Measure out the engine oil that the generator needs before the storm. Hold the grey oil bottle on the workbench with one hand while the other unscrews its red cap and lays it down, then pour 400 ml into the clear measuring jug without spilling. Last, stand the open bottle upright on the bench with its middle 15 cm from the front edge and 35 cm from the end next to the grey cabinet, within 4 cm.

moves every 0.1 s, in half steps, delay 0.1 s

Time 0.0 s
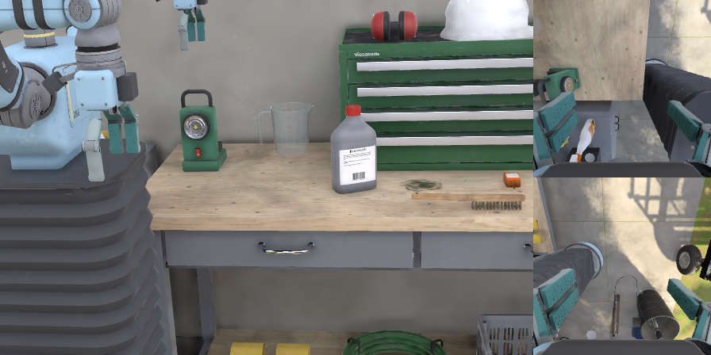C518 R439583534500600500486500401120e385530559 L450575752500600500486500401120e393520771

hold
R502500501501498498500
R502502507505492497500
R506504515511484493500
R510506526516472487500
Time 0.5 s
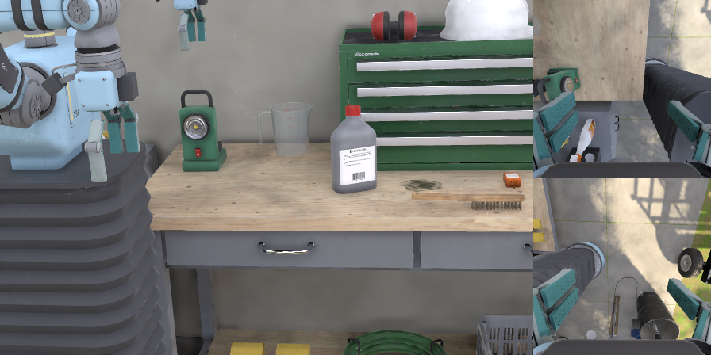C518 R440584535503600504492504400120e384531558 L450575753500600500486500401120e393520771

R516508538521460481500
R520506549525450471500
R525500558531440461500
R527490565533434452500
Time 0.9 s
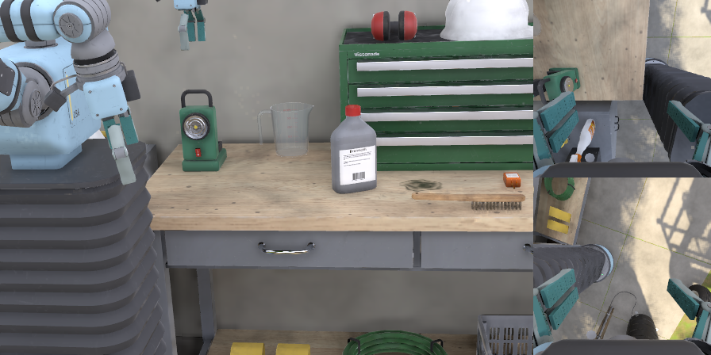C518 R445584547520593530538520410120e379536555 L450575753500600500486500401120e393520771

R531482573531426438500
R533476574530424424500
R535486553529434416500
R534520512522456423500
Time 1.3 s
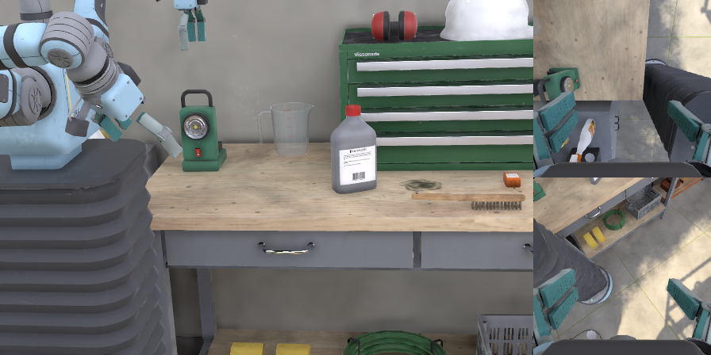C518 R451581560539571559582503442120e374549548 L450575753500600500486500401120e393520771

R538560481516480438500
R547586476513492452500
R560598492512496456500
R567600512511498460500
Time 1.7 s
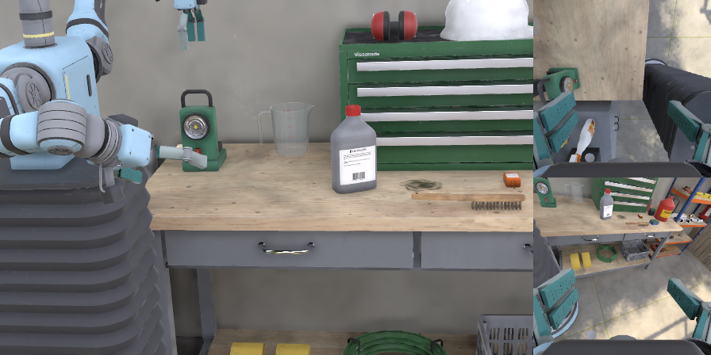C518 R463600557557540572582471451120e376582544 L450575752500600500486500401120e393521772

R571594533513498467500
R570586547519500482500
R567576563528498497500
R565566582532494508500
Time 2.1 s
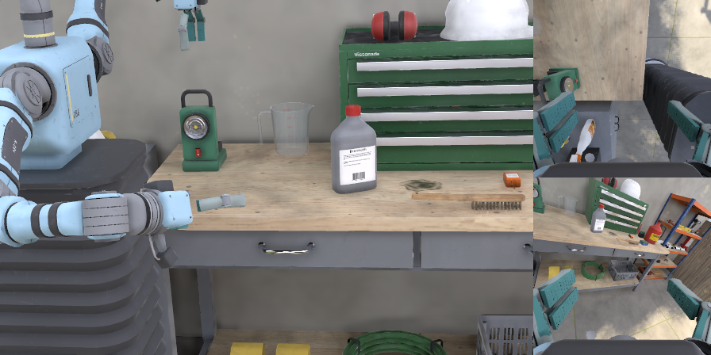C518 R478618569558519579581471448120e391609553 L450575753500600500486500401120e393520771

R564556599533488513500
R558540607527484514500
R552528615523480513500
R544516612517480514500
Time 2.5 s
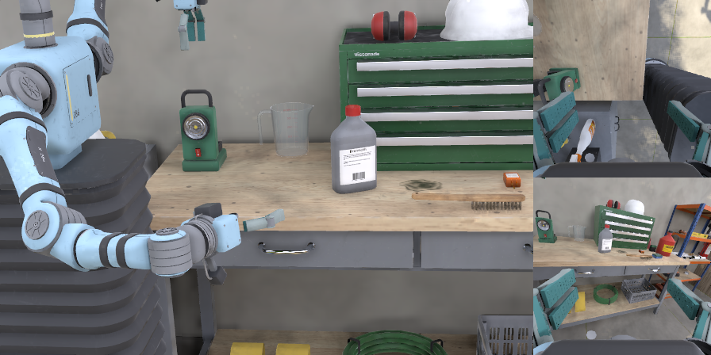C518 R489626590547507588588487454120e409621569 L450575752500600500486500401120e393520771

R534508606514480514500
R523502590511482512500
R515500568507486508500
R510498549505490507500
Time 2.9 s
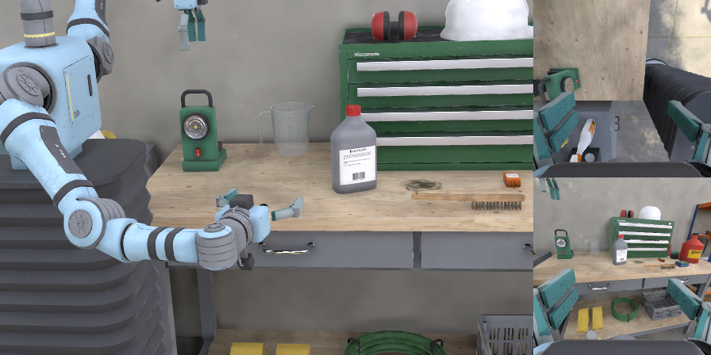C518 R495627610534501594594497467120e421623581 L450575753500600500486500401120e393520771

R503500525
R499500507
R500500500
hold
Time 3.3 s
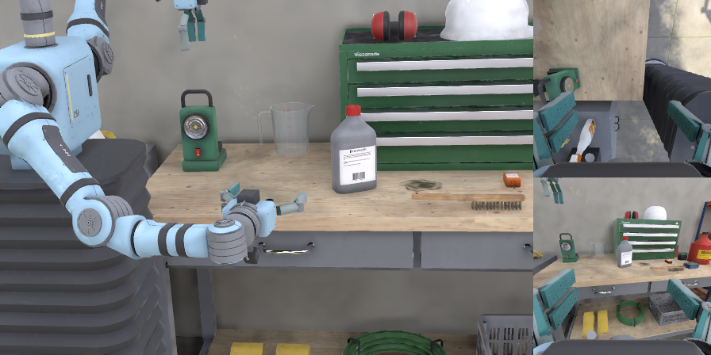C518 R495626614532500595595499468120e422623583 L450575752500600500486500401120e393520771

R500500500500498500500
hold
R500500500500500500500 L503502505
L510506513501500496500
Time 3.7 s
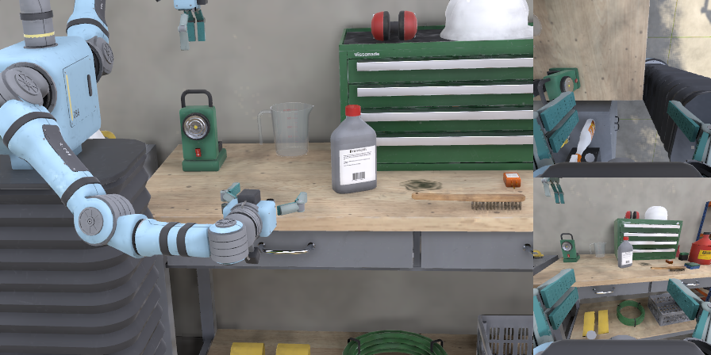C518 R495626614531500595595499469120e422623583 L451576753500600500486500401120e393521772

L521512522500502490500
L531518532500502487500
L542524544501502486500
L554534551502502481500
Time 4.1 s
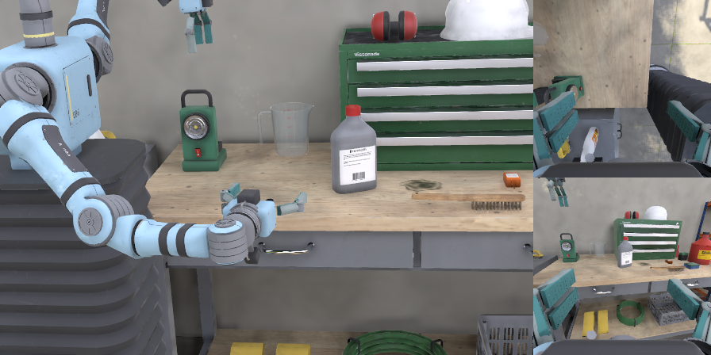C518 R495626614531500595595499469120e422623583 L458580761510599499484501401120e395529779

L565542554503500477500
L575550557502496471500
L583558556504494470500
L589566552504492470500
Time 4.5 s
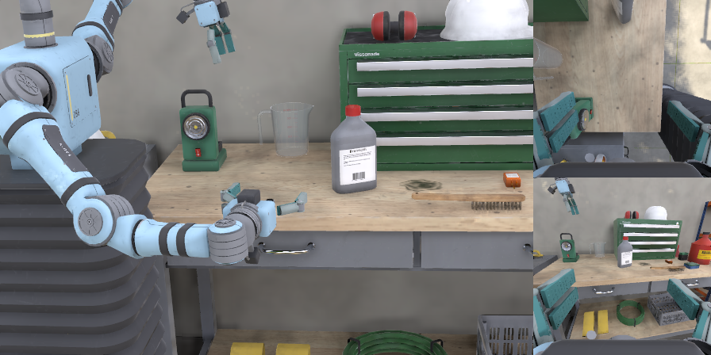C518 R495626614531500595595499469120e422623583 L473590772526596499486503401120e401549790

L593576543502490468500
L595582532502488468500e546644513
L598586521502484468500e549648496
L595590509501480470500e553644475
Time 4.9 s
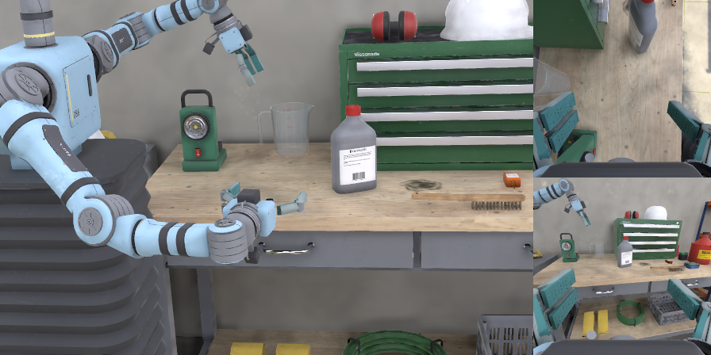C518 R495626614531500595595499469120e422623583 L493609780546589501495503400120e412579793

L587590493500480474500e548634459
L581592478500480477500
L573588466501480480500
L563580453501480483500
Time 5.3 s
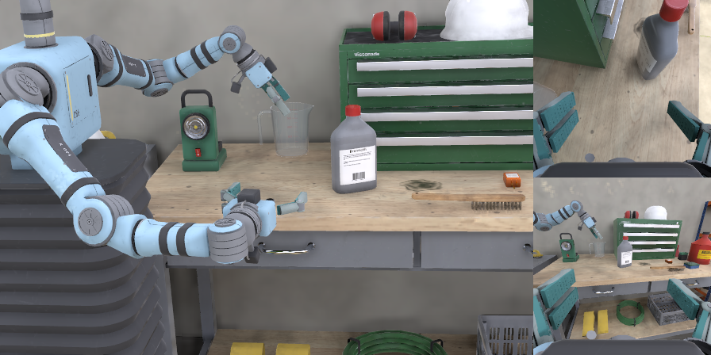C518 R495626614531500595595499469120e422623583 L512631775559580507511501401120e423607781

R498500499 L552574444501480486500
L541564438502484488500
L534554435502486491500
L525544436502488494500
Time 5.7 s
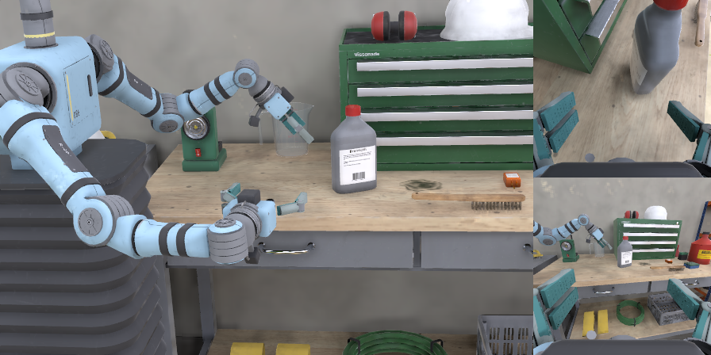C518 R495626614531500595595499469120e422623583 L520643763563576514521500402120e430624762

L519536441501490496500
L514528450501492496500
L510518462
L505510474500498497500
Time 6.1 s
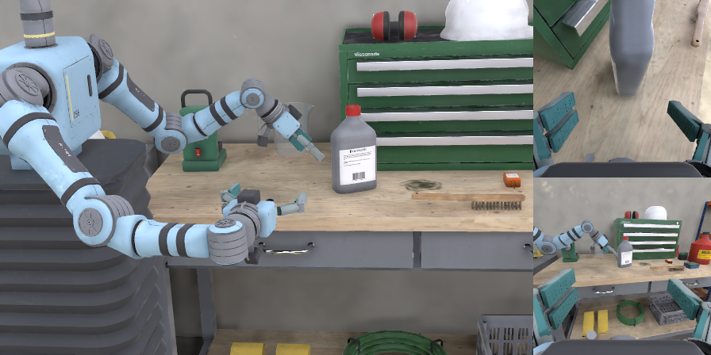C518 R495627613531500595595499469120e422623583 L524650752564575518527500404120e432631748

L502504488
hold
L500498500500500500500
hold
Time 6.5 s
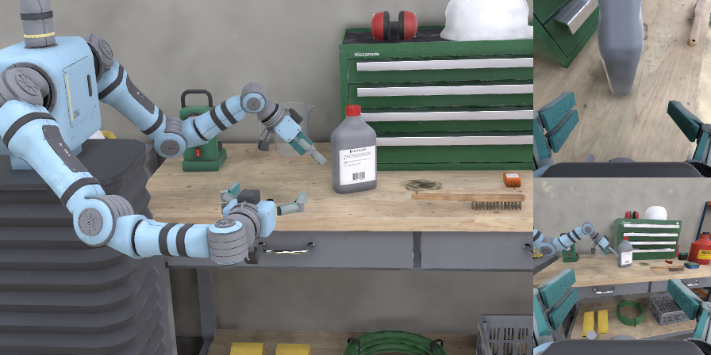C518 R495626614531500595595499469120e422623583 L524650751564574518527500404120e432632747

hold
L509502502500500500468
L521502506
L537504511
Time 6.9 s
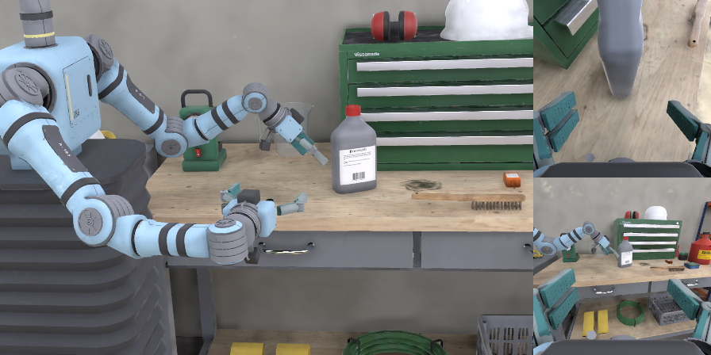C518 R495626614531500595595499469120e422623583 L526650751564574518527500404108e434631746

L552506515
L560506517
L563506517
L553504514
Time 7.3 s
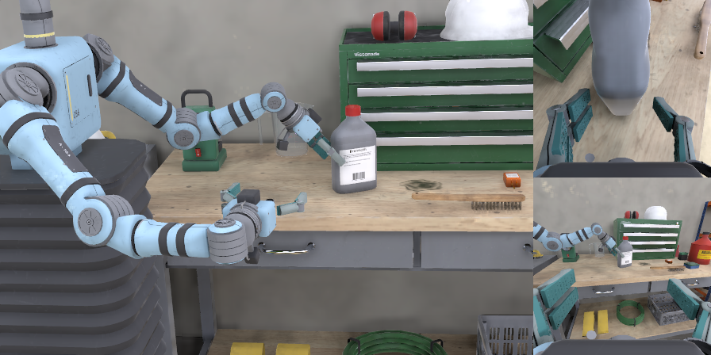C518 R495627614531500595595499469120e422623583 L541653756564575518527500404088e444623743

L538500510
L525498507
L513498506501500498460
L506500502501500498460
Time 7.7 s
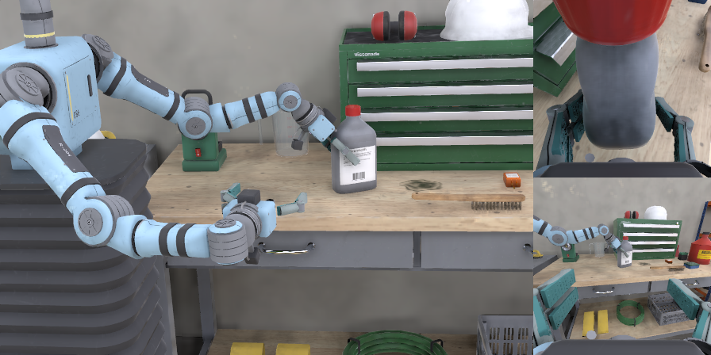C518 R495626614531500595595499469120e422623583 L546653757564575518527500404088e450618741

L502500501500500500460
L500500500500500500460
L500498500500500500460
L500500500500500500490
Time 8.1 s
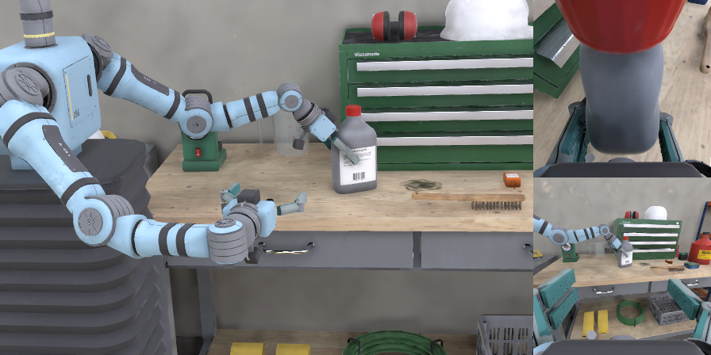C518 R495626614531500595595499469120e422623583 L546653757564575518527500404057e450617741

L500500500500500500490
L500500500500500500490
hold
hold
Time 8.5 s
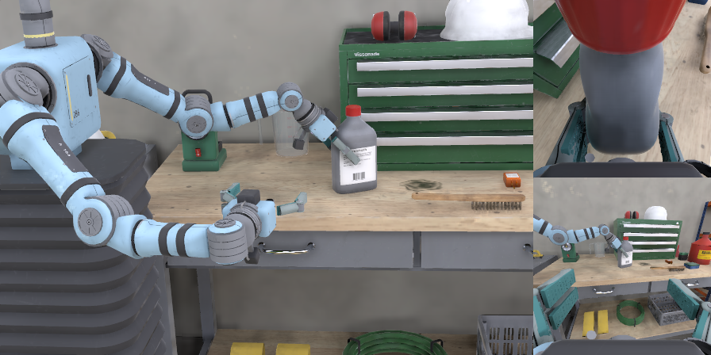C518 R495626614531500595595499469120e422623583 L546653757564575518527500404057e450617741

hold
hold
L500492500
L500484497
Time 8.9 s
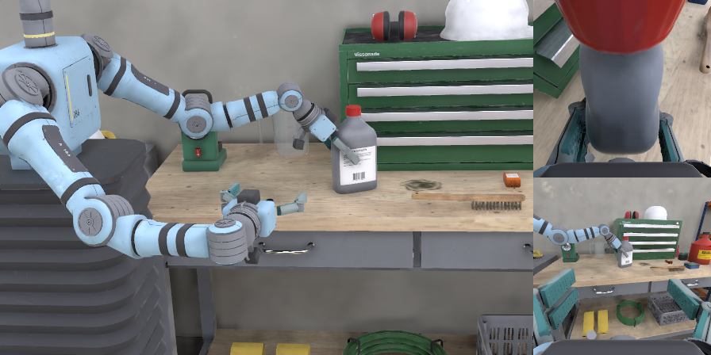C518 R495627614531500595595499469120e422623583 L546653757563575518527500404057e450617741

L500470490500504500500
L500460477501510498500
L495450458500520500500
L493452438499530502500
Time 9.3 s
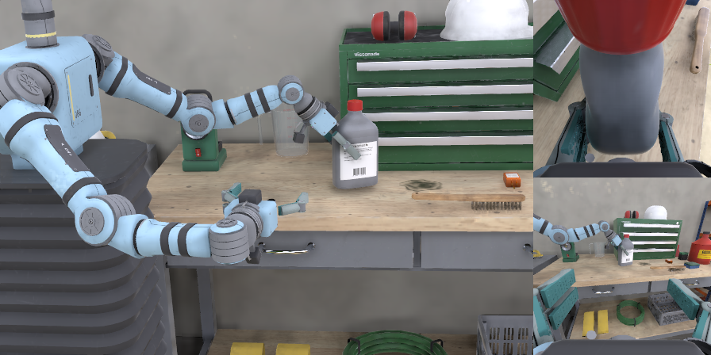C518 R496627614531500595595499469120e422623583 L546646752564576513519500402057e451616740

L494460421500540503500
L493468405499548504500
L488472396499552504500
L484474391498554503500
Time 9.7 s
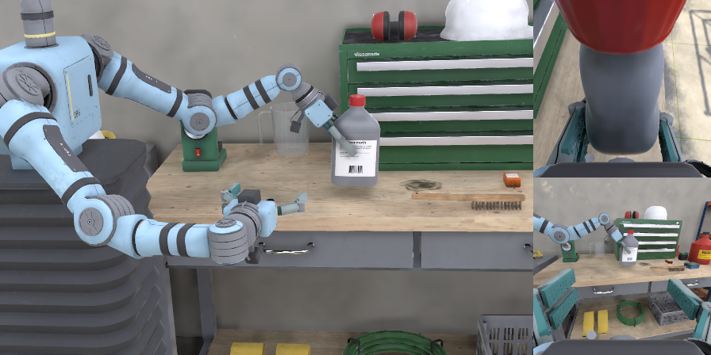C518 R496627614531500595595499469120e422623583 L544640733561579491485500401057e453615736

L480474390498554503500
L476472395496554502500
L472470394496556502500
L470472397497554500500
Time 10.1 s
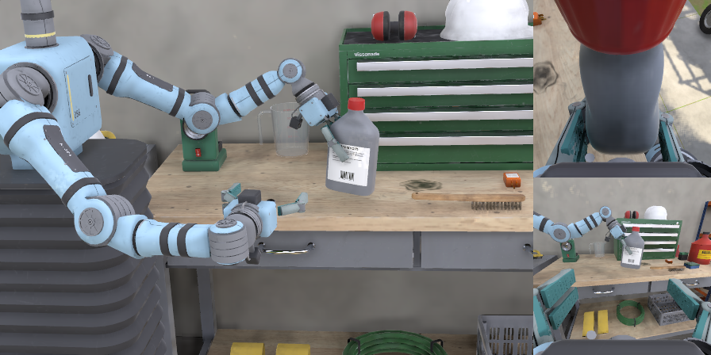C518 R496627614531500595595499469120e422623583 L540636710549581467447498415057e456612730

L465472396496554499500
L462472396496556499500
L460470396496556499500
L457470400494554498500
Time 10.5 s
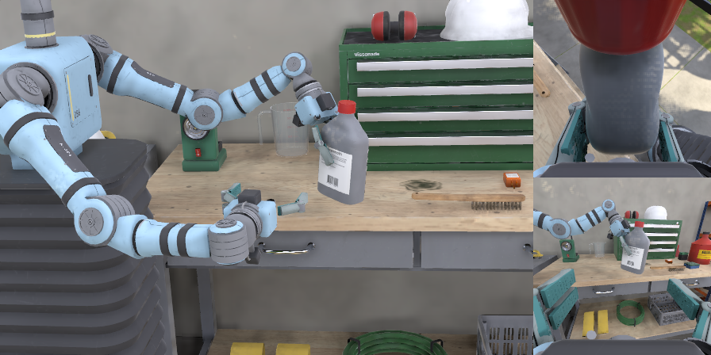C518 R496627614531500595595499469120e422623583 L531631685528580447415496448057e459608721

L451470400492554497500
L447470402492554497500
L445468402492554497500
L440466399492554497500
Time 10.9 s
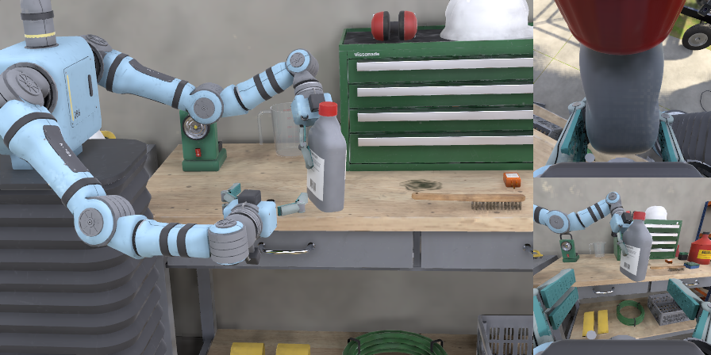C518 R496627614531500595595499469120e422623583 L520626663505578437401496487057e461601711

L438468405492552497500
L440470412491550495500
L444472422492544494500
L453476440494534495500
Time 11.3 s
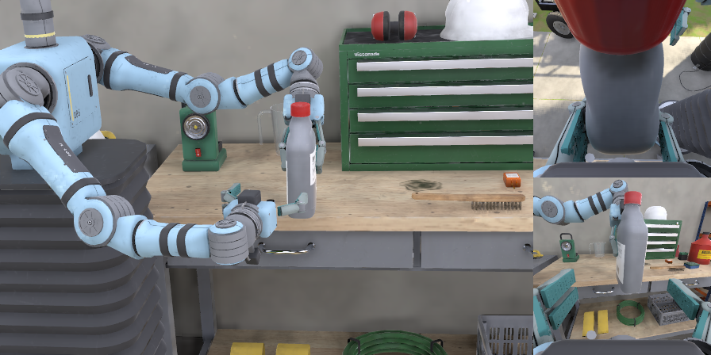C518 R496627613531500595595499469120e422623583 L508621645485575436402500522057e461593700

L465480460495524496500
L479486478496514499500
L489490491497508500500
hold
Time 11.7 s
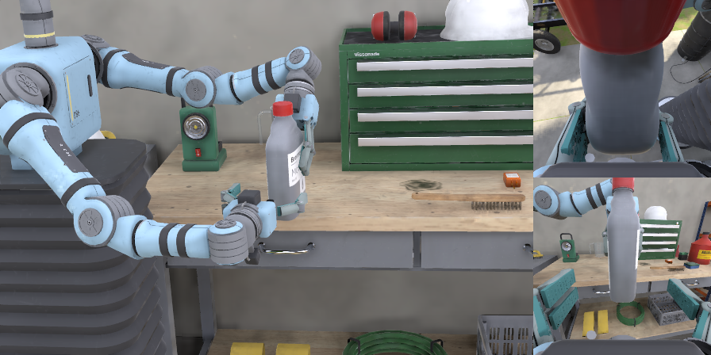C518 R495627613531500595595499469120e422623583 L504619640479574437405500531057e460589697

hold
hold
hold
hold
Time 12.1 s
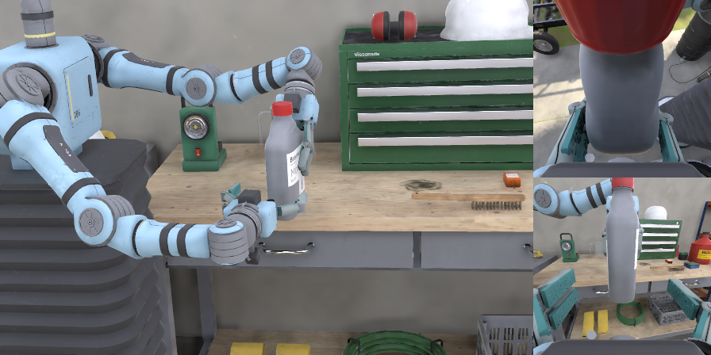C518 R496627613531500595595499469120e422623583 L504619641479574437405501531057e460589696

L496494502
hold
L496494502497500500500
L497494500
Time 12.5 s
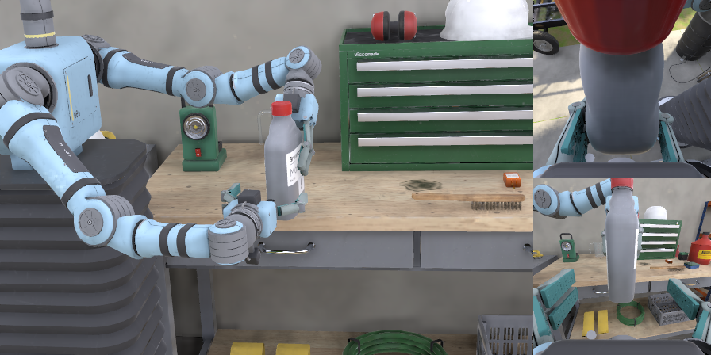C518 R496627613531500595595499469120e422623583 L504619641480574436405501531057e460590697

hold
hold
R501498508500500500464
R504498518
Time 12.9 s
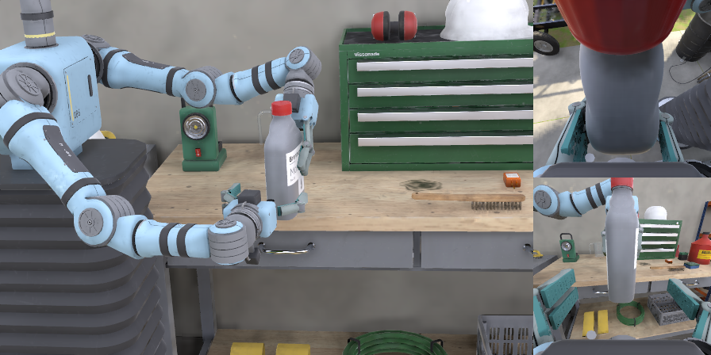C518 R496627614531500595595499469118e422623583 L504619640479574436405501531057e460590696

R507498533
R511498547
R515500552
R515498555
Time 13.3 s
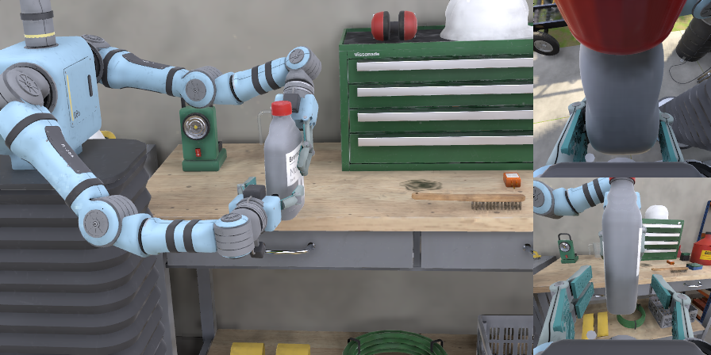C518 R499627625531500595595499469084e424625588 L504619640479574436405501531057e460590696

R513498548
R510498539
R506498525
R502498514500500500460
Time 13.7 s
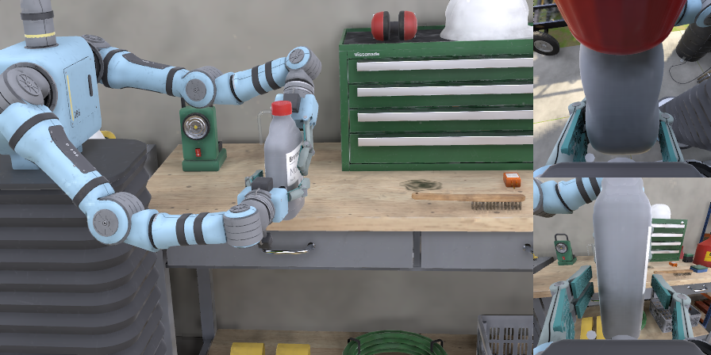C518 R501627632531500595595499469084e426626594 L504619640479574436405501531057e460590696

R501498506500500500460
R499498502500500500460
R499498502500502500460
R499498502500502500490
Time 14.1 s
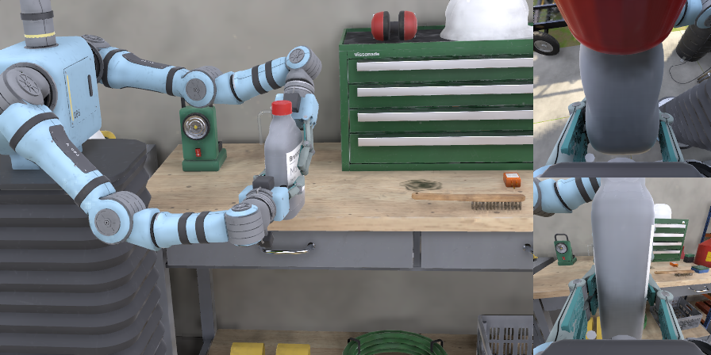C518 R501627632531500595595499469056e426626594 L504619641479574436405501532057e460590697

R499498502500500500490
R499498502500500500490
hold
hold
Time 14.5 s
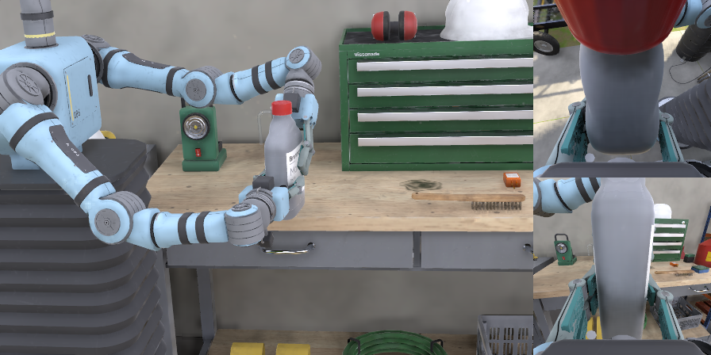C518 R501627632531500595595499469056e426626594 L504619641479574436405501531057e460590697

hold
hold
L497500500500500500533
hold
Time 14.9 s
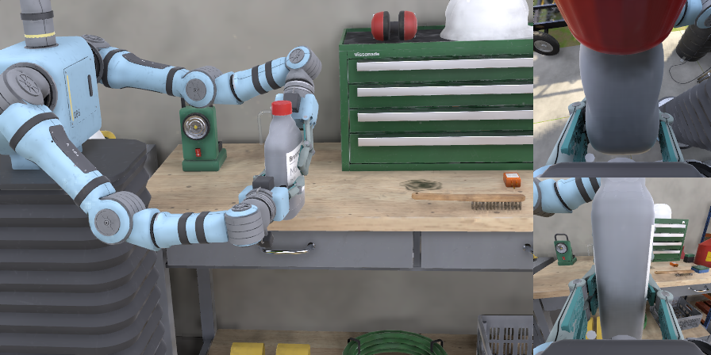C518 R501627632531500595595499469056e426626594 L504619640479574436405501531057e460590697

L497498500
hold
hold
hold
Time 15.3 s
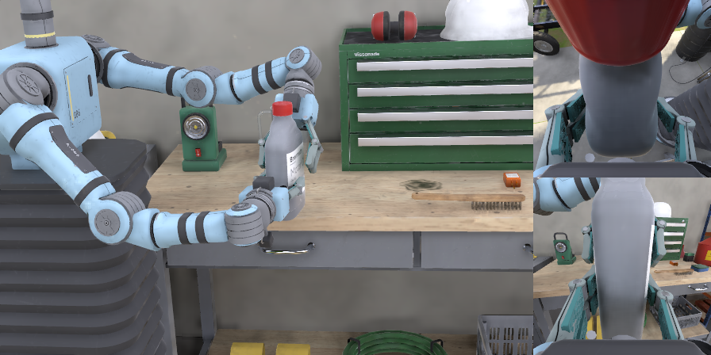C518 R502627633531501595595500469056e426626594 L504619640479574436405501531090e460590696

L498500506
L502498514
R496500502500500497500 L508498532
R489510504498500496500 L514500550
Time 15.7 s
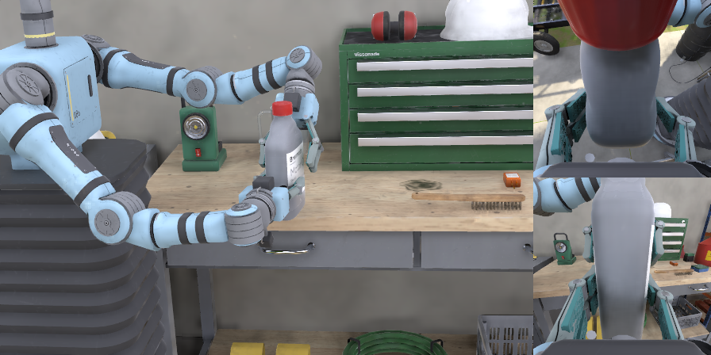C518 R501628633531501595595498469056e426626594 L506619645480574436405501531090e461590699

R481528511498502493500 L517498562500502497500
R476550514495504491500 L519490569503506492500
R478572515490508490500 L520484562507512485500
R487586510489512491500 L516478541511524476500
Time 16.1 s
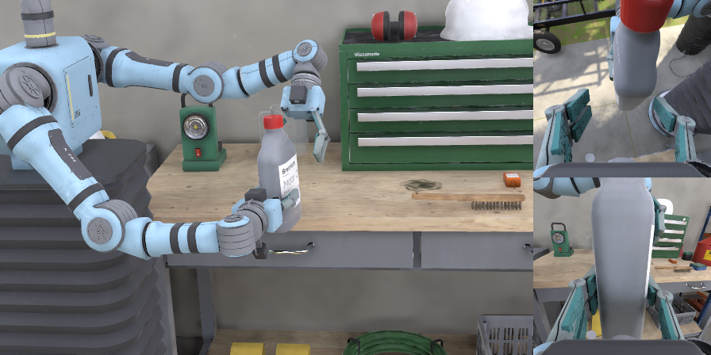C518 R498639635535505594594491466056e419632596 L510617658481576438407506536090e463587706

R506592505488516493500 L508480516517536465478
R529590502487522497500 L502484494524546457500
R547574502487526500500 L499492479525550456500
R554556502488526503500 L497496475526554457500
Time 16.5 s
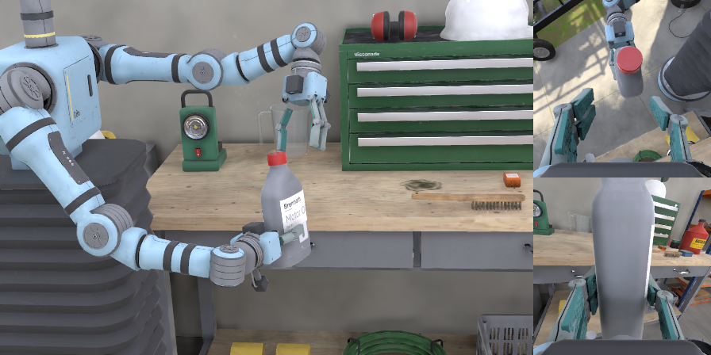C518 R503658636549511587587484453056e419634601 L511615658488589455428523565067e463581700

R552536503490522503500 L499496476526552457500
R539516503494516501500 L502494478523546462500
R523504500497510500500 L501494483520536472500
L500496487515524481500
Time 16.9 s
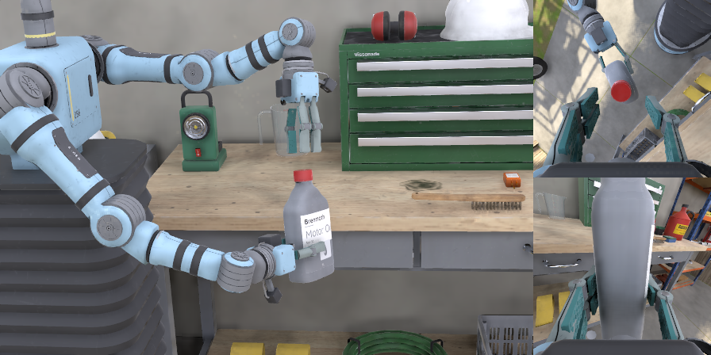C518 R512665637559517579581483444056e424631604 L512614653501596474462525589068e459579691

L499498492506512489500
hold
L497498500501502498500
hold
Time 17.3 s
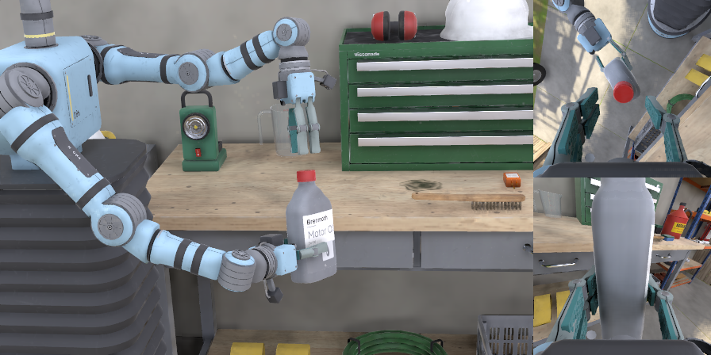C518 R512665637559517579581483443056e424631604 L512614652504597477468523592068e459579690

hold
R497490500 L496502499500498500492
R496482502 L497506498
R495474506 L498510499
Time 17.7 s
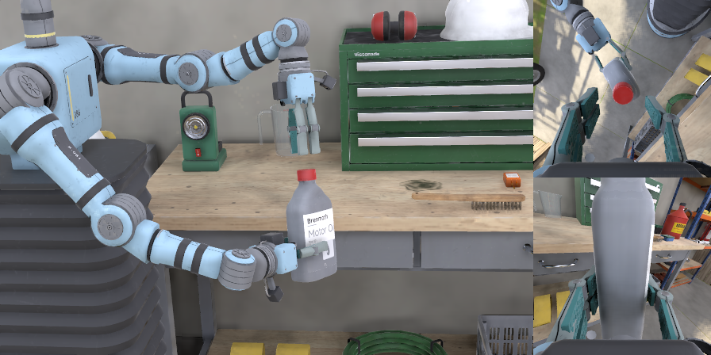C518 R512663637559518579581483443056e423632604 L512615652504597477468523592059e459579689

R495466509 L498512499
R495464509 L498512499
R494464508 L498508499
R495470506
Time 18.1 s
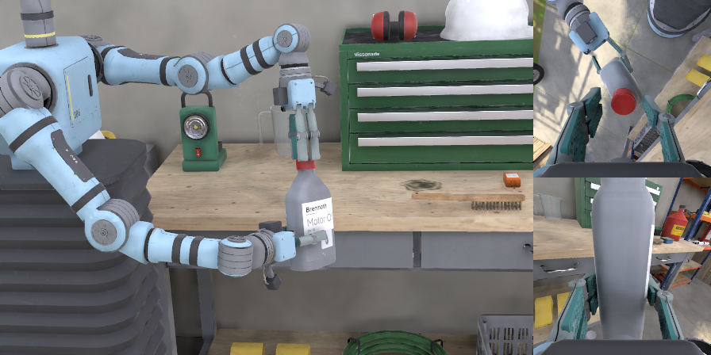C518 R512656639559518579580483443056e420635605 L512617651504597477468523592060e458581689

R498480503
R499488502
hold
L497500500500500500460
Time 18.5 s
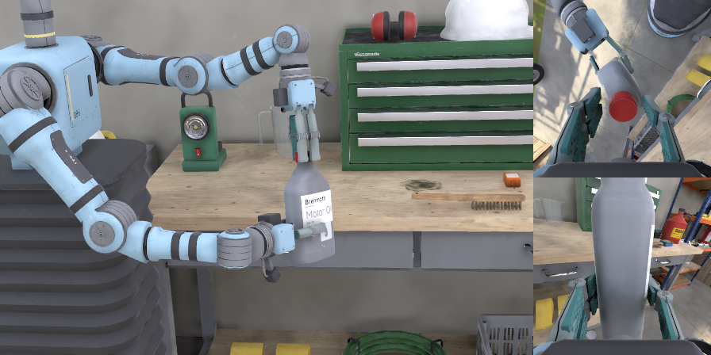C518 R512655639559517579581483443056e419635605 L512617651504597477468523592060e458581689

L497498500500500500460
L497498500498500499460
L497498500498500499460
L497498500500500500490
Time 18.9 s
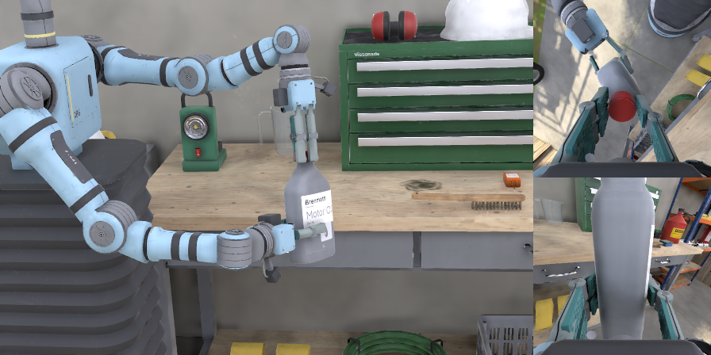C518 R512655639559517579580483443056e419635605 L512618651504597477468523592038e458581689

L498498499500500500490
L498498499499494502490
L497498500497458510500
L497498500495418519500
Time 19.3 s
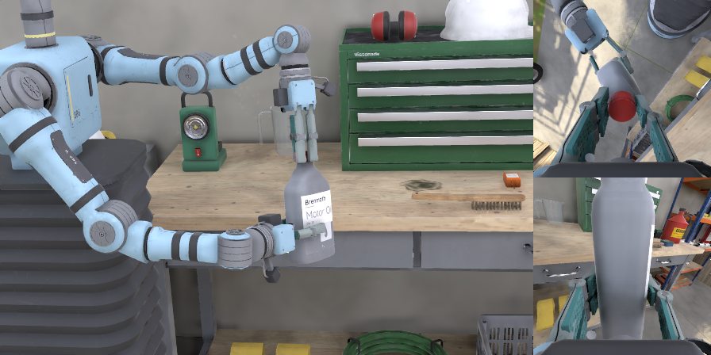C518 R511655639557518580582484445056e420634604 L512617651503597477450521584038e458580689

L500500500494396523500
L500500500494392523500
L497498500496396525500
L496498502496400525500
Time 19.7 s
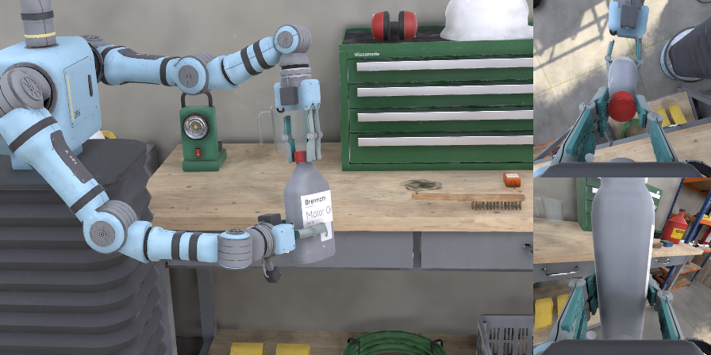C518 R512655639559517579581482444056e419635605 L513617651504597476405511531038e458580689

L496498502496398525500
L497500500497398523500
L497500500497400523500
L496500502496400525500
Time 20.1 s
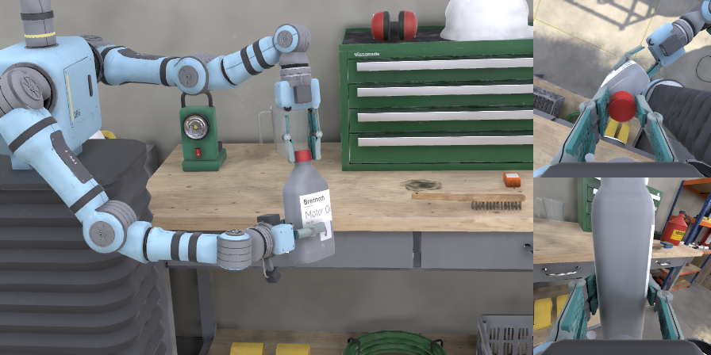C518 R511655639559516579581481444056e419635605 L513617651504597476411493455038e458581689

L494500501496400525500
L494500501497400526500
L494500501497400526500
L494500501497400526500
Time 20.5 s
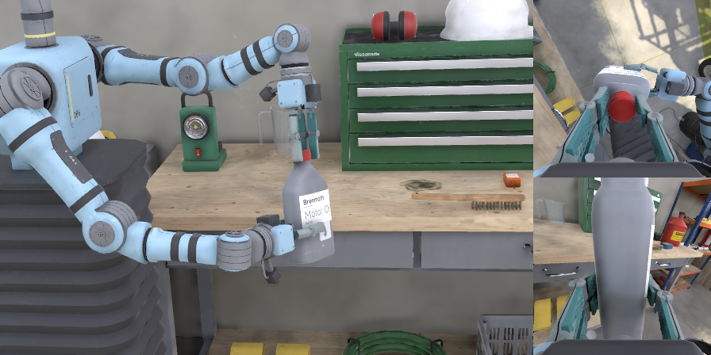C518 R511655639559515580581481444056e419635605 L513617652505597476471478407038e458581689

L493502499497402526500
L493500499497402526500
L493500499497400526500
L493500499497400526500
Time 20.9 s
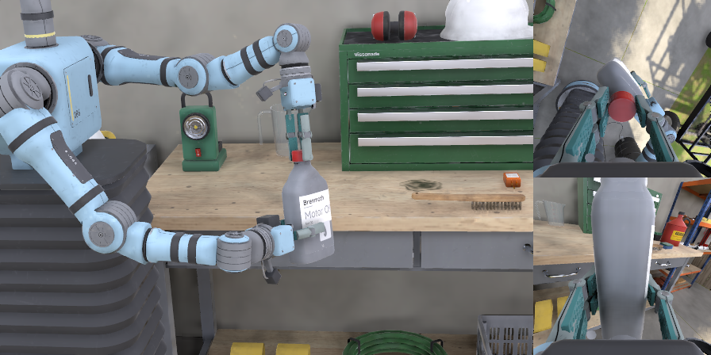C518 R511655639559515579581483444056e419635605 L513617652505597476555477419038e458581689

L493500499496398528500
L493498499495400526500
L493496499495402526500
R500496503 L493496499495400526500
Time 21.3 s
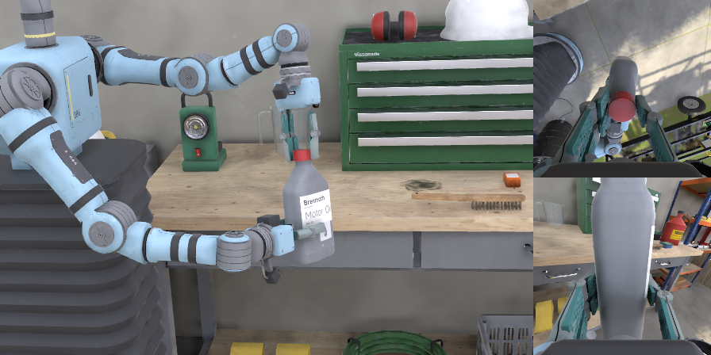C518 R511654639559515579581484443056e419635605 L513617652505597477596489474038e458581689

L493494499495402526500
L494494498495402526500
L494492498495402526500
L494492501494408523500
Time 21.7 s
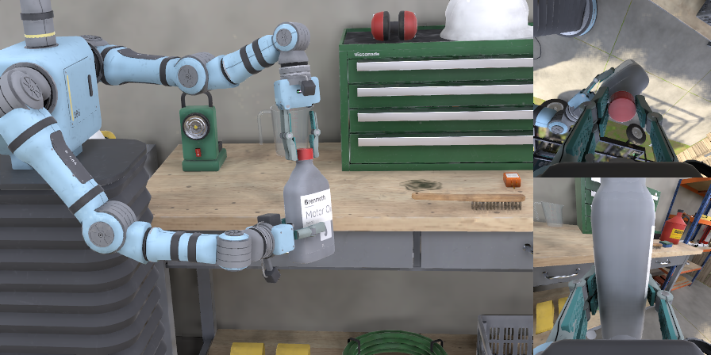C518 R512654639559515579580484443056e419635605 L512616652504597477588507547038e458580689

L497494500496442515500
hold
hold
L497496498498500499500
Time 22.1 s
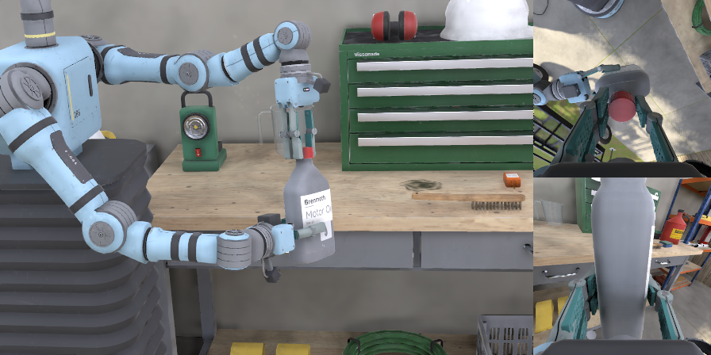C518 R512654639559516579580483443056e419635605 L512616652503597477572513568038e459579689

hold
hold
R497504500 L497496500
R498512499 L498496503
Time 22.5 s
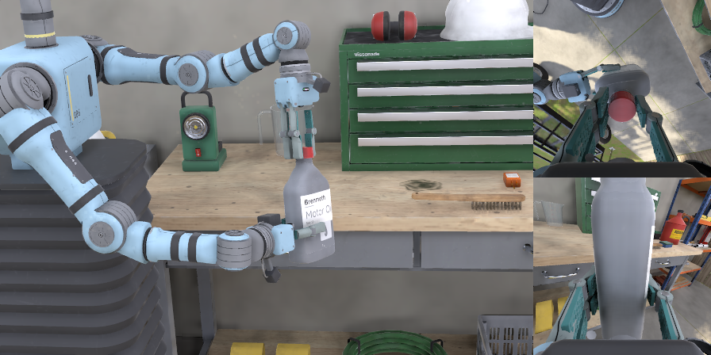C518 R512655639559516579580484443056e419635605 L512615652504597477572514568038e459580689

R491524498497498500500 L500500516501510498500
R483534499 L504510531502520497500
R462536506503494500500 L508526555504532498500
R444528517507488501500 L512542576507544498500
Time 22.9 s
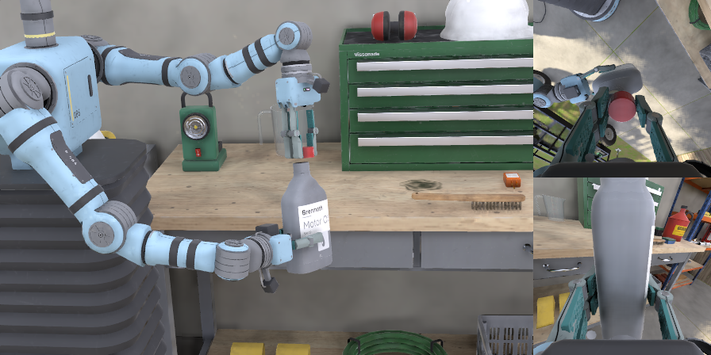C518 R508662639557517580582484445056e418636605 L514618658502597478581512558038e460583693

R430504531509482502500 L514554592508554496500
R425478543513476503500 L513562602508560493500
R429452551519472505500 L510562607508562493500
R433434552522468507500 L507562607508562493500
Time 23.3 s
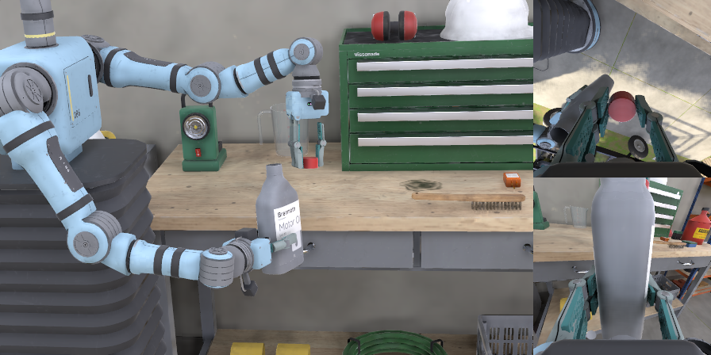C518 R493659647544511589590491457056e410641606 L517631680497598483598506518038e462591704

R444430545519468508500 L506562609509562492500
R457438538518474506500 L504560608511560493500
R472452526513482506500 L502560607511560493500
R480466515510488503500 L501560608509562492500
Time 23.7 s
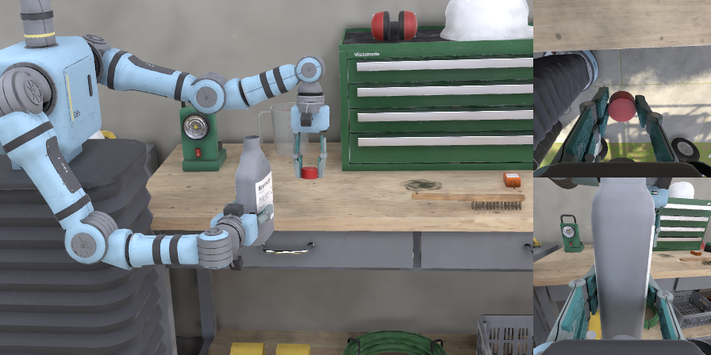C518 R484647655526503597597500474056e409641609 L518645704495599490596502471038e462599715

R489480507 L498558608510562490500
R495492503503498500500 L496556604510558490500
L496554589509550492500
L495552567507538495500
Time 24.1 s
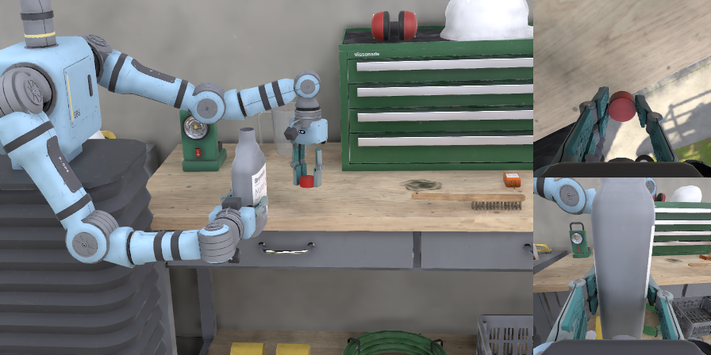C518 R482645656523501597597501477056e410641609 L518659727499600498572500431038e459607726

L496552543505524497500
L498548522504512495500
L499542507
R498496499 L500534500501502498500
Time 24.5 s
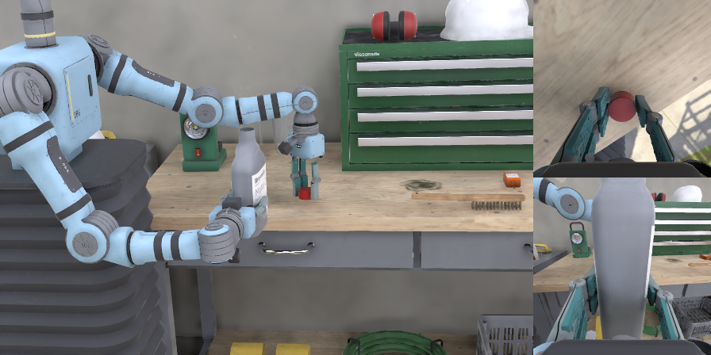C518 R482645656523501597597501477056e410641609 L517670732500600500566500425038e457610729

L500522497
L500514497
L500506497
hold
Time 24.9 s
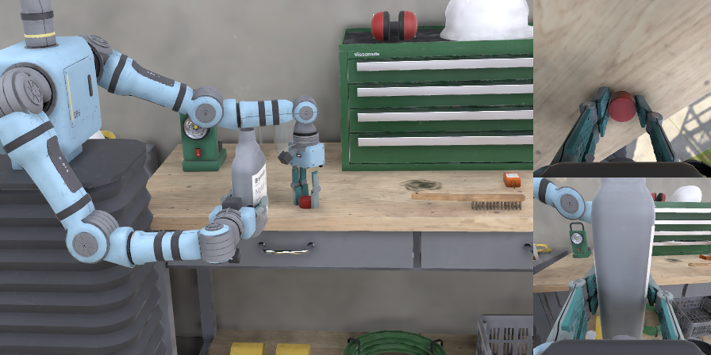C518 R482645656523501597597501477056e410641609 L518672732500600500566500425038e458609729

hold
hold
L498500499500498500532
hold
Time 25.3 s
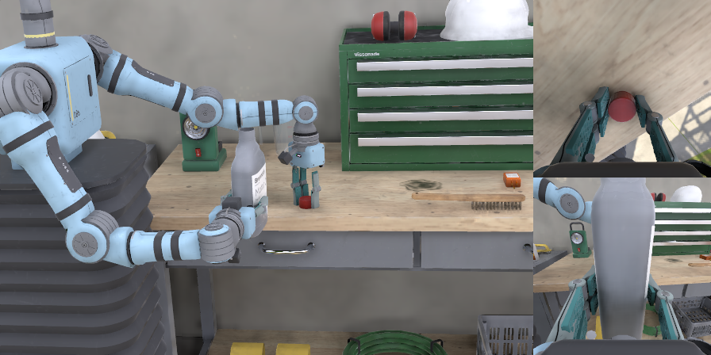C518 R482645656523501597597501477056e410641609 L518672732500600500566500425038e458609729

hold
L499500502
hold
hold
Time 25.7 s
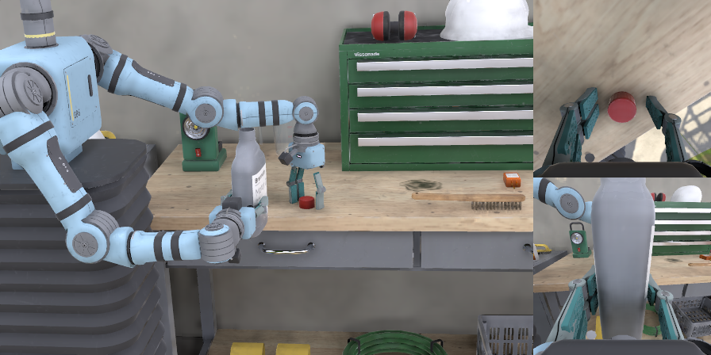C518 R483645656523501597597501477056e410641609 L518673732500600500566500425070e458609729

L497492500
L497482500
L500472497498504499500
L501458496495508496500
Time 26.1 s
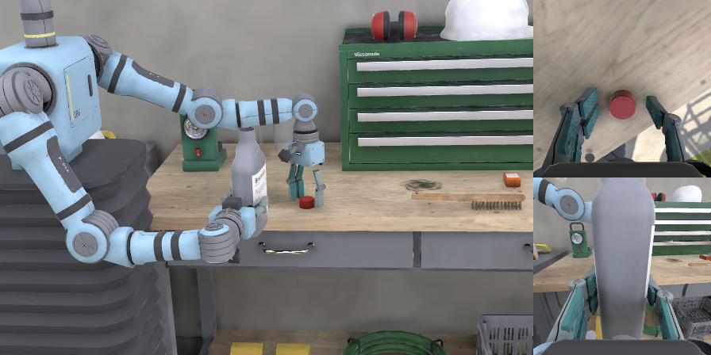C518 R483645656523501597597501477056e410641609 L518669732500600500565500424070e457610729

L502452488489516494530
L503458480485526490500
L505468474480536484500
L506476467475546480500
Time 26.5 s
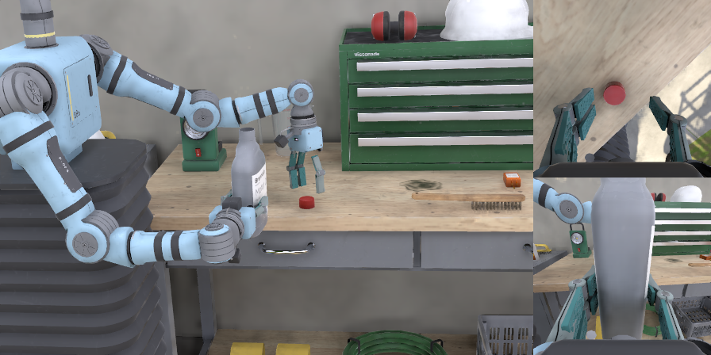C518 R482645656523501597597501477056e410641609 L519660728508599489550486414096e455613732

L503480461472552478500
L501480460470554474500
L497480459471552472500
L489480459472552470500
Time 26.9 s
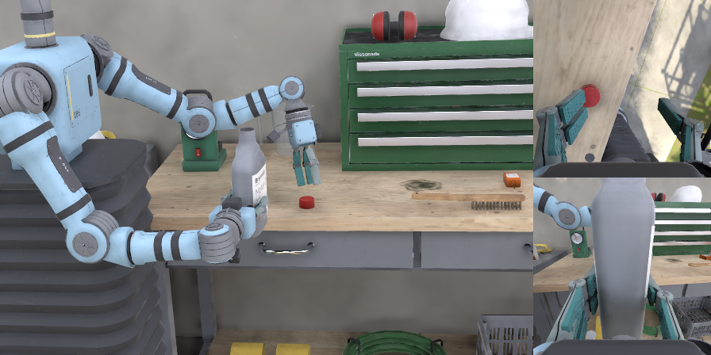C518 R483645656523501597597501477056e410641609 L519656718517591461503460408100e451617737

L485478458471552469500
L482476458471550469500
L478476457469550468500
L475476457469550468500
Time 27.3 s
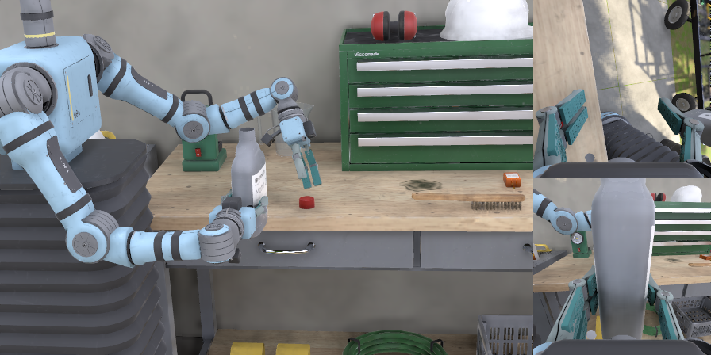C518 R482645656523501597597501477056e410641609 L515651708518575437459447426100e447621742

L470474458469548468500
L468472457469546465500
L465470457467544464500
L461470459469544462500
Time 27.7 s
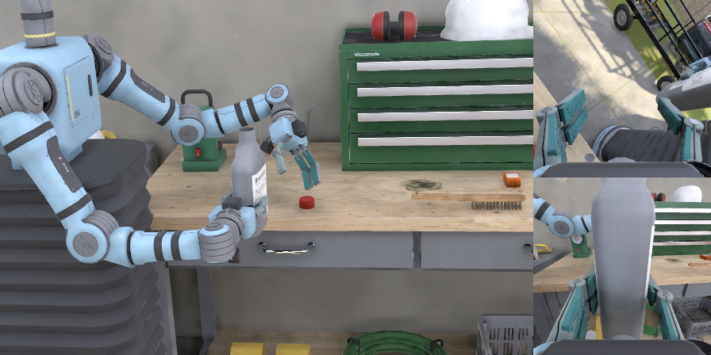C518 R483645656523501597597501477056e410641609 L508645699510555417424450458100e443624744

L457470458469546462500
L454470458467544461500
L452470457465542460500
L451472459468542460500
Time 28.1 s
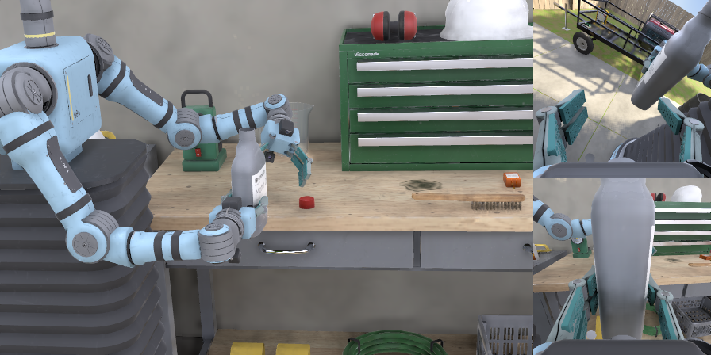C518 R482645656523501597597501477056e410641609 L500640691497536407406468491100e442626742

L450472463469538462500
L455474470470534466500
L463480476476528473500
L477486484482518484500
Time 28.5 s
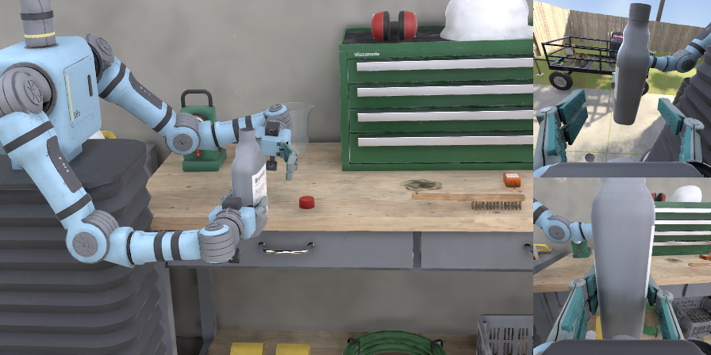C518 R482645656523501597597501477056e410641609 L490635684479519404402496520100e442628738

L486490492489510491500
hold
hold
hold
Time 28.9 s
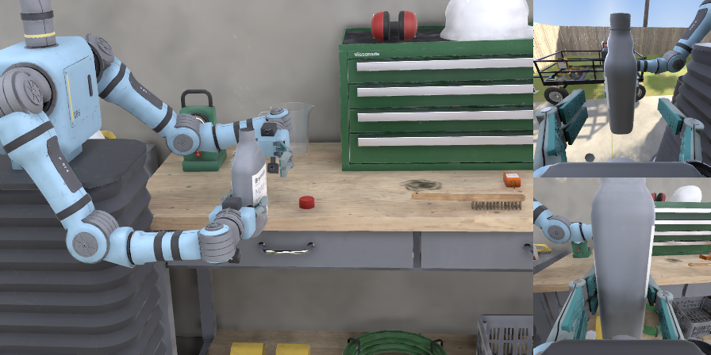C518 R482645656523501597597501477056e410641609 L489634683477516404403499523100e442628737

L496500492500500500484
L495500481
L490498467
L488498454
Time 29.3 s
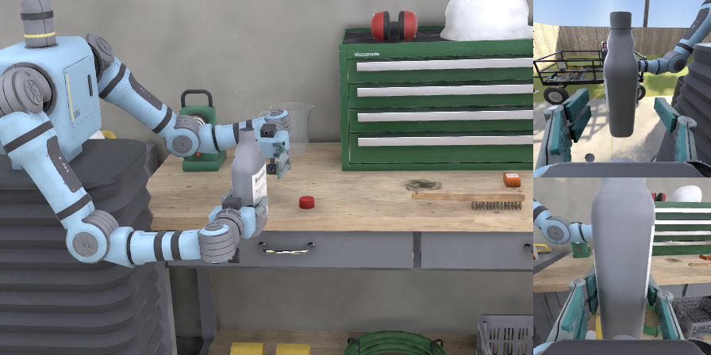C518 R483645656523502597597501477056e410641609 L488634679477516404403499523084e441629734

L485498445
L483498444
L487498452
L491498463
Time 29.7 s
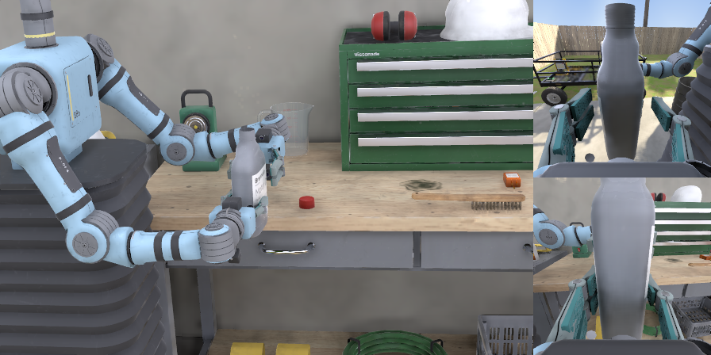C518 R482645656523501597597501477056e410641609 L485634666477516404403499524084e439632727

L491498475
L494500488500500500460
L497500495500500500460
L498498499500500500460
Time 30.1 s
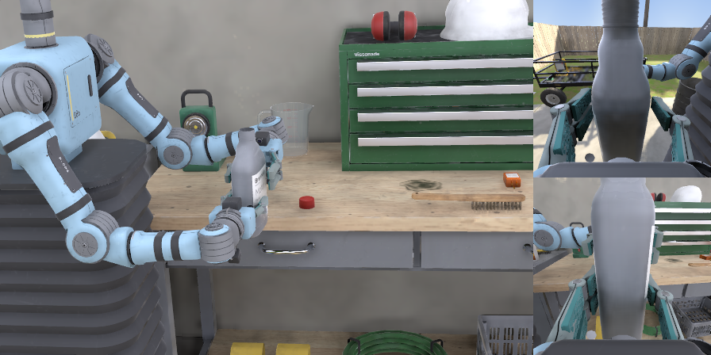C518 R482645656523501597597501477056e410641609 L484634663477516404403499524072e438633724

L497498500500500500460
L497498500500500500460
L497498500500500500490
L497498500500500500490
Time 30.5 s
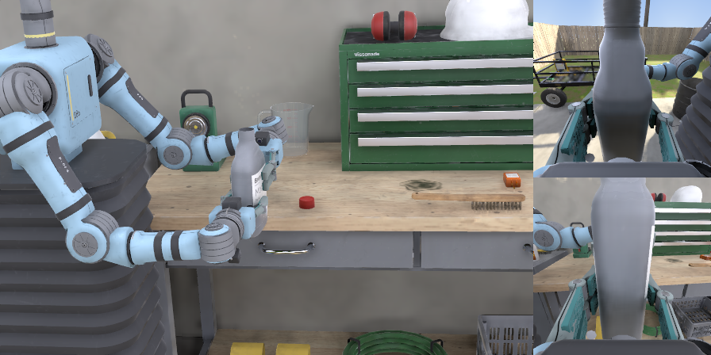C518 R482645656523501597597501477056e410641609 L485634663477516404403499523057e438633724

L497498500500500500490
hold
hold
hold
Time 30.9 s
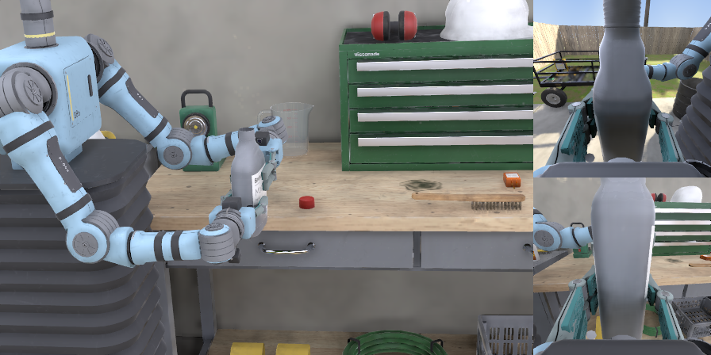C518 R482645656523501597597501477056e410641609 L485633663477517404403499523057e438633724

hold
hold
hold
hold
R500498500500500500534
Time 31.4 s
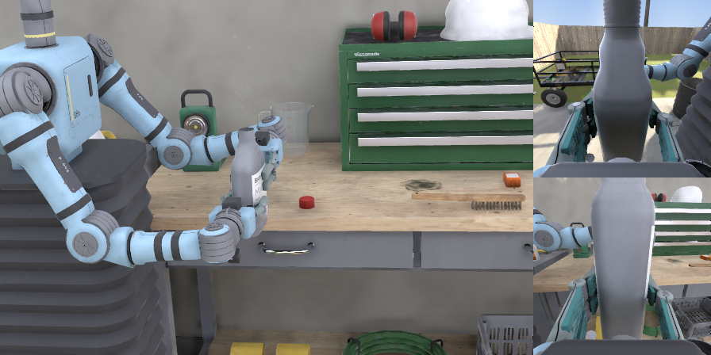C518 R482645656523501597597501477057e410641609 L485634663477517404403499523057e438633724

hold
L497496500
R497500500
hold
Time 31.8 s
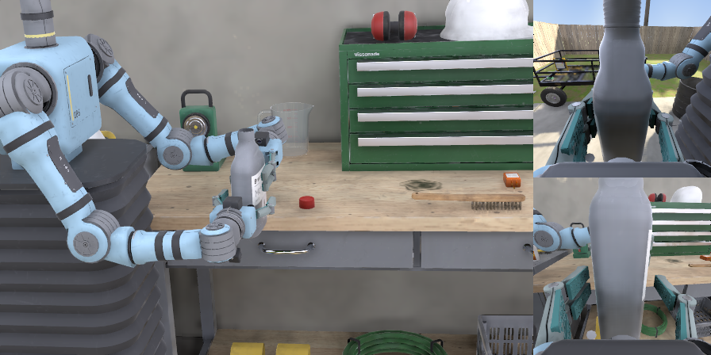C518 R483645656523501597597501477091e410641609 L484634663477517404403498523057e438633724

hold
R497498495 L499496502
R494498485 L501496506
R491498470 L501496511
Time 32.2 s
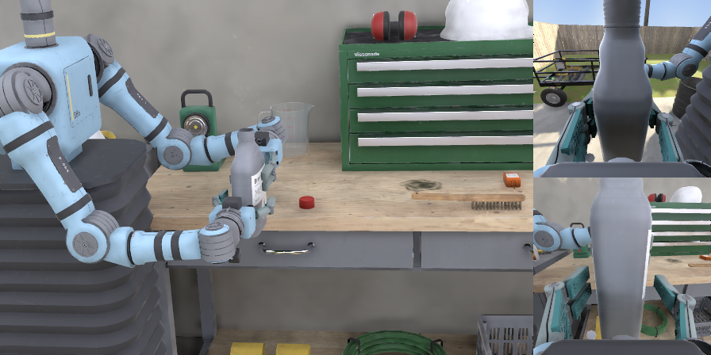C518 R482644653523501597597501477091e410641608 L485634664477517404403499523057e438633725

R487498452 L502496517
R483500438 L506498525500496500500
R483500435 L511498534502492504500
R485498448 L520496546504484508500
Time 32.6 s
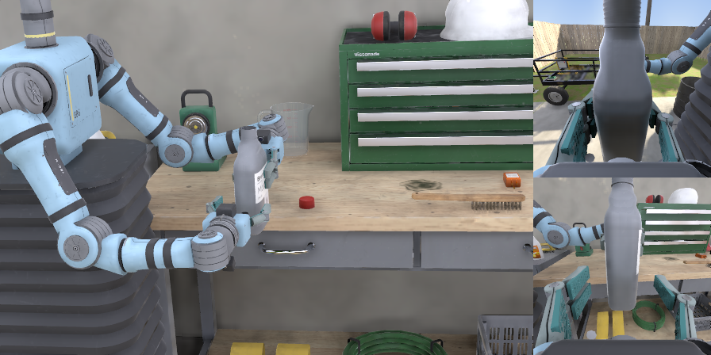C518 R479644642523502597597501477091e407640599 L486634670480518404402497520057e438632729

R490498464 L529496556508472512500
R494500482 L535496566510464516500
R495500493 L540494575511458519500
R497498500 L542494576511456519500
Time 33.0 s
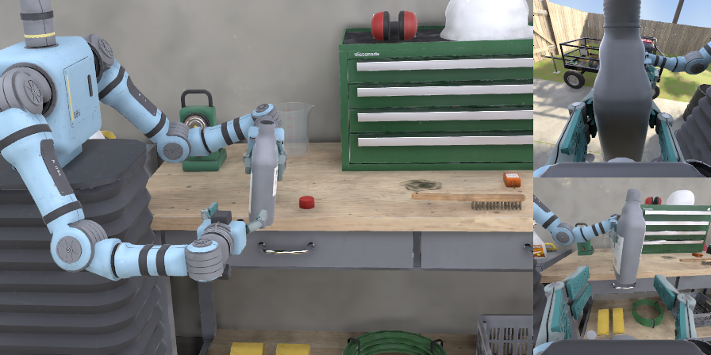C518 R478644636523501597597501477091e406639595 L494633684503525403401485493057e434633742

L540492578508454519500
L539490577506454518500
L539490579509452517500
L538488584508452516500
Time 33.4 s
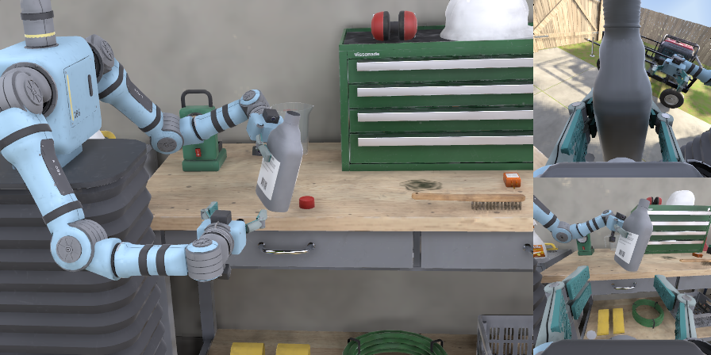C518 R478644636523501597597501477091e406639595 L505632704536536414415473454057e428630757

L536488590505452517500
L534490593505450517500
L531492593504450514500
L527492595506452512500
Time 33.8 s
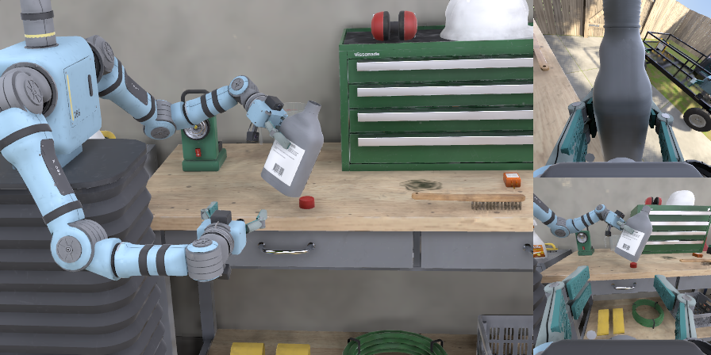C518 R478644637523501597597501477091e406639595 L512631724560545433442467426057e422623770

L523494603506450512500
L516494605507450511500
L511496608507448511500
L510496610505448509500
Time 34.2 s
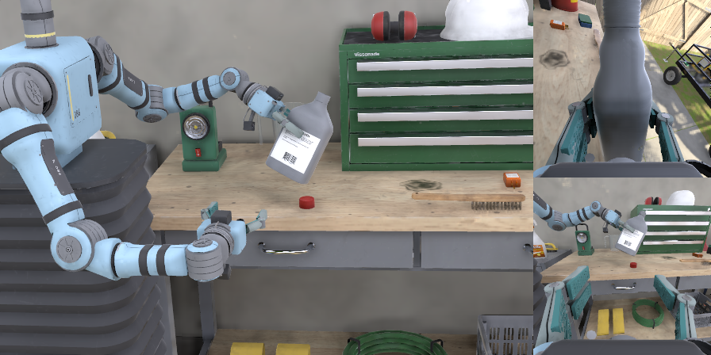C518 R478644637523501597597501477091e406639595 L516631744574553458472467410057e416614780

L507494613505448507500
L505492616503448505500
L502490614502448504500
L501488615499448502500
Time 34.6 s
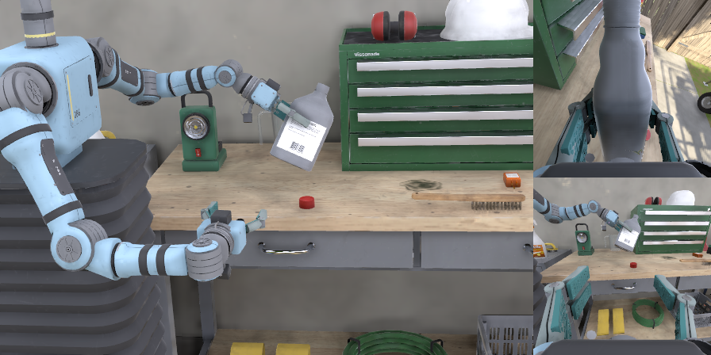C518 R478644637523501597597501477091e406639595 L517630769581557490510468406057e412605787

L498486616497448498500
L496484614495448496500
L493484615492448497500
L490484612488448493500
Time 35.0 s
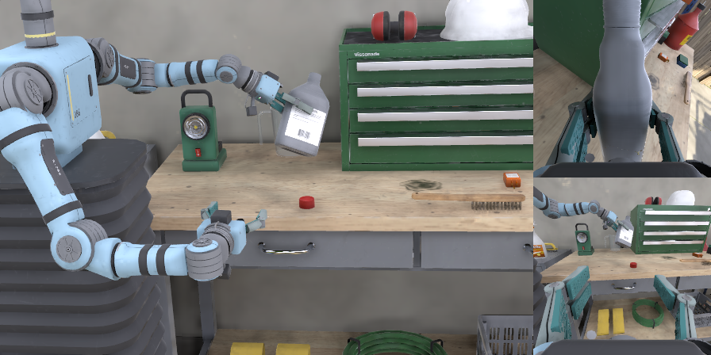C518 R478644637523501597597501477091e406639595 L517628794581556518544464418057e411599789

L486488608486448492500
L480490599485452493500
L480490586485458493500
L483490566491468493500
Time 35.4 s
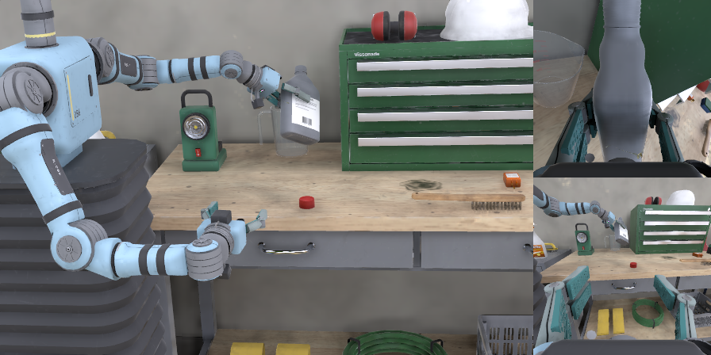C518 R478644637523501597597501477091e406639595 L515628816574556538566452442057e412598789

L486492540494478495500
L491492521497486498500
L494492508500494497500
hold
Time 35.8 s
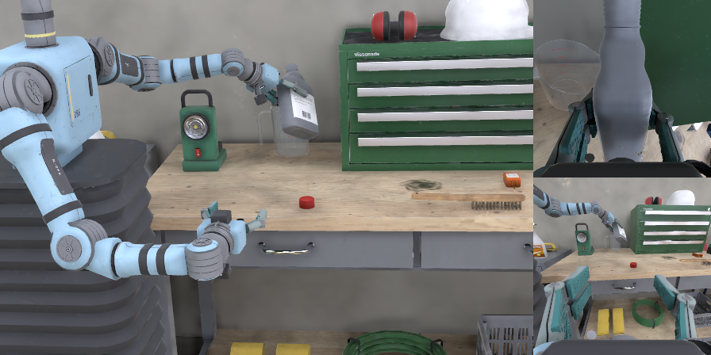C518 R478644637523501597597501477091e406639595 L513628822570555545571449451057e413598789

hold
hold
hold
hold
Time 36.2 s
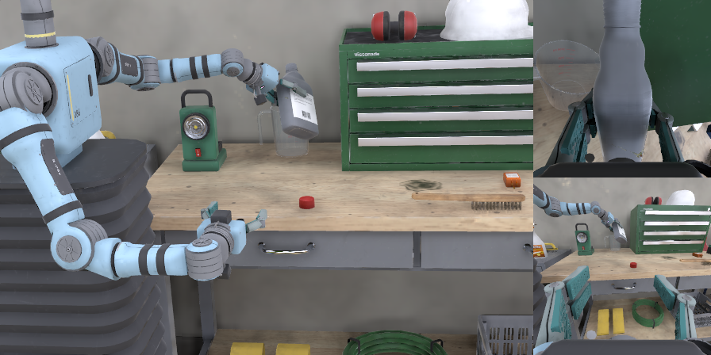C518 R478644637523501597597501477091e406639595 L513627822570556544571449451057e412598789

R495500496 L500492497
hold
L498492496
hold
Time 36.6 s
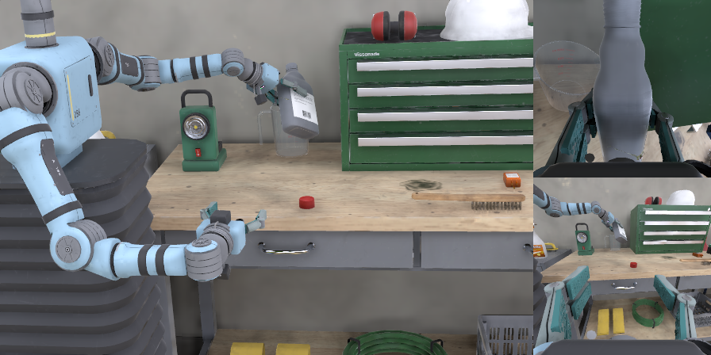C518 R478644637523501597597501477091e406639595 L513627822570556545571449451057e413598789

R497498498 L498494496
L498494496498500499500
L499498494494500498500
L499500492490500497500
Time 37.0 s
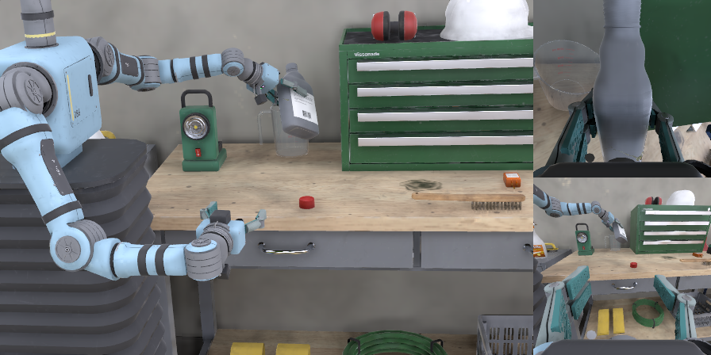C518 R478644637523501597597501477091e406639595 L513628822570556543571448452057e413598789

L499502489481500495500
L498504486474500495500
L497502485468500495500
L498498486468498495500
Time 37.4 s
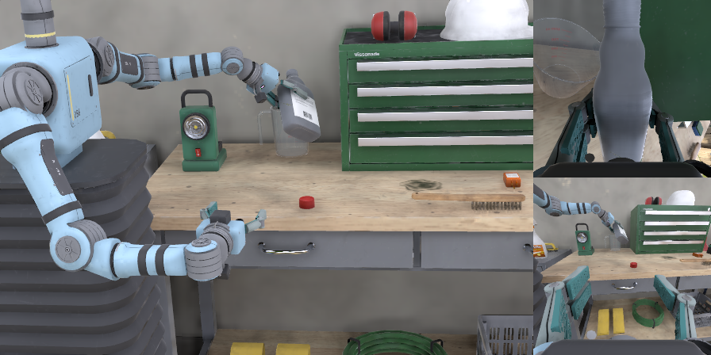C518 R478644637523501597597501477091e406639595 L513630819572562531569438463057e412596790

L500496487468498495500
L499498489467500494500
L498500493468500495500
L499500494471498495500
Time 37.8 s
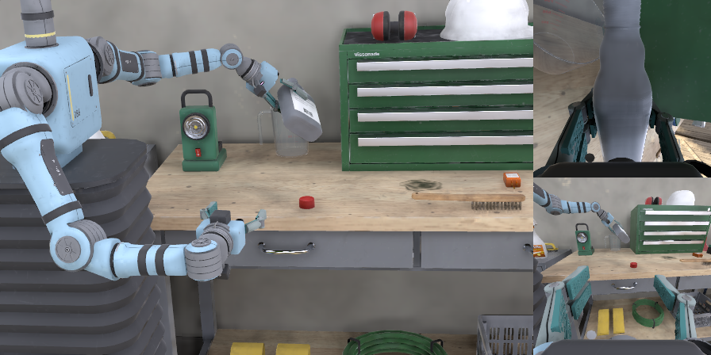C518 R478644636523501597597501477091e406639595 L514631817574566515567429480057e413595790

L501496496474498495500
L498494499478498495500
L498490499482498496500
L497488498487498497500
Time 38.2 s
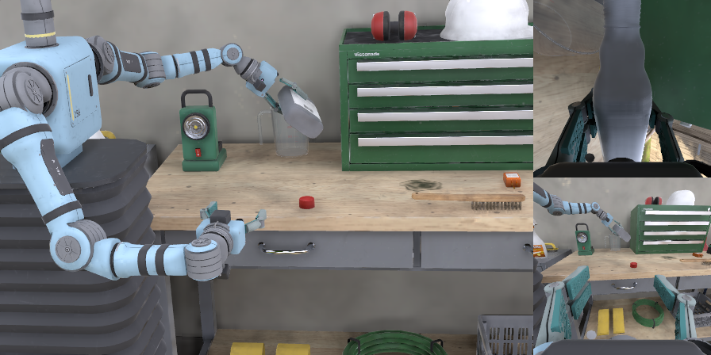C518 R478644637523501597597501477091e406639595 L514630817576565503566425494057e416596789

L497488498490498497500
L498490499492498497500
hold
hold
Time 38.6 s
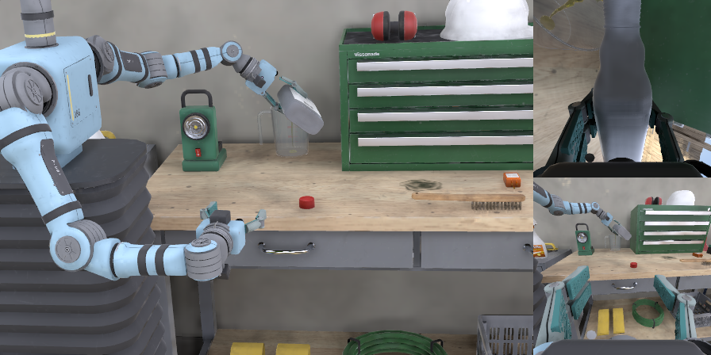C518 R478644637523501597597501477091e406639595 L514630817576565501565424498057e416596789

hold
L497494498498502499500
L497492498494502498500
L497488500487500497500
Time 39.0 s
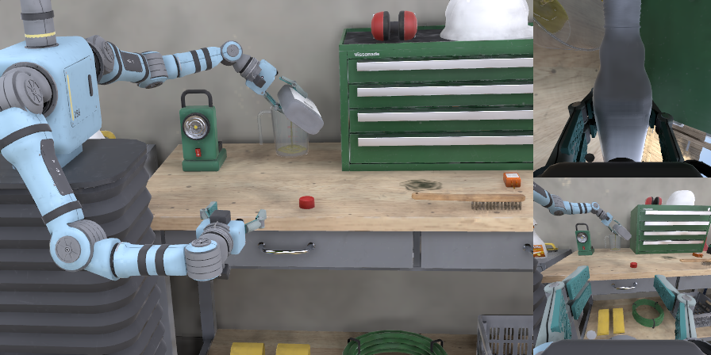C518 R478644637523501597597501477091e406639595 L514630817576565499565424499057e417596788

L498486499487498497500
L498490499
hold
hold
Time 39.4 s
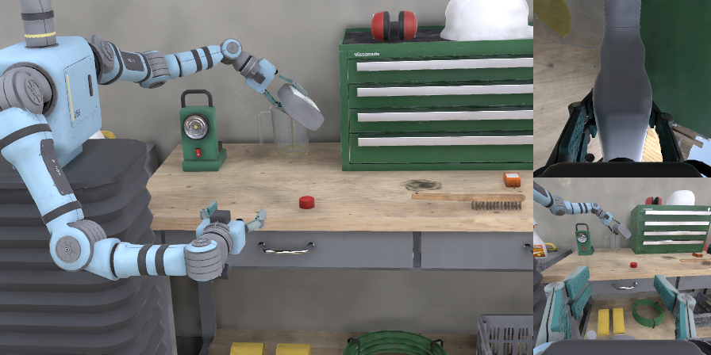C518 R478644637523501597597501477091e406639595 L514629817576564496564424504057e418596788

hold
L498492499496500499500
L497490500491500498500
hold
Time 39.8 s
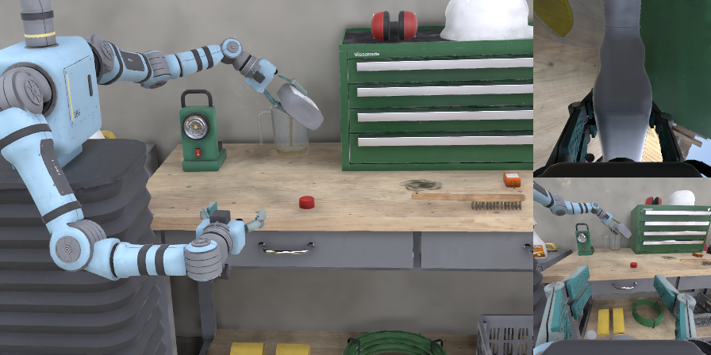C518 R478644636523501597597501477091e406639595 L514628817577564493564424507057e419596788

hold
hold
hold
L497492498497500498500
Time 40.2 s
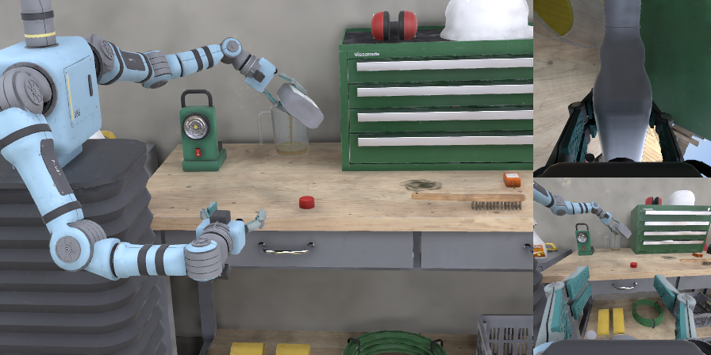C518 R478644637523501597597501477091e406639595 L514628817577564493564424507057e419596788

L498490499494500498500
hold
hold
L498496499500500497500
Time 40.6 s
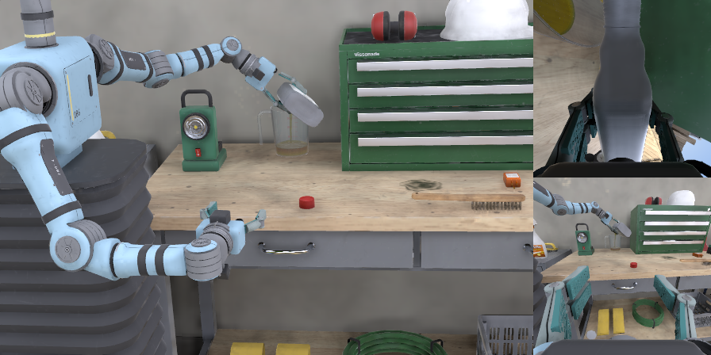C518 R478644636523501597597501477091e406639595 L514628817577564492564424508057e420595787

hold
hold
hold
L497494498496500499500
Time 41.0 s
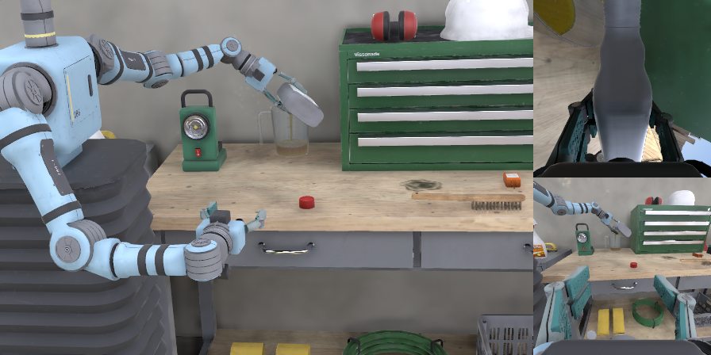C518 R478644636523501597597501477091e406639595 L514628817577563492564423508057e420595787

L498492499494500498500
hold
hold
hold
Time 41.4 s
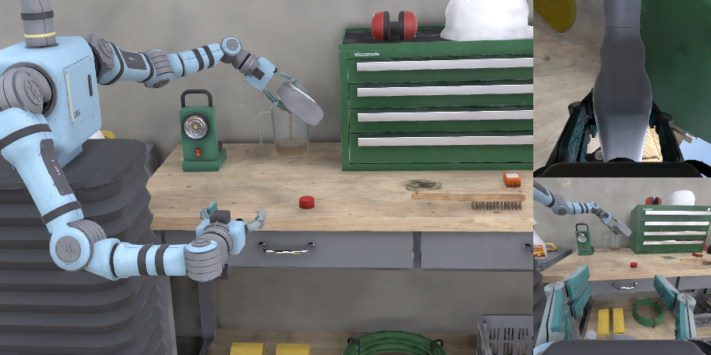C518 R478644636523501597597501477091e406639595 L514627817577563490563423510057e421595787

hold
hold
hold
hold
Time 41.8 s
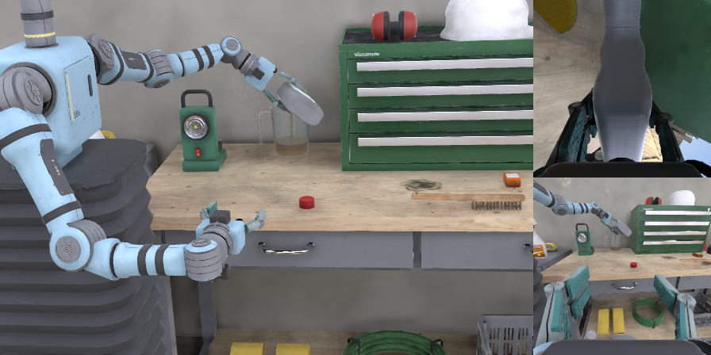C518 R478644636523501597597501477091e406639595 L514627817577563490563423510057e421595787

hold
hold
hold
hold
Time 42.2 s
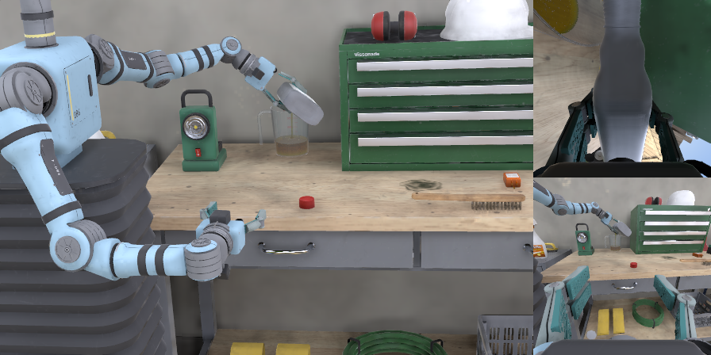C518 R478644636523501597597501477091e406639595 L514627817577563490563423510057e421595787

hold
hold
hold
hold
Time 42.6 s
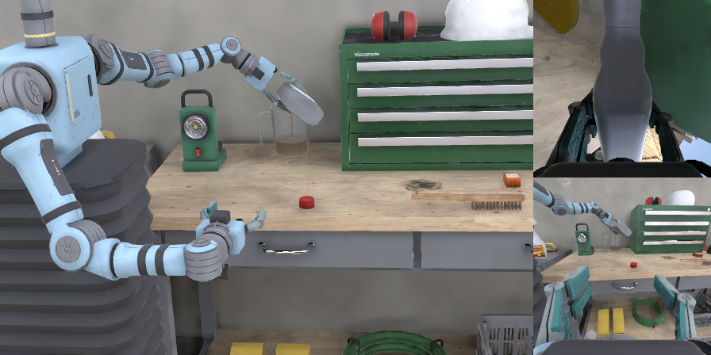C518 R478644636523501597597501477091e406639595 L514627817577563490563423510057e421595787

hold
hold
hold
hold
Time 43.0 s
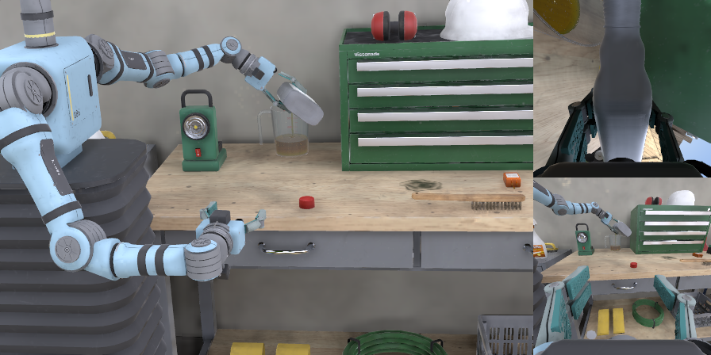C518 R478644636523501597597501477091e406639595 L514627817577563490563423510057e421595787

hold
hold
hold
hold
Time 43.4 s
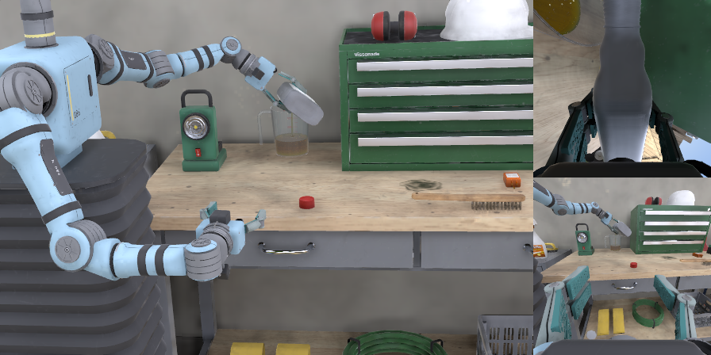C518 R478644636523501597597501477091e406639595 L514627817577563490563423510057e421595787

hold
hold
hold
hold
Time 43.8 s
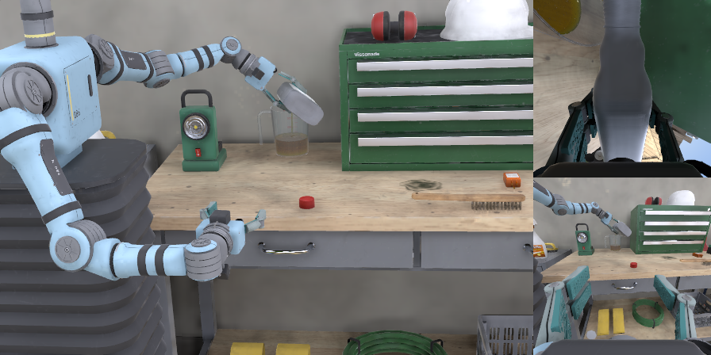C518 R478644636523501597597501477091e406639595 L514627817577563490563423510057e421595787

hold
hold
hold
hold
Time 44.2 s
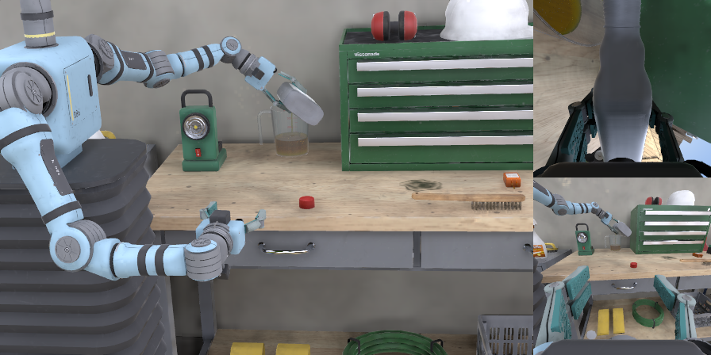C518 R478644636523501597597501477091e406639595 L514627817577563490563423510057e421595787

hold
hold
hold
hold
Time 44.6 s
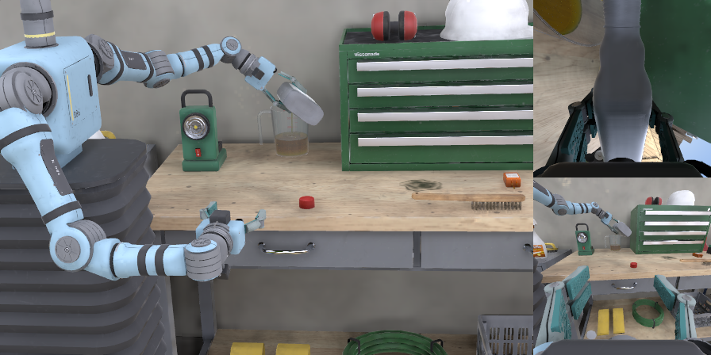C518 R478644636523501597597501477091e406639595 L514627817577563490563423510057e421595787

hold
hold
hold
hold
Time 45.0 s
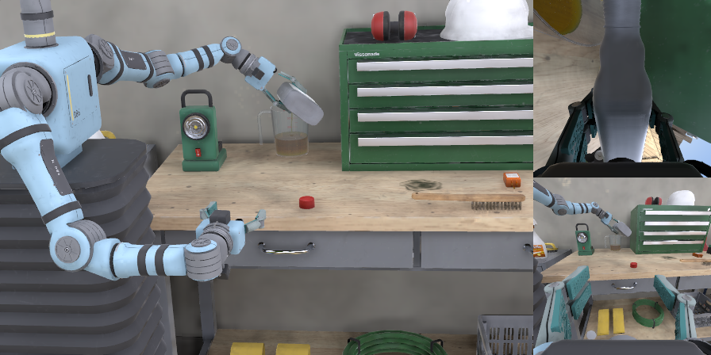C518 R478644636523501597597501477091e406639595 L514627817577563490563423510057e421595787

hold
hold
hold
hold
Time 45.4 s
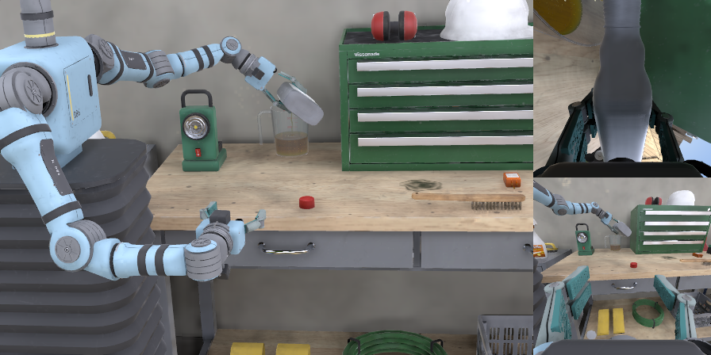C518 R478644636523501597597501477091e406639595 L514627817577563490563423510057e421595787

hold
hold
hold
hold
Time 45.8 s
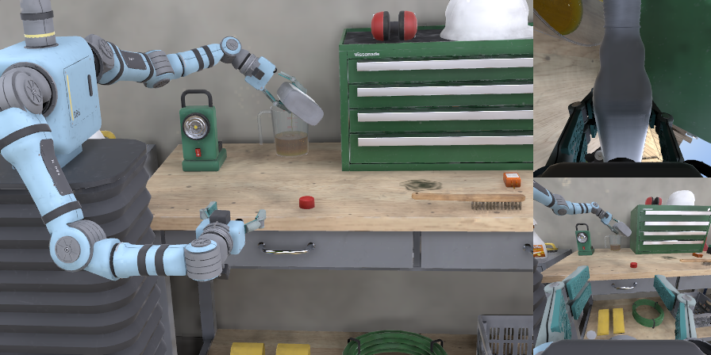C518 R478644636523501597597501477091e406639595 L514627817577563490563423510057e421595787

hold
L498500499504500501500
L497504498512500502500
L498508496522500502500
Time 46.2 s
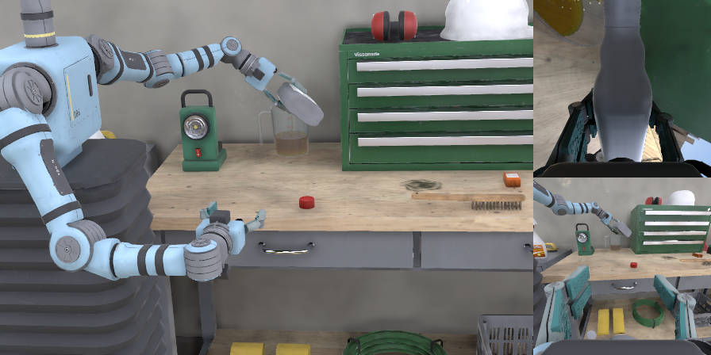C518 R478644636523501597597501477091e406639595 L514628817577564496564424505057e419596788

L498510493530502504500
L497508495533502503500
L497502498533502503500
L498494499536502503500
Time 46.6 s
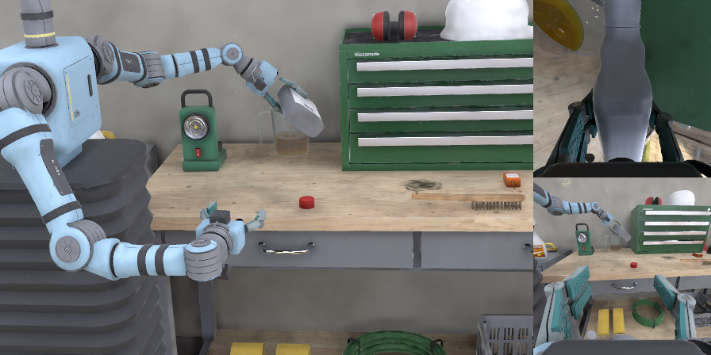C518 R478644636523501597597501477091e406639595 L514630817575566512567427487057e414595789

L499490502536502503500
L496490505535502505500
L497492508535502505500
L497494510536502503500
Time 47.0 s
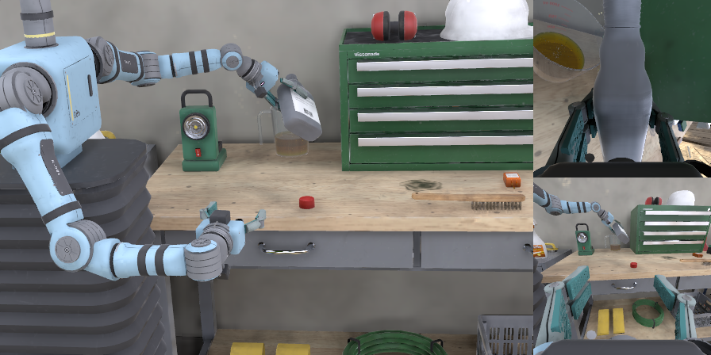C518 R478644636523501597597501477091e406639595 L513629819572561533570438464057e413596790

L498498509536502503500
L499500492538506504500
L500502472539512503500
L496508441540518501500
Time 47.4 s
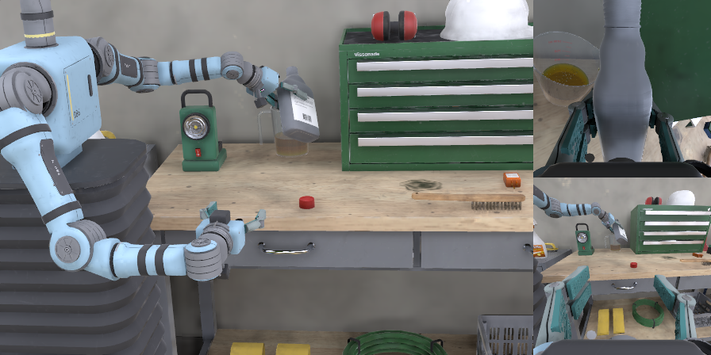C518 R478644637523501597597501477091e406639595 L513630817572552545569452446057e411600789

L491512414538522500500
L482516397537526499500
L474520390534528496500
L466516389529528495500
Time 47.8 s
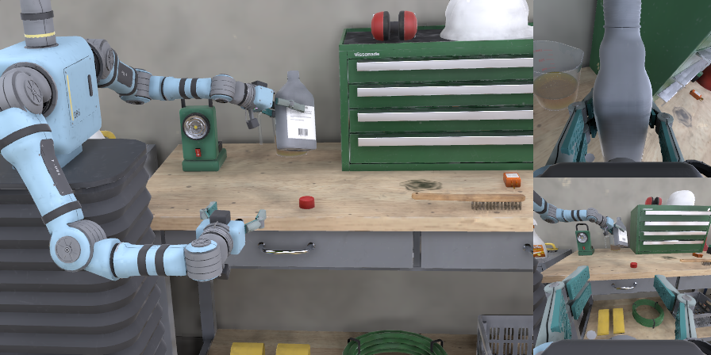C518 R478644636523501597597501477091e406639595 L510633797581537546557471423057e405609786

L459512388526528493500
L452508393525526491500
L445506395526526490500
L439512400525528491500
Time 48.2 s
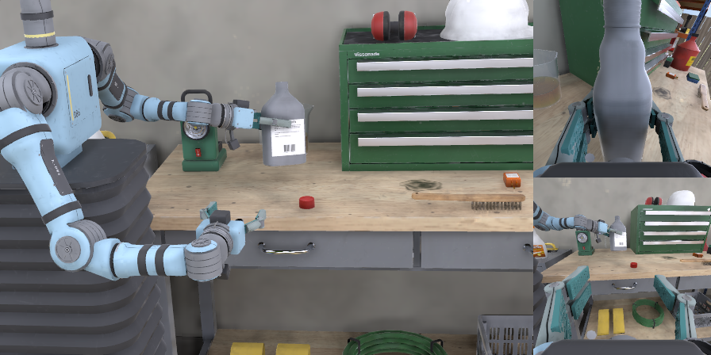C518 R478644636523501597597501477091e406639595 L497635770592521534537488408057e394619781

L435524408522528495500
L442534426518524499500
L455540447512518502500
L474542469506512502500
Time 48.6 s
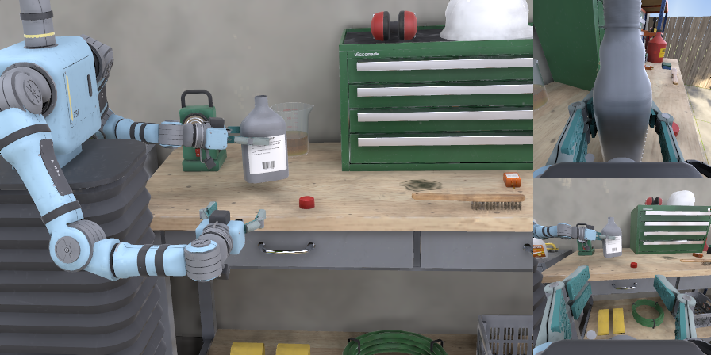C518 R477644636523501597597501477091e406639595 L485642756596516522523499403057e378628771

L490540487
L497532498
L498520499
L498508499
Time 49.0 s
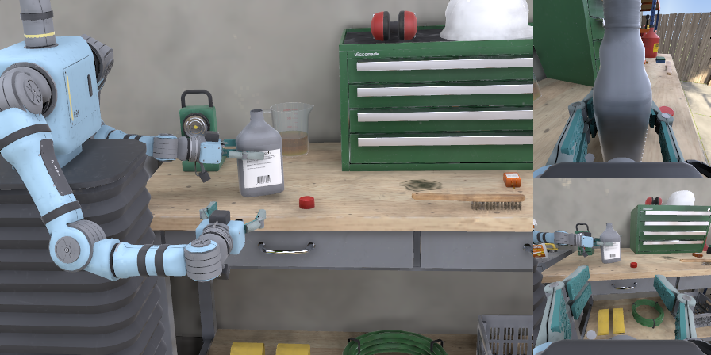C518 R478644636523501597597501477091e406639595 L485648755596517521521499402057e374631766

hold
hold
hold
hold
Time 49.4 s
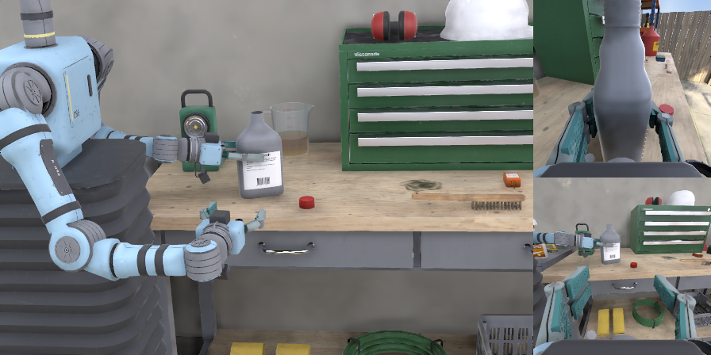C518 R477644636523501597597501477091e406639595 L485648755596517521521499402057e374631766

L500500500
L499502502
L499500502
hold
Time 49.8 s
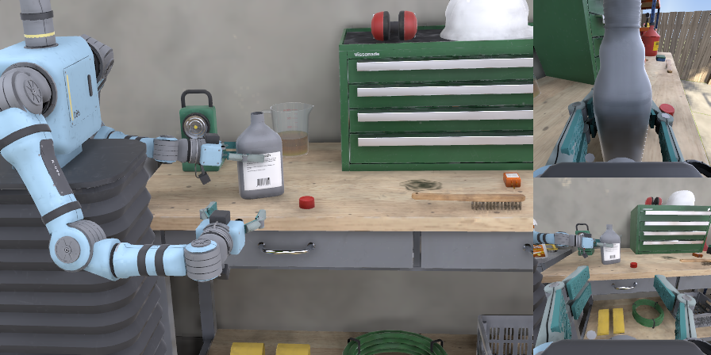C518 R478644636523501597597501477091e406639595 L485649755596517521521499402057e374631766

hold
L498498499502500501538
hold
hold
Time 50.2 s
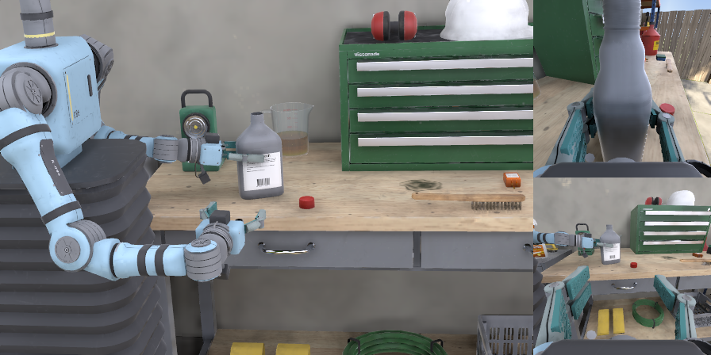C518 R477644636523501597597501477091e406639595 L485649755596518521521500402071e375631767

L500500500
hold
hold
L498500499
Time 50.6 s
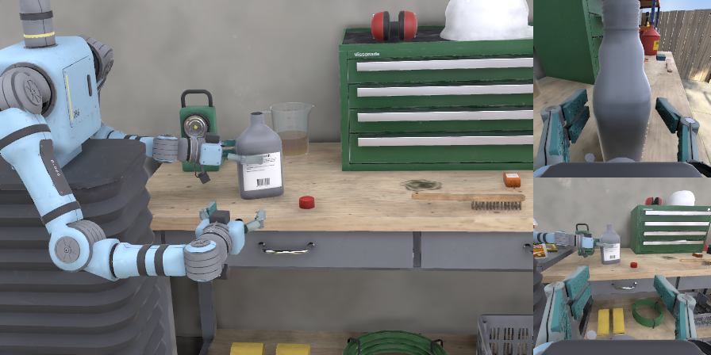C518 R477644636523501597597501477091e406639595 L485649755596518521521500402095e375631767

L491500498
L480498497
L461496492
L446494488
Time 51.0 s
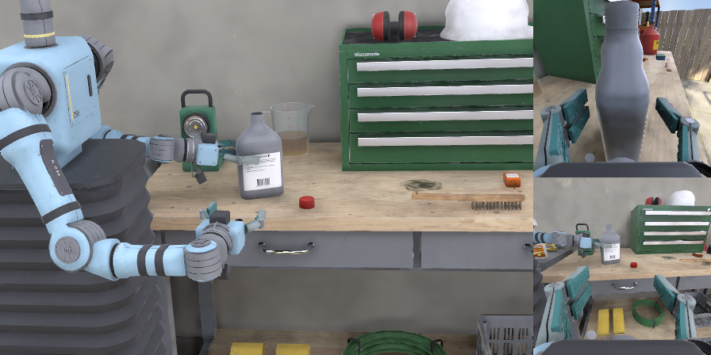C518 R478644636523501597597501477091e406639595 L479648754596518521521500402095e371629767

L433492485
L424492483
L430494485
L442494487
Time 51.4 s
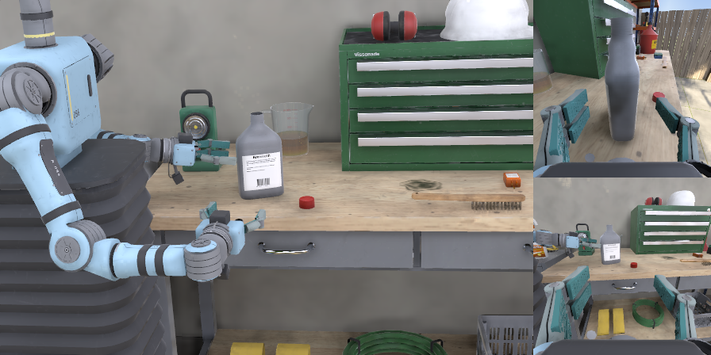C518 R477644636523501597597501477091e406639595 L465647751596518521521500402095e357622766

L459496491
L475498493
L490498497
hold
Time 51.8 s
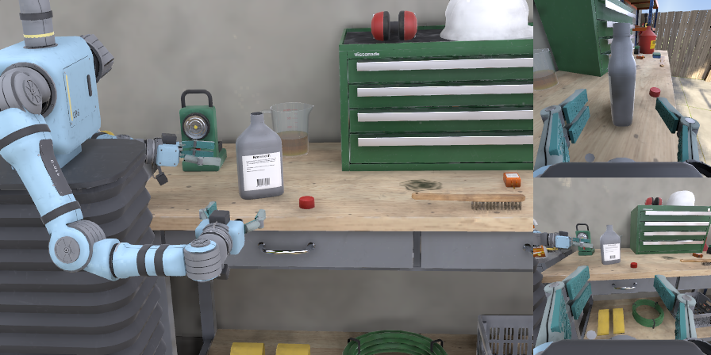C518 R477644636523501597597501477091e406639595 L458646749596518521521500402095e351619764

L500500500
hold
hold
hold
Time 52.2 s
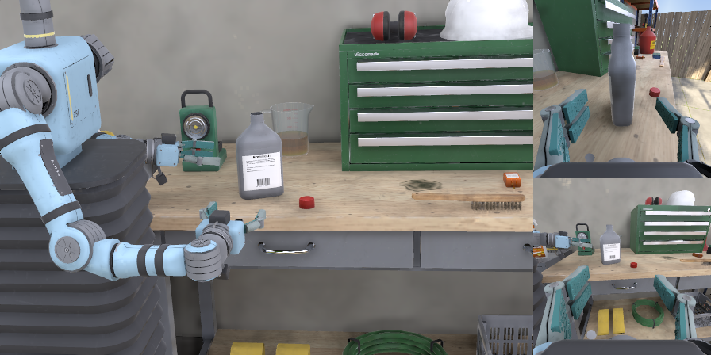C518 R477644636523501597597501477091e406639595 L458646750596518521521500402095e351619763

hold
hold
hold
hold
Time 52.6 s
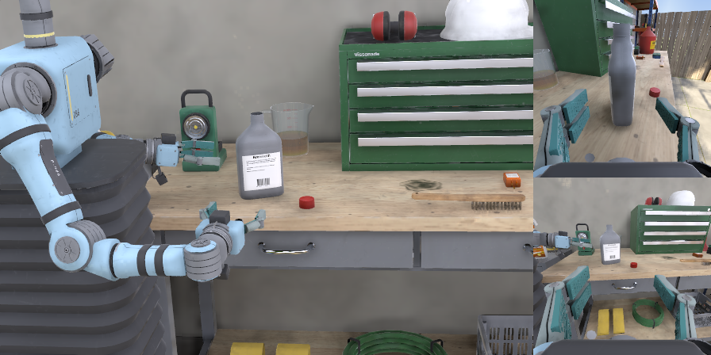C518 R477644636523501597597501477091e406639595 L458646750596518521521500402095e351619763

hold
hold
hold
hold
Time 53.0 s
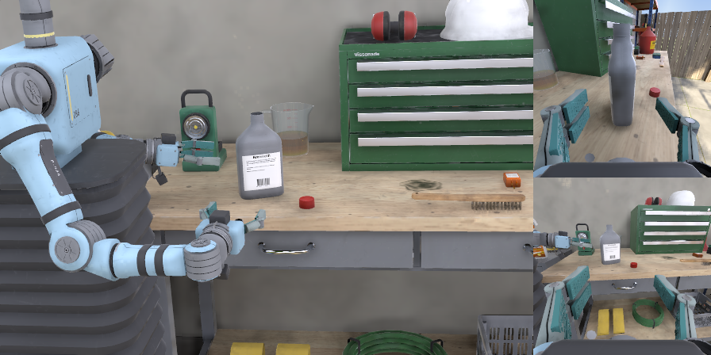C518 R477644636523501597597501477091e406639595 L458646749596518521521500402095e351619763

hold
hold
hold
hold
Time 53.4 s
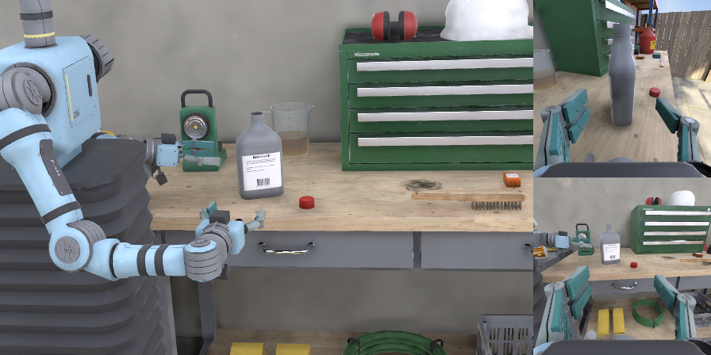C518 R477644636523501597597501477091e406639595 L458646749596518521521500402095e351619763

done
